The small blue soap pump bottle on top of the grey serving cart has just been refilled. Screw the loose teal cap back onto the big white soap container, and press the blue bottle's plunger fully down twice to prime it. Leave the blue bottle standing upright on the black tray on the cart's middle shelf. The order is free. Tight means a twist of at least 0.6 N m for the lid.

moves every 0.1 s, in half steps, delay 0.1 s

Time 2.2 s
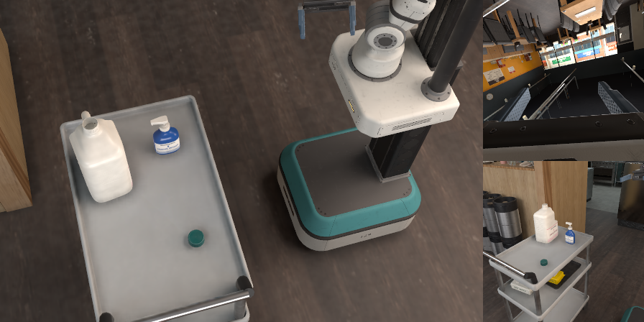C561 R560824517498509400598481496110e644780565

hold
R495504494500498503500
R487512487501494508497
R471526475501490518500
R458540460504486528500
R443554446505484539500
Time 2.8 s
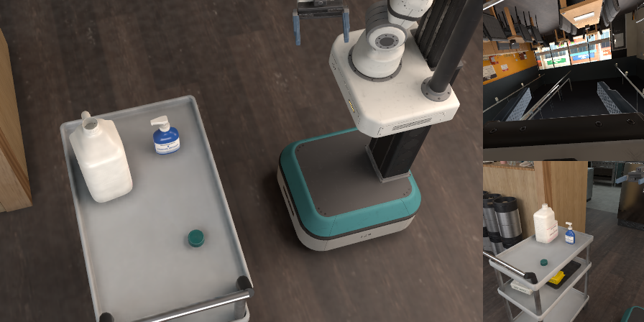C561 R555828513502510401600492501107e637778567

R435564437507482550495
R430572434508482559500
R427576434507482563500
R429578435506482568500
R427578437506484568495
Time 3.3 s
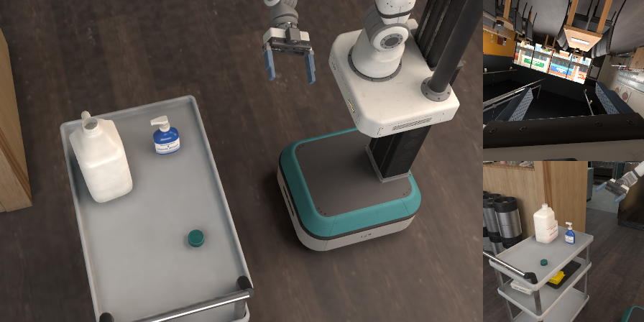C561 R537846496512520403589541519102e603775568

R429580438506484570500
R432584440508482572497
R431586442507480573500
R430588444507480573500
R433590446508478574500
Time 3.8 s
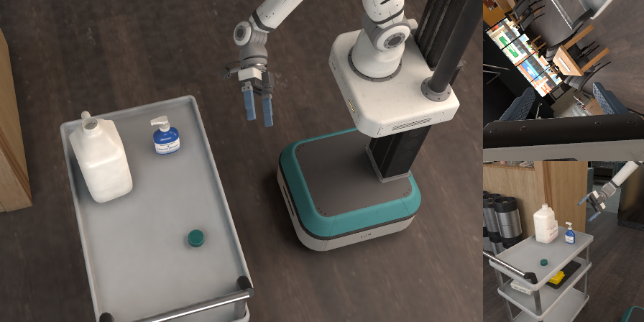C561 R518868479511533406541585535094e574782557

R437590447510476573495
R437592447510476573500
R438594450510474573500
R440596454512472573500
R443596456514470571495
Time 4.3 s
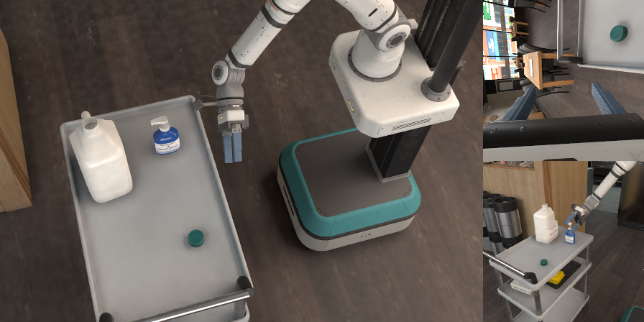C561 R501893465505547412470585544089e555795544

R446596459514468571500
R446598459514468571500
R449600461515466569500
R450602464517464566496
R456594469517466561500
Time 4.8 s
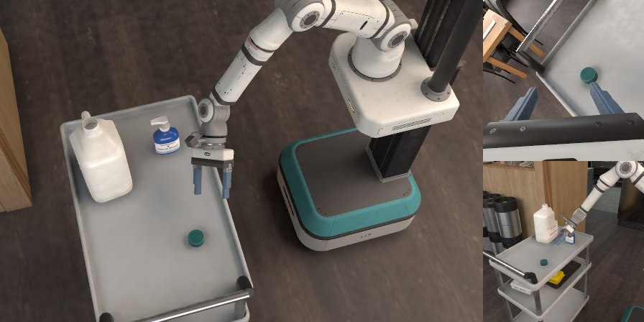C561 R486920453497559419415541533080e541813531

R462582474514470554500
R472562481511476541500
R479542489508484529500
R488522496505492516500
R496506499
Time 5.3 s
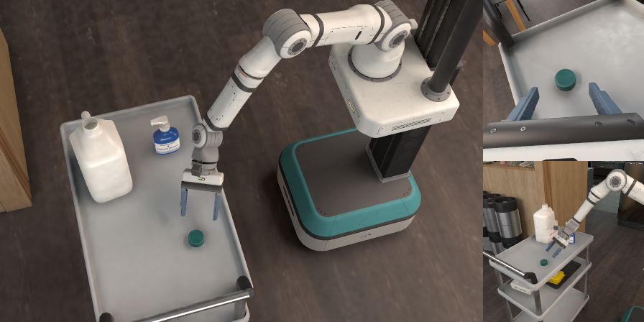C561 R478938447490565425401501514080e534829522

hold
hold
R501500498500500500497
R500504493
R498512486
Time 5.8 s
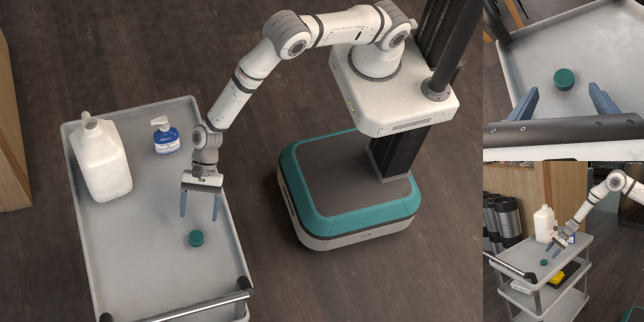C561 R478939447490566425401500514077e534830522

R497522475
R494528465500500500494
R494532462
R496532466
R497526475
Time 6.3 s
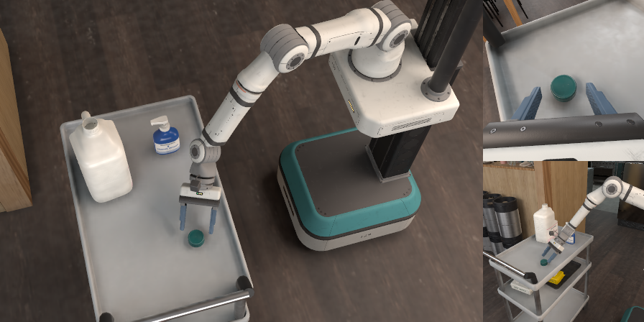C561 R477946439490566425401500514071e533837517

R498518483500502500497
R499512489
R499508494
hold
R500500500
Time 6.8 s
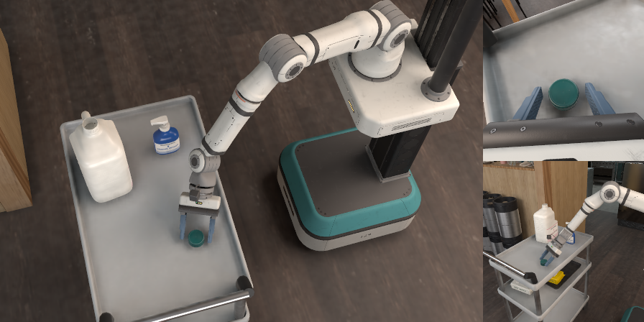C561 R476950435489566425401500514068e533843514

R500498500500500500463
hold
hold
R502500501
hold
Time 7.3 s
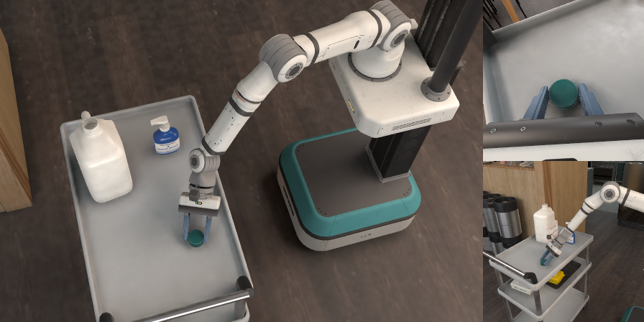C561 R476950435489566425401500514047e533843514

hold
hold
hold
R500490500
R500476500
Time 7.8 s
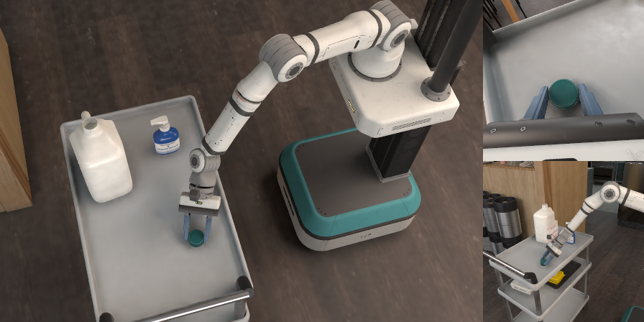C561 R476950435489566425401500514046e533843514

R497454500
R497434500498500499500
R495410504497500498500
R494394505495500496500
R488384509495500496500
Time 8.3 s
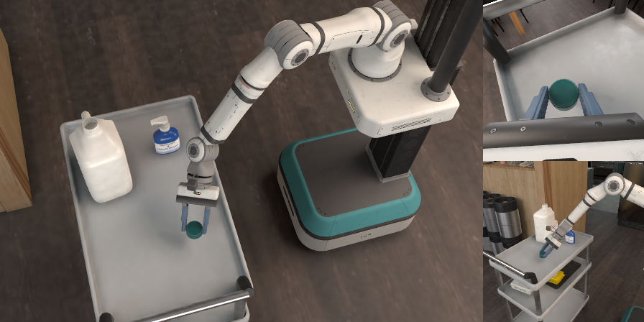C561 R475932435490565424401501515046e536833517

R483382509495502496500
R477380513494502498500
R473382519496502499500
R465388526497504500500
R456392532497508500500
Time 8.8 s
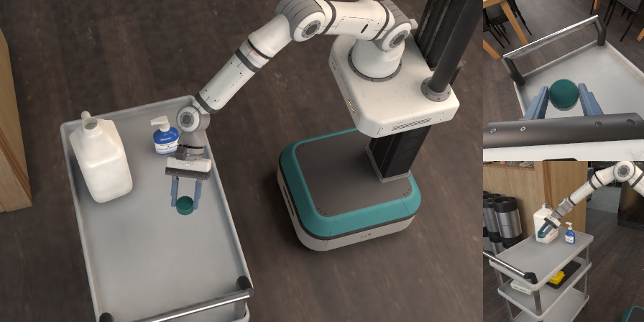C561 R471903439490562422401504516046e541816526

R445400539497510500500
R435412546499512502500
R426426554502512501500
R417440562502514501500
R409456569503518500500
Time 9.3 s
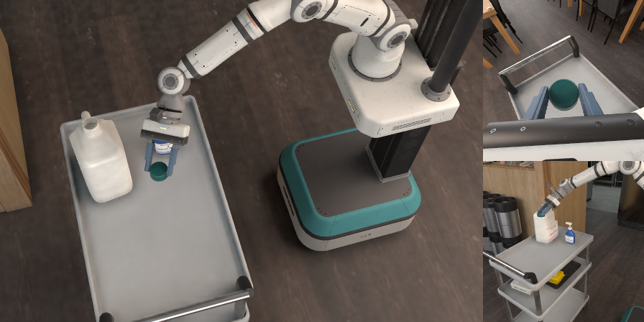C561 R453876452481561423404503526046e542810535

R407470572503520500500
R404480573503520500500
R402490576504520498500
R400496577506520499500
R403500574504520501500
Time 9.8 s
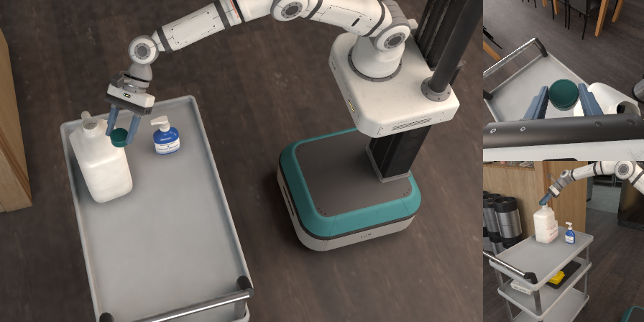C561 R427870473469564430410504543046e533817542

R413502567503520502500
R428504558503518502500
R448502541502512504500
R468502526502508504500
R486500512
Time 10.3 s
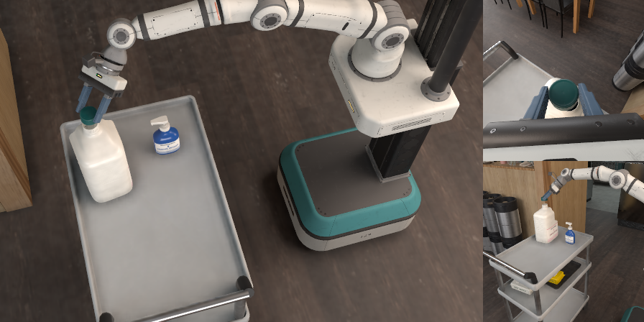C561 R407870488458566437417501556046e522833547

hold
R500498500
hold
hold
R501508498
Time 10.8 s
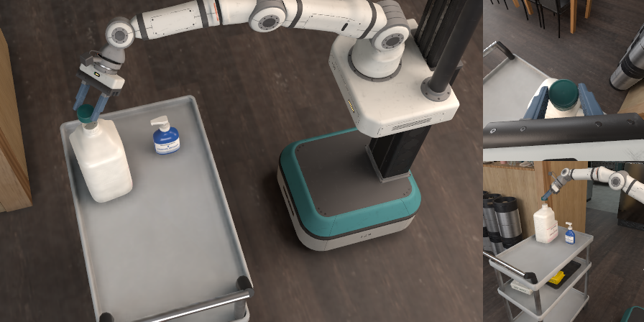C561 R406870489457566438418500557046e521835547

R502516497
R504524495
R502528497
R503524500
R501516498
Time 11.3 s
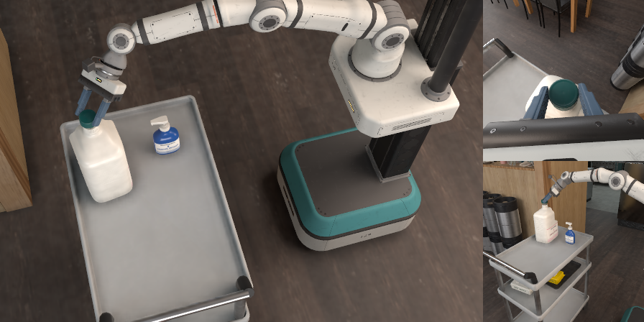C561 R407876488457566438418500557046e521834547

hold
hold
R502500501
hold
hold
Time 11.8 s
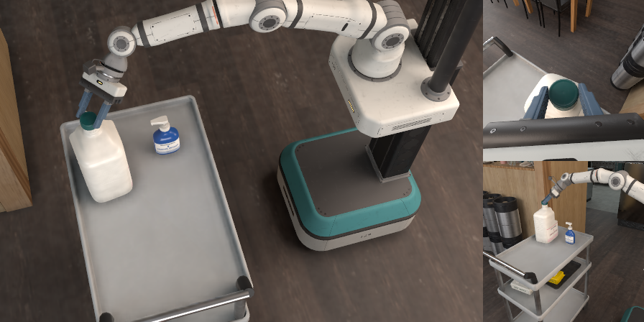C561 R407878488457566438418500557046e522834547

hold
R500500500
R499502502
R499506502
R500510500498500499500
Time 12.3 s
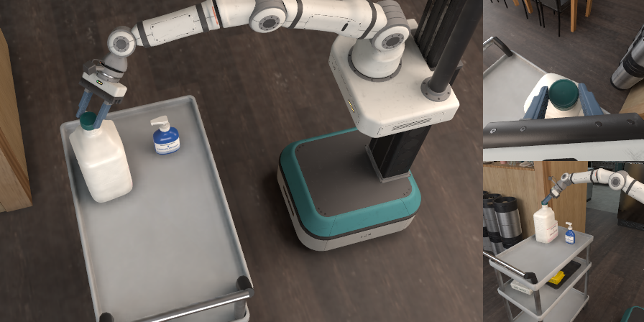C561 R407878488457566438418500557046e521835547

R502512501
R500500500500500500500
hold
hold
hold
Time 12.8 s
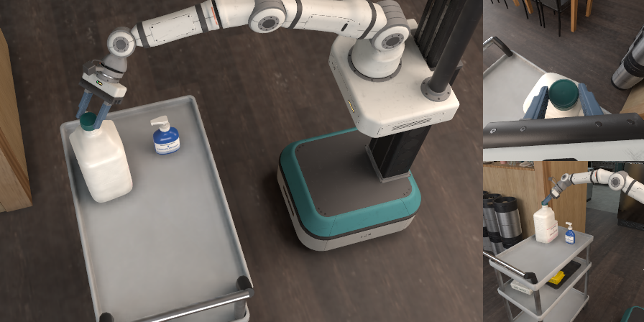C561 R406879488457566438418501557046e521835547

hold
hold
hold
R502500501
R503500500
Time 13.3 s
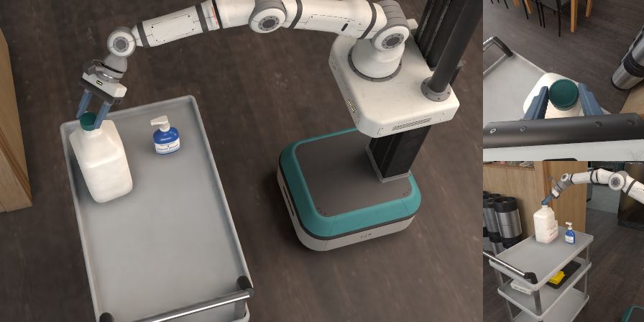C561 R406879488457566438418500557046e521835547

R503500500
R502504501
R500508500
R500510500
R500510500
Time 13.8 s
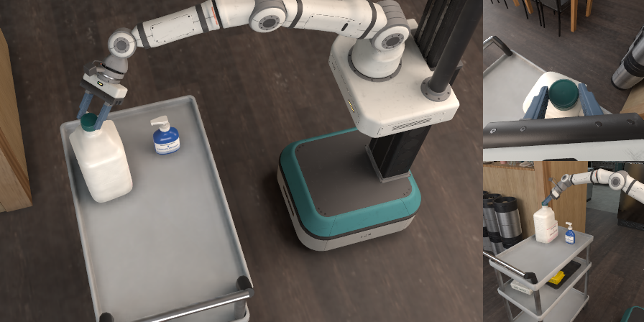C561 R407880488457565438418500557046e521835547

R502510501
R502512501
R502512501
R503512500
R502498501
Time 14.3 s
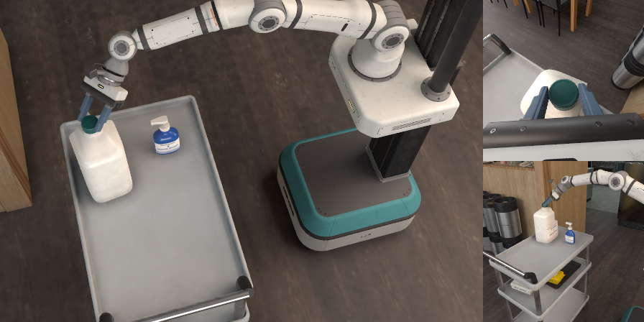C561 R407883488457565438418500557046e521835547

hold
hold
hold
hold
hold
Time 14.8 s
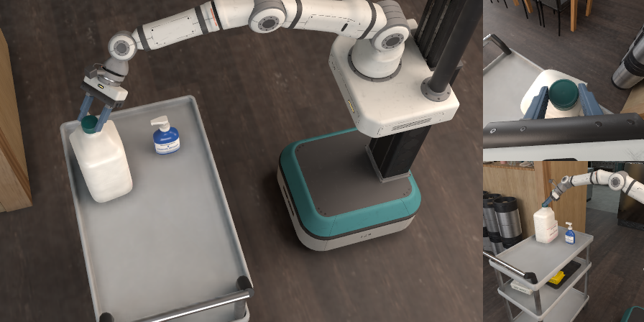C561 R407883488457565438418501557046e521835547

R500502500500514500500
R500504500500530500500
R499506502503546500500
R499508504503556500500
R500508503503554500500
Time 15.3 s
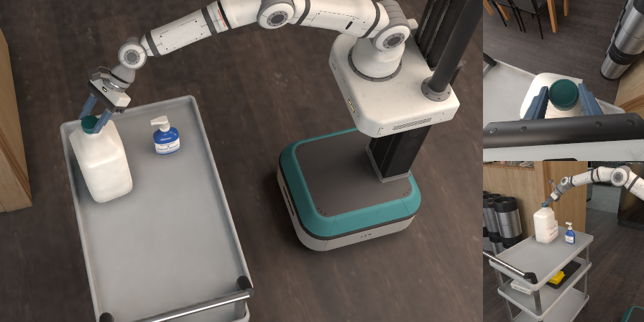C561 R406883489442566451436501577046e525828544

R500508503503546500500
R500508503503540500500
R502508501503538500500
R502508501503540500500
R502508501503544500500
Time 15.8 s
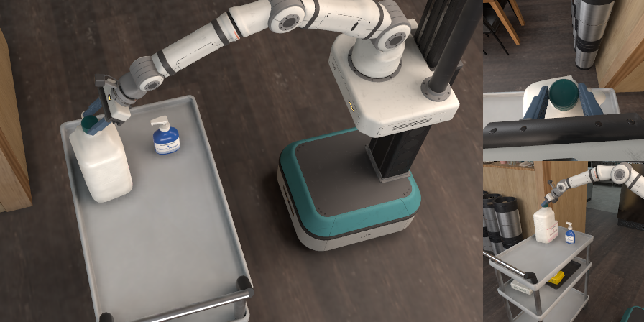C561 R406883490427565479473501596046e531823537

R503506502503554500500
R503504502503560500500
R503504502503552500500
R503502502503538500500
R504502501503520500500
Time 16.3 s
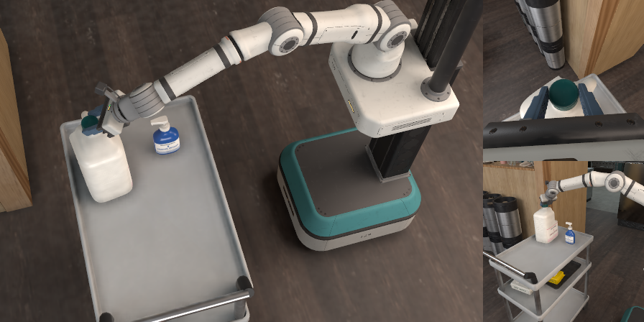C561 R406883490426566514520502598046e530832527

hold
hold
R503498500500500500500
hold
hold
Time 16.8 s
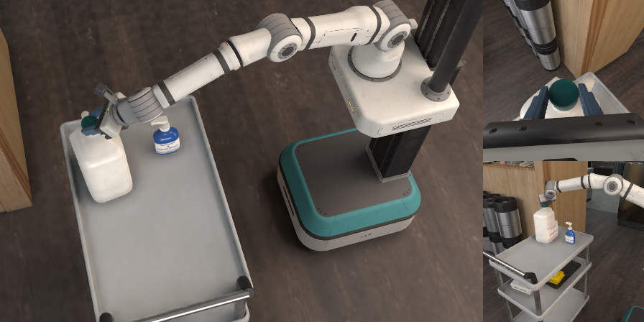C561 R406883491427566518525502597046e530836525

hold
hold
R502498501
hold
hold
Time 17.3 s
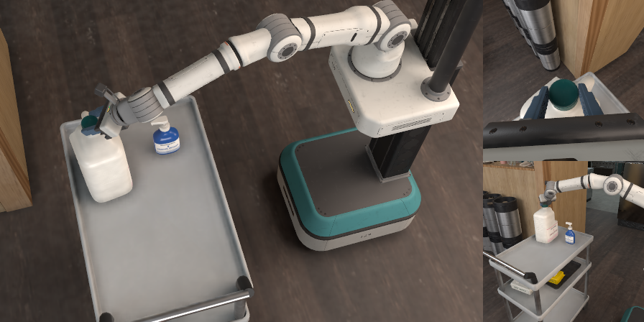C561 R406883491427566518525502597046e530836525

R502498501500500500517
hold
hold
hold
hold
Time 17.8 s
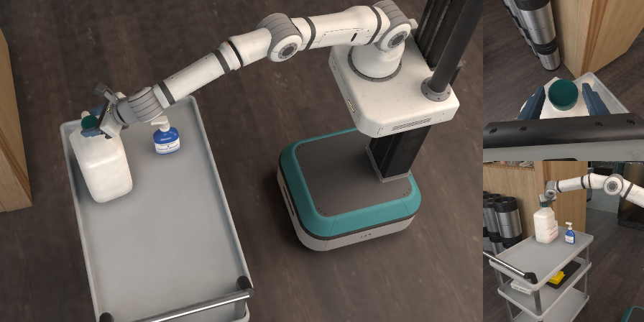C561 R406883491427566518525502597063e530836525

hold
hold
R501500498503490500500
R502500497503474500500
R501498498501458498500
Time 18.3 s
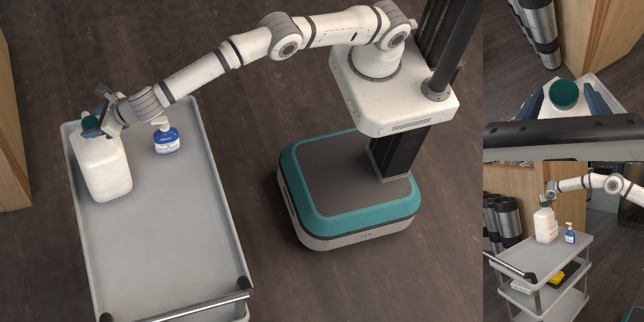C561 R406883490426566515520501598063e530835525

R501498498500446497500
R501500498498442499500
R502500497497448500500
R501498498500454500500
R500498497500456500500
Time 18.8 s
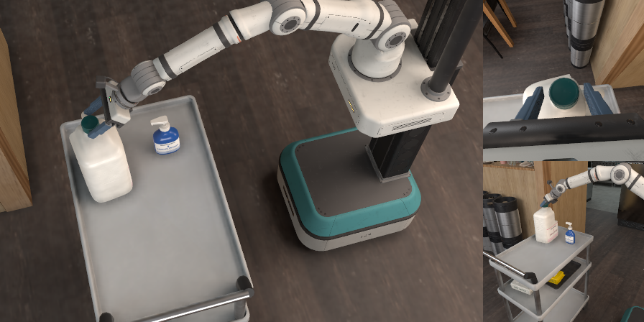C561 R406883490428566479473501596063e532823535

R500500497500458500500
R501502498500454500500
R502500497498446499500
R504498495498442499500
R504498495497448500500
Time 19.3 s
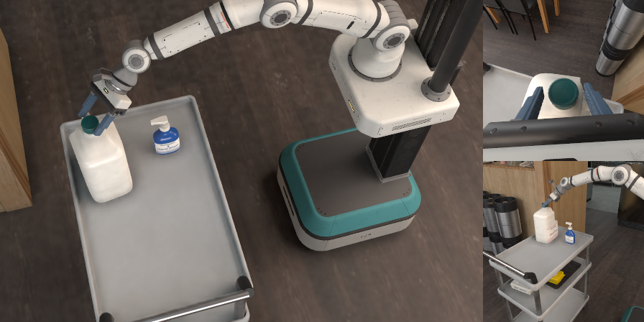C561 R406883489444566450434501575063e527826543

R502500497499460502467
R501500498500478500500
R501498498500494500500
hold
R503498500
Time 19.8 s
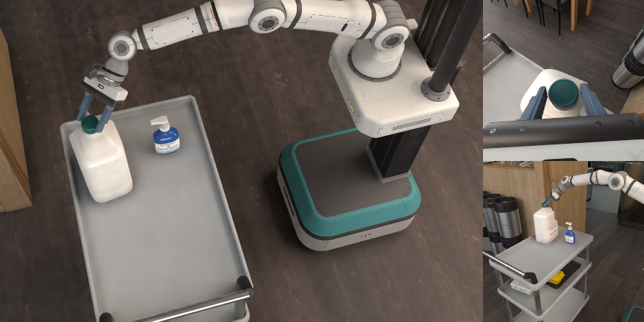C561 R407883488457566438418500557049e521835547

hold
hold
hold
R500502500500514500500
R500504500500530500500
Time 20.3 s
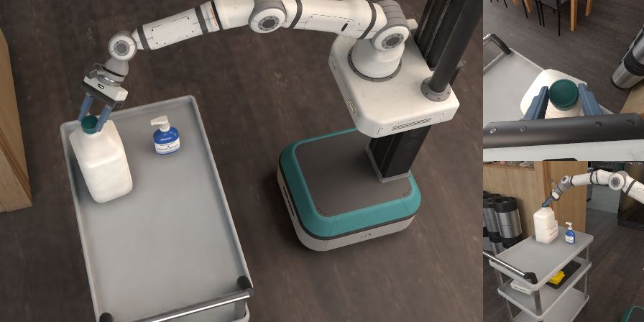C561 R407883488456566438419500558046e521835547

R499508502500546500500
R498508503501556498500
R500508503503554500500
R500508503502546501500
R500508503500540500500
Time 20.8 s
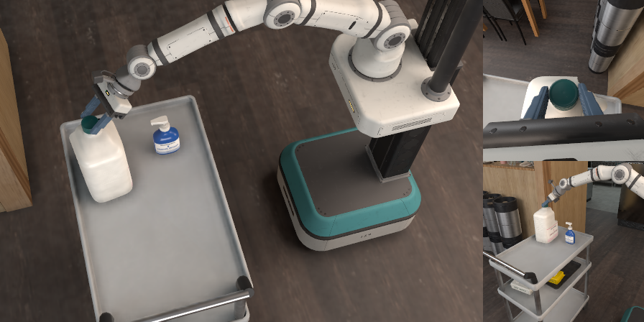C561 R406883489434566463452501588046e529824541

R502508501503538500500
R502508501503540500500
R502508501503546500500
R502508501503554500500
R503506502503560500500
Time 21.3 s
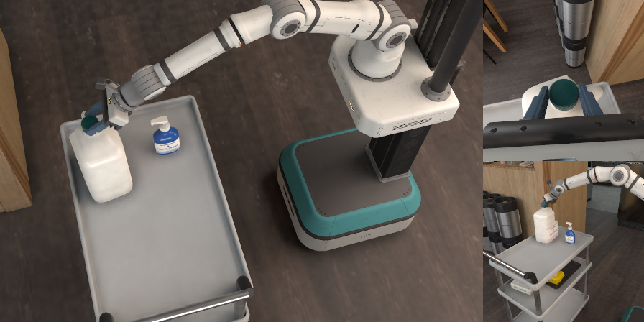C561 R406883490425566492491501600046e532824533

R503504502503552500500
R503504502503536500500
R503504500503520500500
R503502500
hold
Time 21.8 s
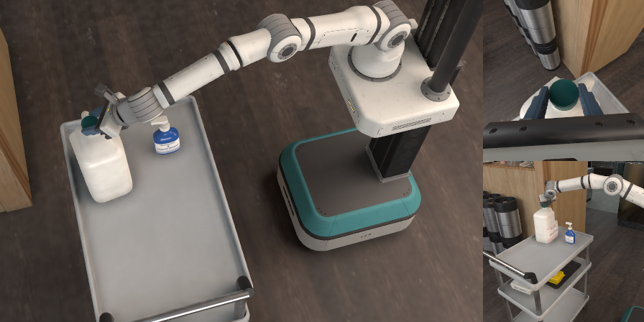C561 R406883491427566518526502597046e530836524

hold
R503502500503500500517
hold
hold
hold
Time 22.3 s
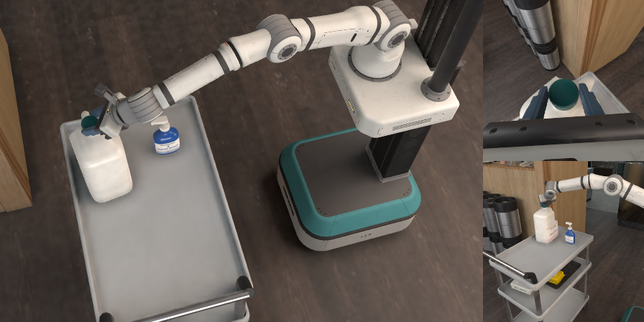C561 R406883491427566518526501597053e529836524

hold
hold
R500500500502490501500
R501498498500474500500
R500494500500460500500
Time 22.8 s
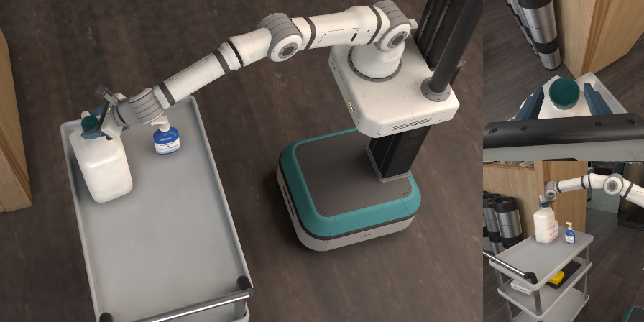C561 R406884490426565515520500598063e530835525

R501496498498448499500
R501500496498442499500
R500500497498448499500
R501498498500456500500
R501498498500458500500
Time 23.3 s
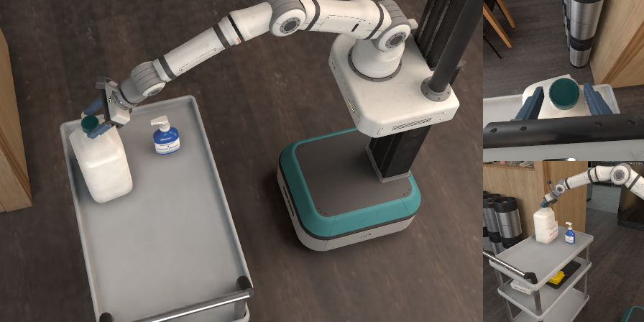C561 R406883490428566480474501597063e531823535

R501498498500458500500
R501500498498454499500
R501502496498446499500
R501500496500442500500
R502498497499448502500
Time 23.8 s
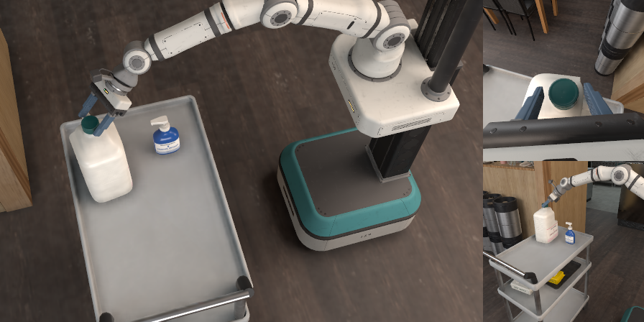C561 R406883489443566451435501576063e527825543

R502498497497458500467
R504498498498474499500
hold
hold
hold
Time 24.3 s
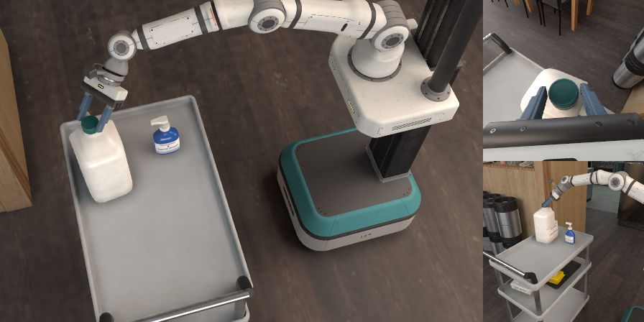C561 R407883489458566438418501557053e521835547

R501500498
hold
hold
R500502497502514501500
R498504499502530501500
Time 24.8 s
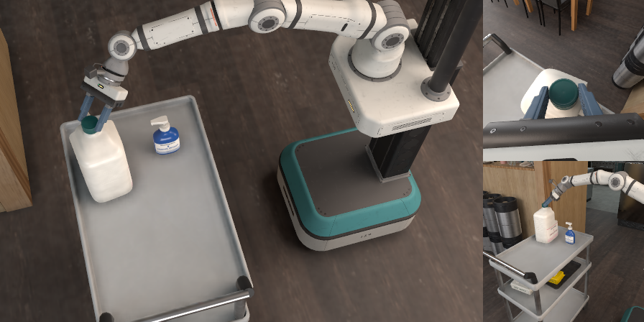C561 R407883489458566438418501557046e521835547

R497508500502546501500
R497508500502556501500
R499508502502554501500
R499508502502546501500
R499508502503540500500
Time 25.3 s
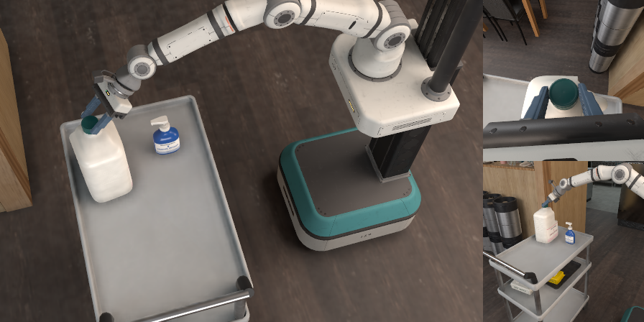C561 R406883489436566460448501586046e529824541

R500508500503538500500
R500508500503540500500
R500508500503546500500
R500508500503554500500
R500506503504558501500
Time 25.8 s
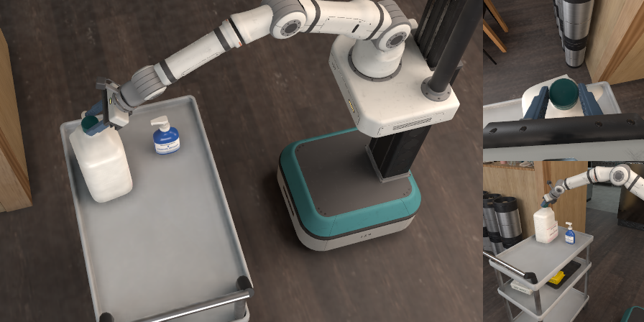C561 R406883490425566492491502600046e532824533

R500504503504550501500
R500504503503538500500
R502504501503520500500
hold
hold
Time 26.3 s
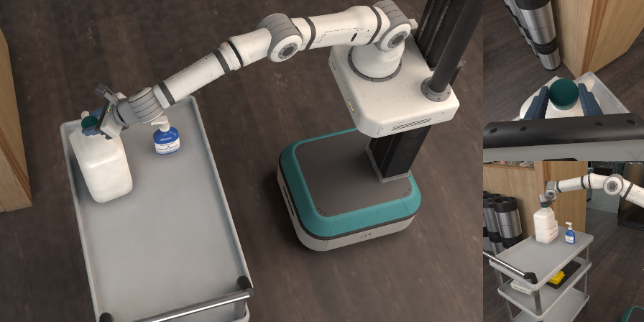C561 R406883491427566518525502597046e530836525

R500500500500500500500
hold
hold
hold
R500500500500500500518
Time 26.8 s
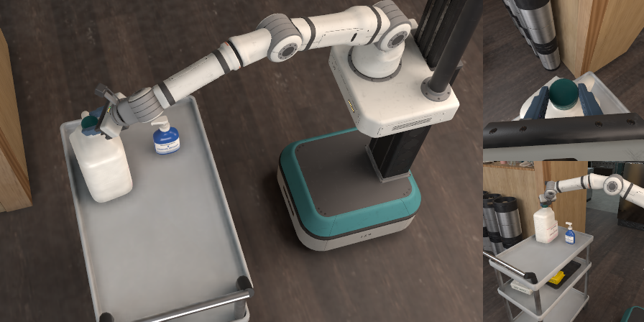C561 R406883491427566518525502597046e530836524

hold
hold
hold
hold
hold
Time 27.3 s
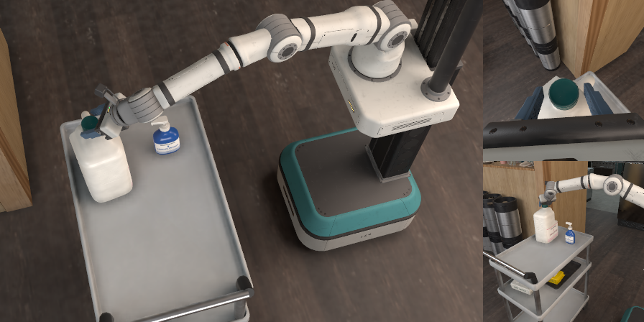C561 R406883490427566518525502597064e530836524

R500498500500498500500
R500498500503484500500
R501500498503466500500
R501498498501454498500
R502498497500448500500
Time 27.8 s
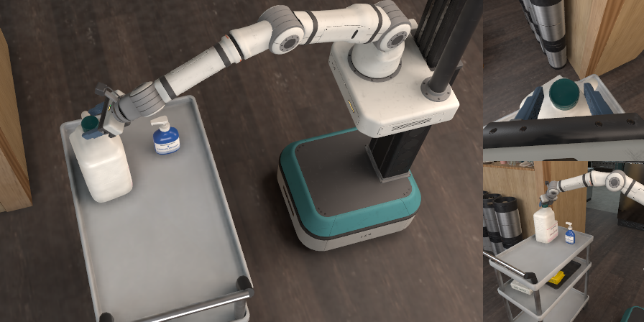C561 R406883490425566506508500600064e531831527

R502500497498448499500
R501500498498452499500
R500498500500454500500
R500500500500456500500
R501500498500456500500
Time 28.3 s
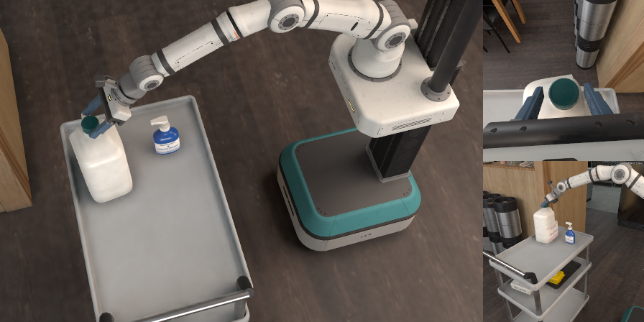C561 R406883490430566473464500593064e531823537

R501500496500454500500
R501498496498452499500
R504498495498452499500
R504498495499454502467
R502498497499470502500
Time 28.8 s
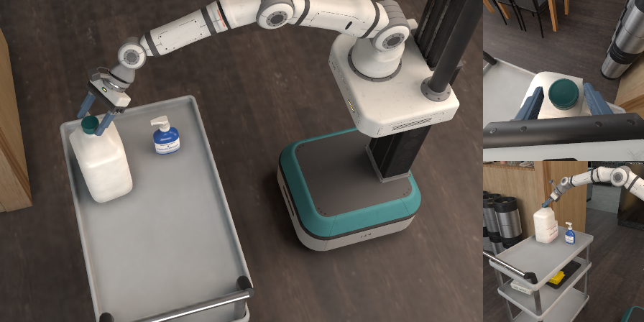C561 R407883489448566446428501570064e525828545

hold
hold
hold
hold
hold
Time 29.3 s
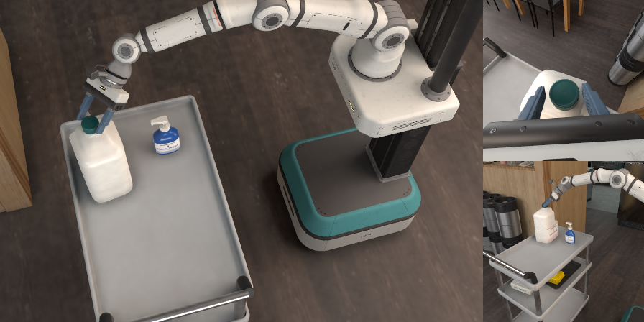C561 R407883488453566441422500563053e523832546

hold
hold
hold
hold
hold
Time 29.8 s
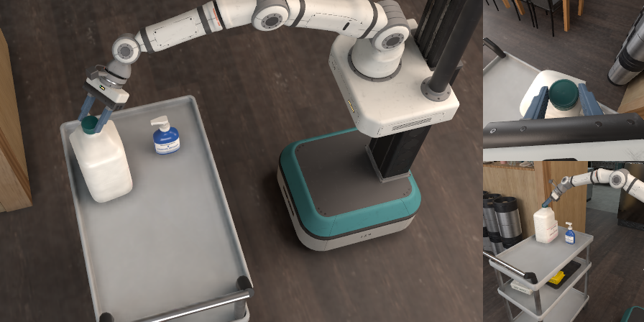C561 R407883489453566441422500563046e523832546

R500506500500508500500
R500512500500516500500
R500518500500528500500
R497522500501536498500
R497528500501540498500
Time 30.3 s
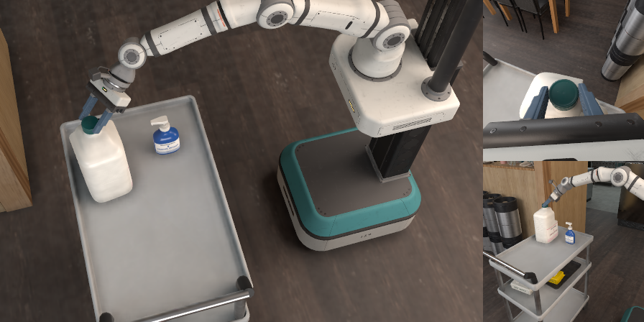C561 R406883489444565449433501575046e525828545

R499530502501542498500
R499532502502540497500
R499532502502538497500
R500532500502538497500
R500532500502538497500
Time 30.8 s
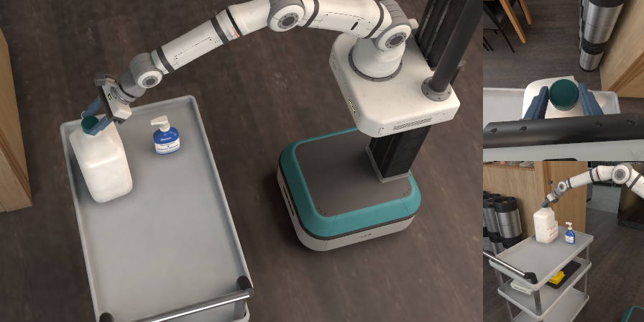C561 R406883489428565474466501594046e530823538

R500532500502540497500
R500532500502542497500
R500532500502542497500
R500530500502544497500
R500530500501538496500
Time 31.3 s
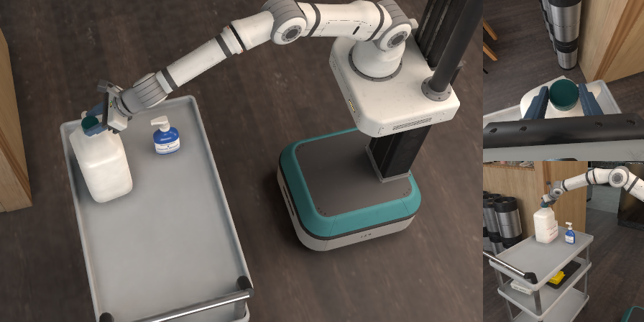C561 R406883490423564500501501600046e531827531

R497504498500494500500
hold
hold
hold
R497504498500496500500
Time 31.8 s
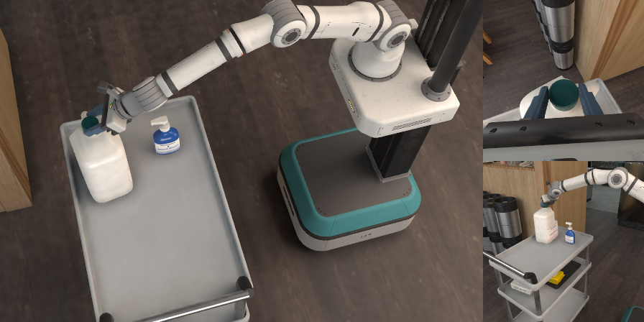C561 R406883490423564502503501600046e531828529

R500500500500500500500
hold
hold
hold
R500500500500500500519
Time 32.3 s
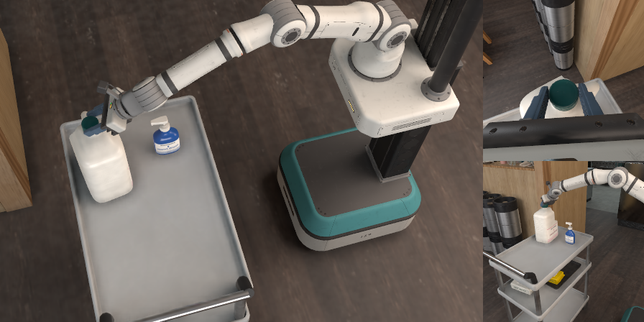C561 R406883490423564502503501600046e532827529

hold
hold
R500500500
hold
hold
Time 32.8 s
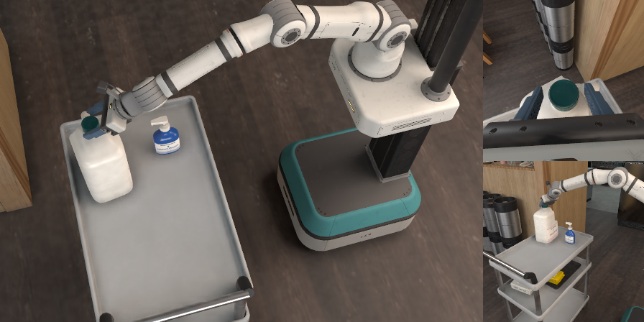C561 R406883490423564502503501600065e532827529

R503494500500498500500
R508484499500496500500
R517470501504494501500
R528462503510494500496
R538462509523486500500
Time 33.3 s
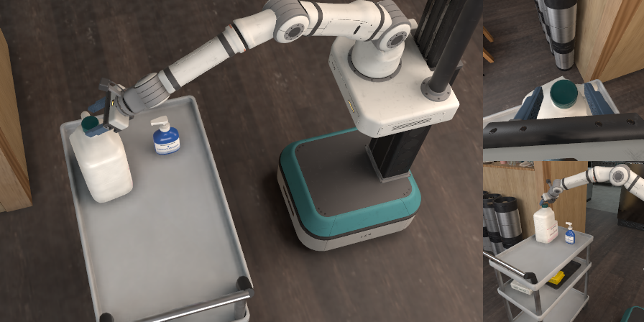C561 R408879490423564501500499600065e533824530

R546464515537478501489
R553476523553468503500
R556490528566460503494
R557500531573456500500
R555506530574454499493
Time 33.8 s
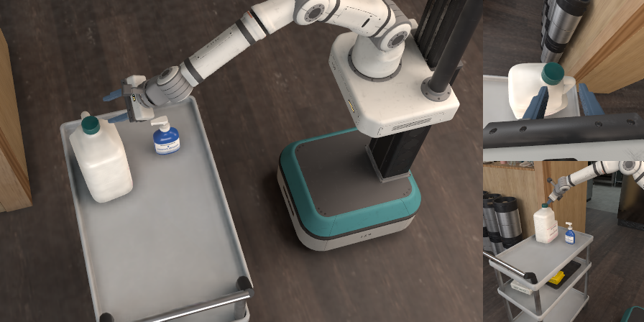C561 R422873496420560508474454585048e544810533

R556512528574452499500
R556516528574450499494
R554520529572450498500
R552526527571450496493
R550532523571450496500
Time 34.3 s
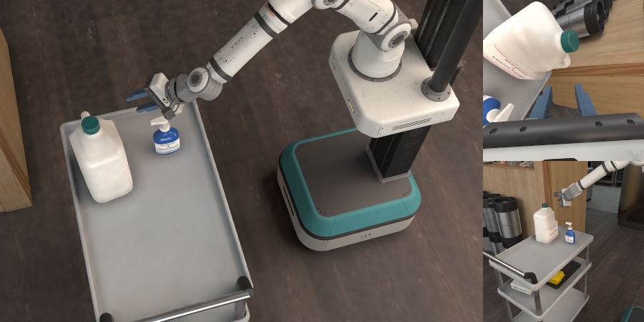C561 R437877503416554511448416517031e553799536

R549534522571448496493
R549536522571448496500
R549542522571446496493
R545546520569444495500
R543548520568444494494
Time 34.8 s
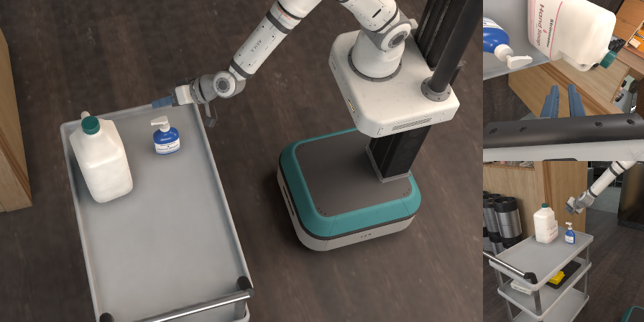C561 R450888509414551504458434438014e558795539

R543550520566444496500
R542552517564444496494
R537548514558448497500
R531540512548456497500
R523530510532468497500
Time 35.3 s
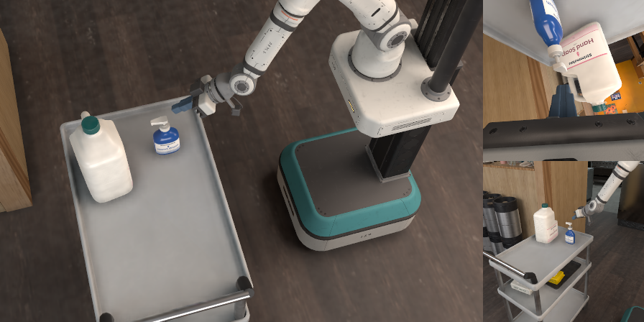C561 R461901513417555493499486401000e558794542

R515520507520480497500
R506510502511490499500
hold
R500500500
hold
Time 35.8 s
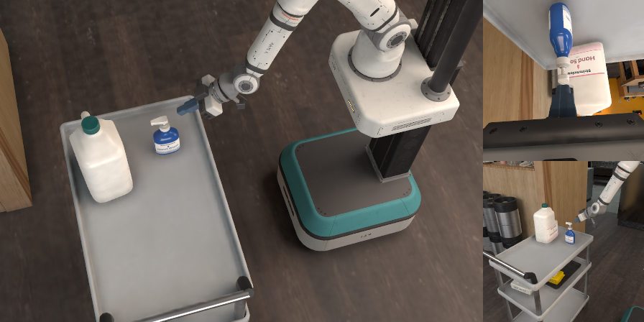C561 R463905514419558490512501401000e557794543

hold
R488500499
R477502497
R461506495
R449508494
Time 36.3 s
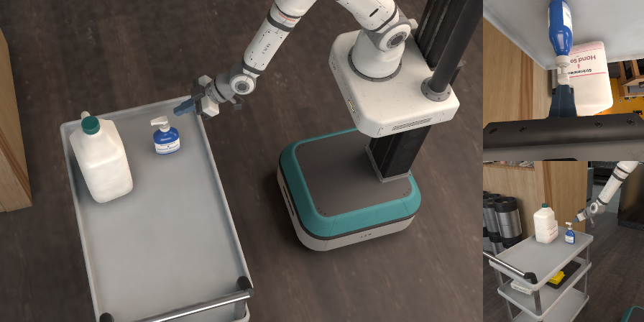C561 R460905514419558490512501401000e555795542

R455516493
R466522494
R482526497
R493530500
R500530500
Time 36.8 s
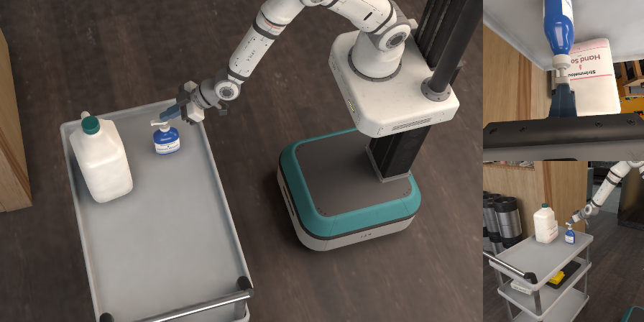C561 R451910513419557490512501401000e548802541

R504538501
R504538501
R502536501
R502534501
R502532501500500493500
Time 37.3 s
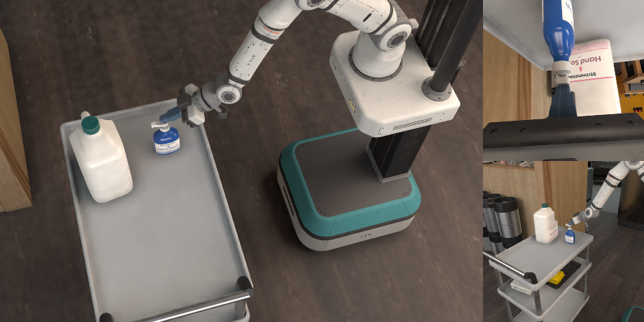C561 R450913513417555490512500401000e545805539

hold
hold
R503538502
R504542501
hold
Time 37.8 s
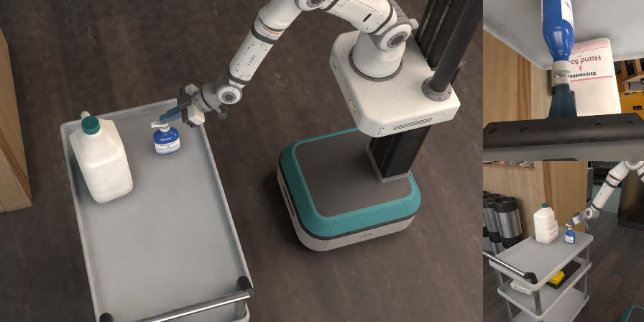C561 R450913513416554490512500401000e545805539

hold
hold
R503520502
R502498501
R499482502
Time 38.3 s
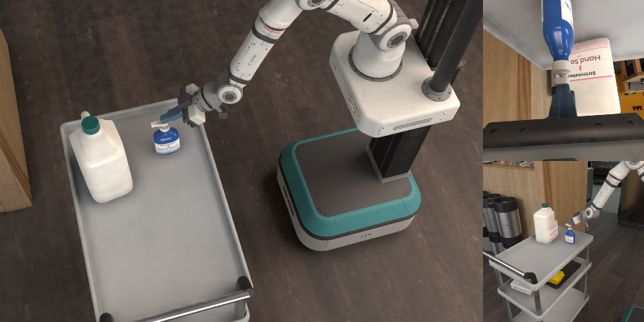C561 R451912513417555490512500401000e545804539

R500476503
R502484501
R500492500
R500512500
R500526500
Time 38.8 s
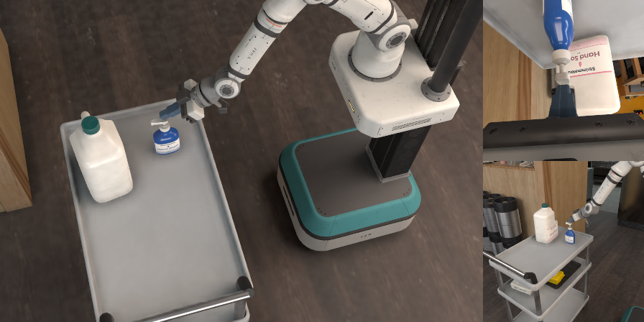C561 R451908513419557490512500401000e549801541

R500532500
R503534500
R503542500
R502548501
R502544501
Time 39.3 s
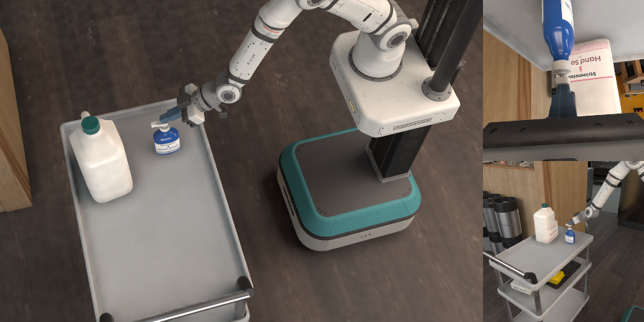C561 R450913513417555490512500401000e545804540

R504542501
hold
hold
R503534502
R502526501
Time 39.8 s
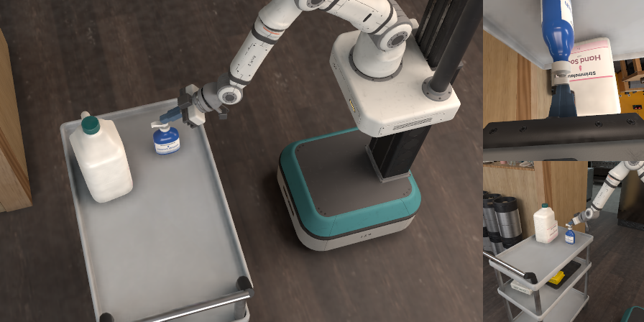C561 R451913513416554490512500401000e545805539

R502508501
R504490501502500491512
R513480503
R522478504501500496533
R530486503500500503500
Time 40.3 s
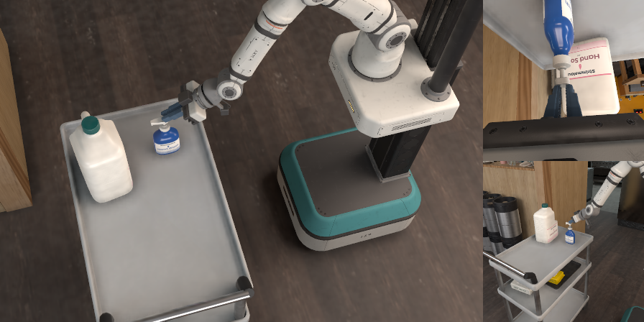C561 R453909513418557490512500401012e548801541

R538504504500500510540
R535530504498500519532
R529550505496502525540
R522562501495502529535
R517566501496502532540
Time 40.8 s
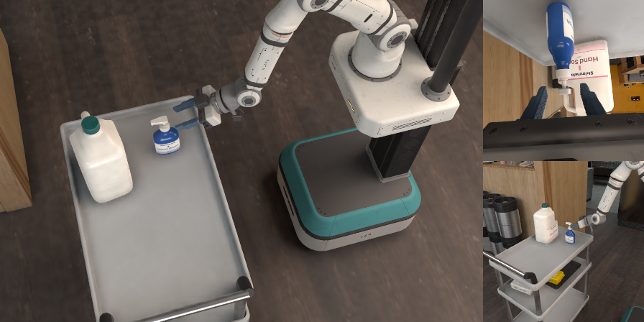C561 R461915514411544490511500401057e547804537

R514560501495502529532
R512550501496500525529
R509534502498500519500
R507522500499500512500
R504510501
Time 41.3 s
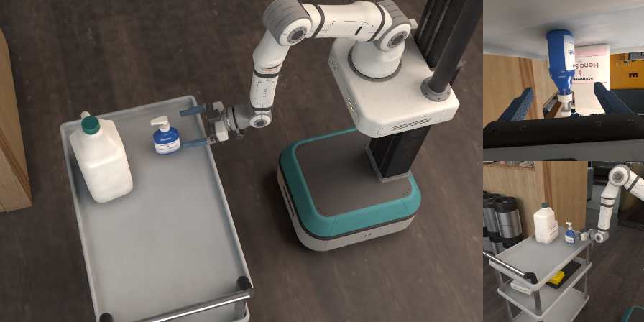C561 R464929514403522490510499401099e535824528

R502504501500500503500
hold
hold
R491504498
R481510498500500500495
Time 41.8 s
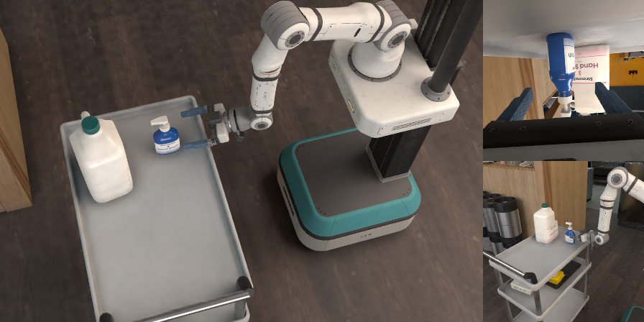C561 R464930514403520490510500401099e533827527

R467518497
R458524496500500500489
R451524495
R450522497500500500495
R455516496
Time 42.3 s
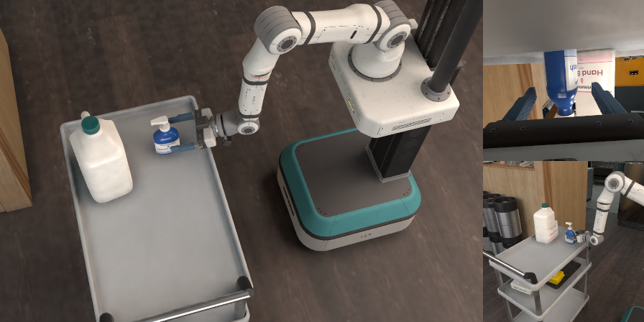C561 R453935513403520490510500401084e529833528

R466510494
R478506496
R487504500
R494502501
R498498499498500499497
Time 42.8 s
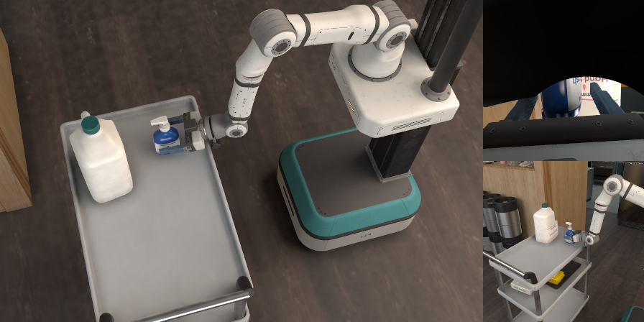C561 R446937512403520490510500401084e527837529

R500498500
hold
R500500500500500500464
hold
hold
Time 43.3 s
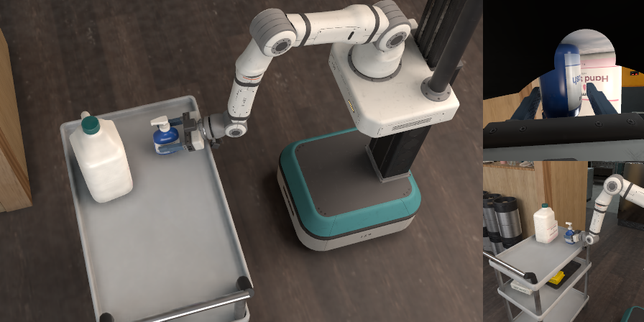C561 R446937512403521490510499401067e527837529

hold
hold
hold
hold
R502500501502500501495
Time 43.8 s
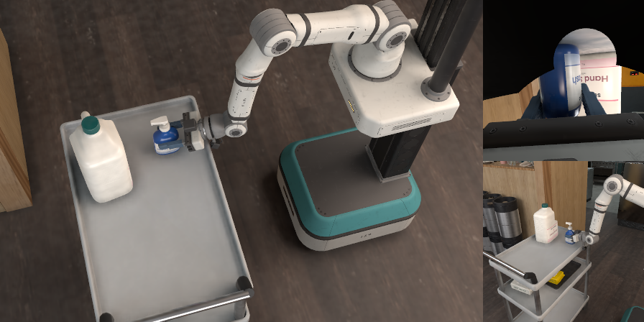C561 R446937512403521490510499401051e527837529

hold
hold
hold
hold
hold
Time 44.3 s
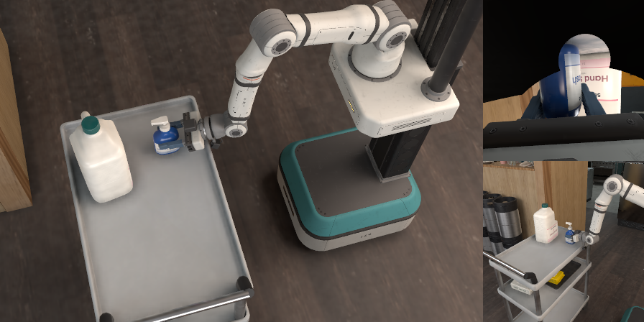C561 R446937512403520490510499401051e527837529

R502490501
R506480502
R513462503
R524452505
R541450512
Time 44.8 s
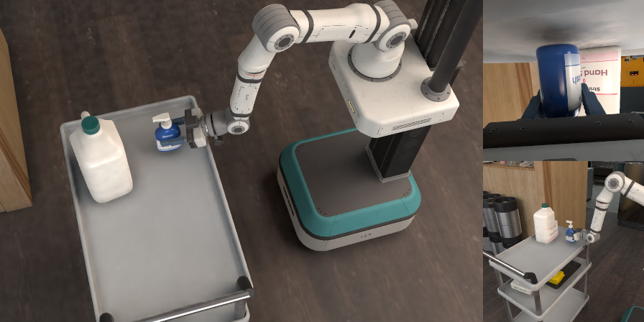C561 R448932513403520490510500401051e528833530

R561458516500502500500
R583472520
R597484524
R605492528
R608498527500502500500
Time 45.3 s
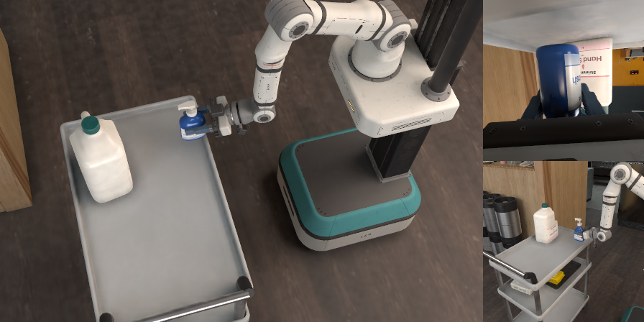C561 R469924518403521490510500400051e535821529

R600510524
R587526521
R563552516
R543576510
R522600504
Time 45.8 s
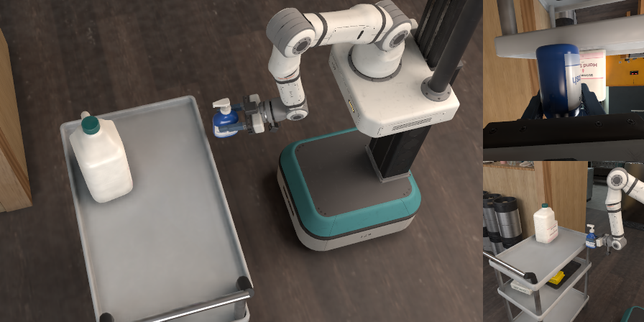C561 R492932523403521491509500400051e536827521

R510616500
R504622498
R504622498500498500500
R504622498
R503620500
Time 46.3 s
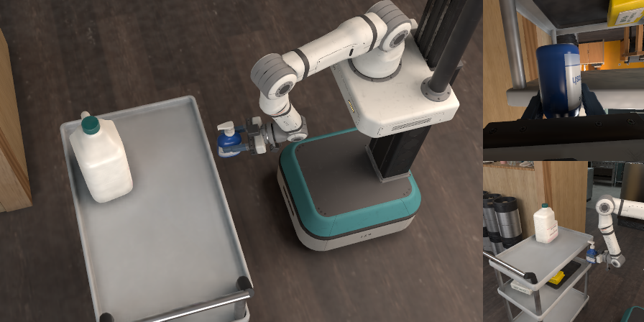C561 R494965523403520491509500400051e528862513

R503608500
R503590500
R503564500
R503540500
R501518498
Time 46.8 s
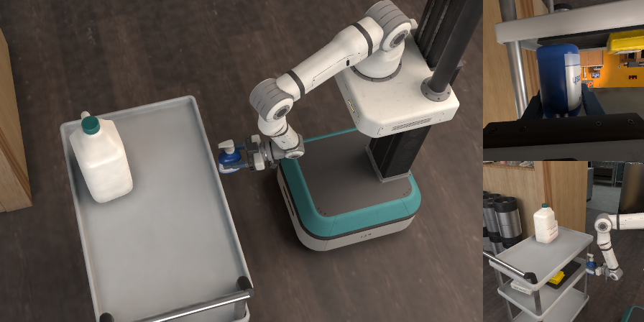C561 R494989523403520490510500400051e529889513

hold
hold
hold
hold
R490498497
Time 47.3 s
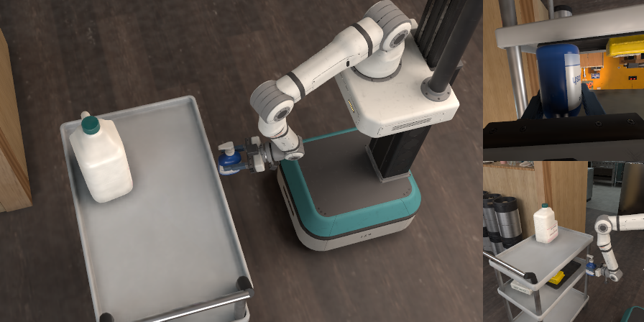C561 R494991522403521490510500400051e529891513

R476498495
R459500488
R443500482
R426500478
R415500475
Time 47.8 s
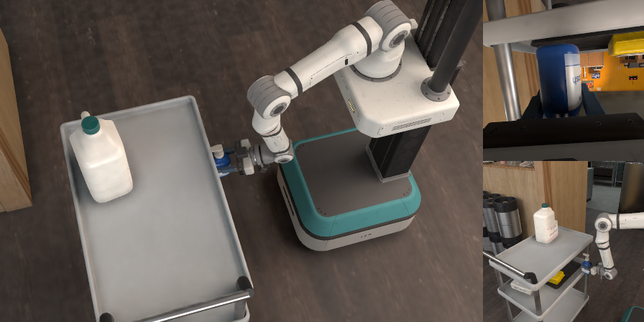C561 R483991519403520491510500400051e527889516

R413500476
R415502475
R420504476
R424506477
R430508479
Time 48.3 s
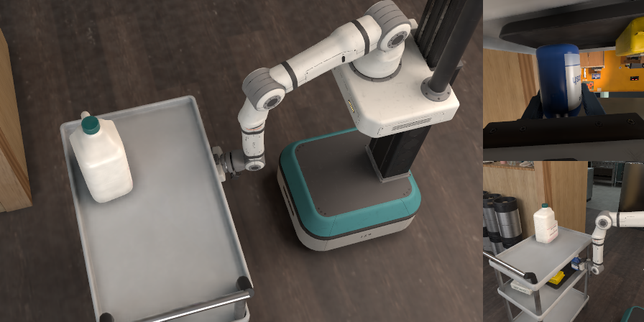C561 R460992513403520491509500400051e523888522

R439512481
R451518485500498500500
R463522489
R479524494
R492522497
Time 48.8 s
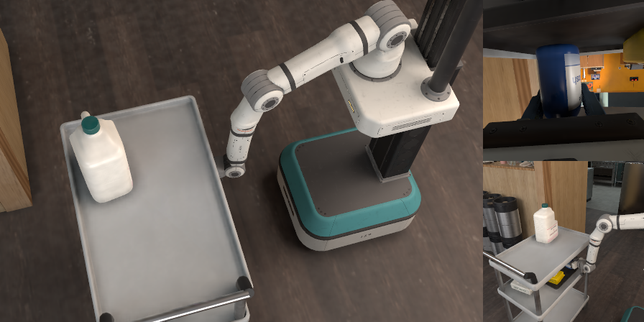C561 R445996509403520490510500401051e523895525

R498518499
R500512500
hold
hold
hold
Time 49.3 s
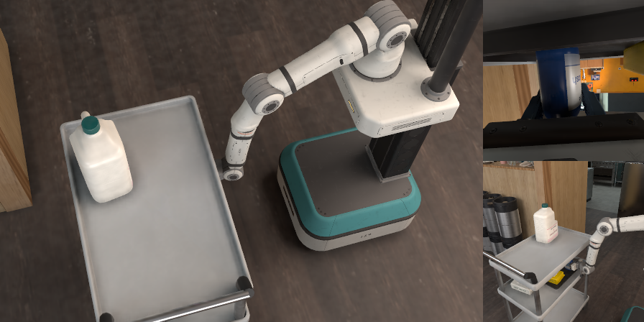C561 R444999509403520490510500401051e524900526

hold
hold
R500502500
R500508500
R502510501
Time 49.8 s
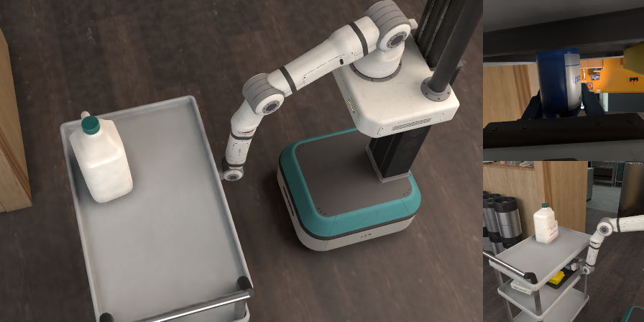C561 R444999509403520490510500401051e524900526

R502510501
R500498500
hold
hold
hold
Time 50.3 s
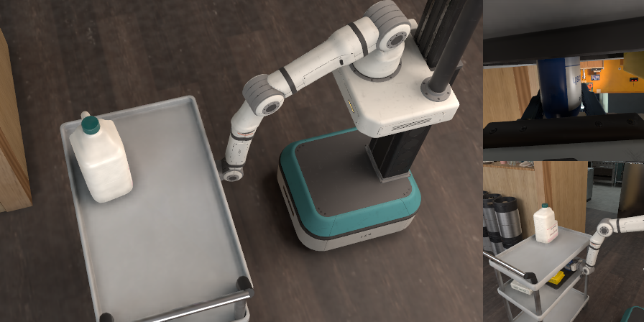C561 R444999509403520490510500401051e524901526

hold
hold
R502498501500500500533
hold
hold
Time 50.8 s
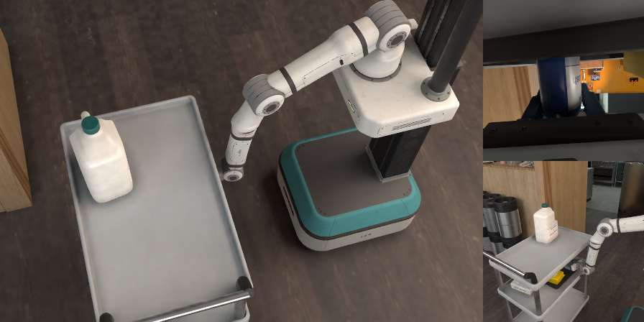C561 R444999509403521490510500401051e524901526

R500500500
hold
hold
R501500498500500500504
R506498499
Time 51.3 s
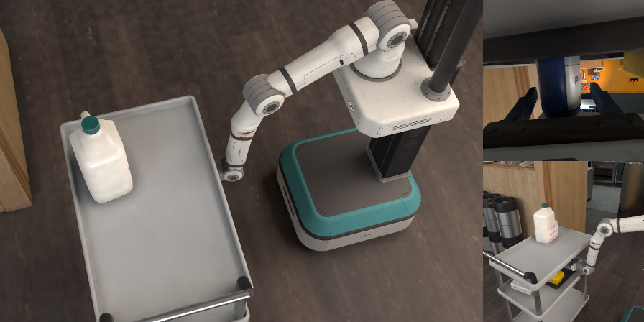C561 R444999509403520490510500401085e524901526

R513494503500500500505
R525488504
R539482505500500500503
R556478505
R574478509
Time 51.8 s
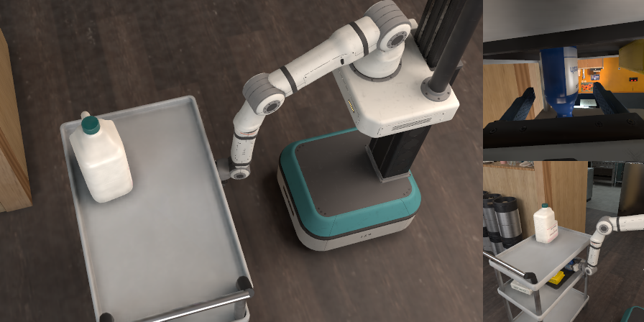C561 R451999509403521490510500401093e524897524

R588478510
R597480511
R593482511
R584486509
R565490507
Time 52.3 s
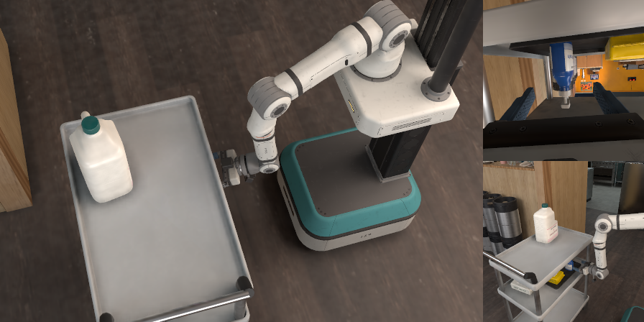C561 R476994512403521490510500401093e527890516

R544494506
R523496503
hold
hold
hold
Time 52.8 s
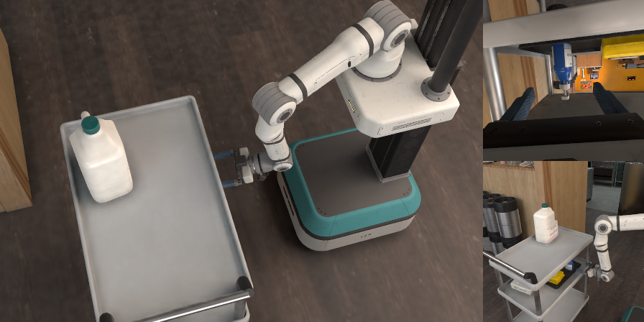C561 R484993513403521490510500401093e530890511

hold
hold
hold
hold
R502500501
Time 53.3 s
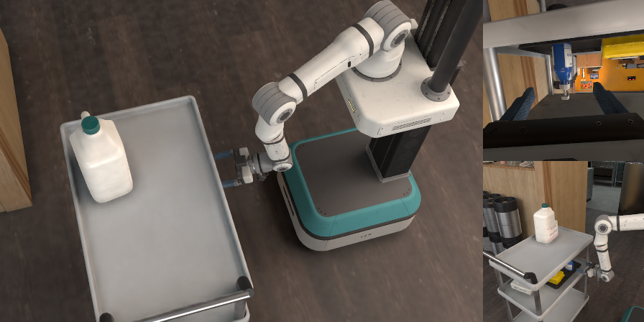C561 R484993513403521490510500401093e530890511

hold
R500500500
hold
hold
hold
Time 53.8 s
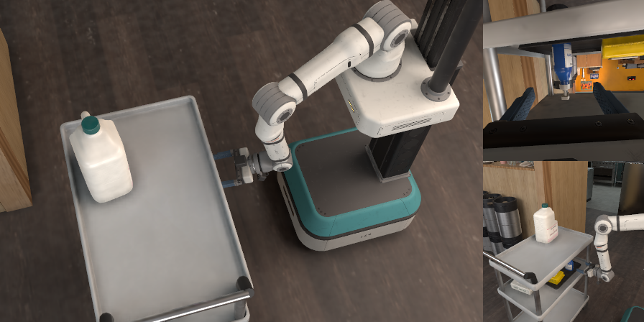C561 R484993513403521490510500401093e530890511

hold
hold
hold
hold
hold
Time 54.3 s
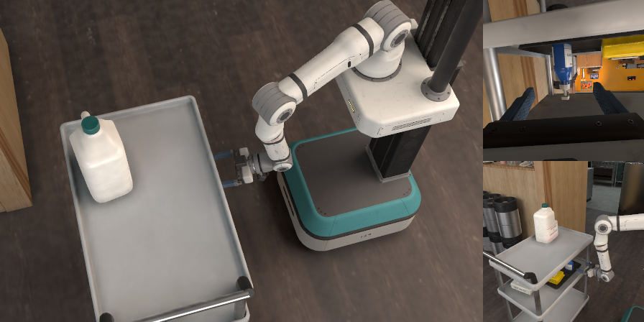C561 R484993513403521490510500401093e530890511

done
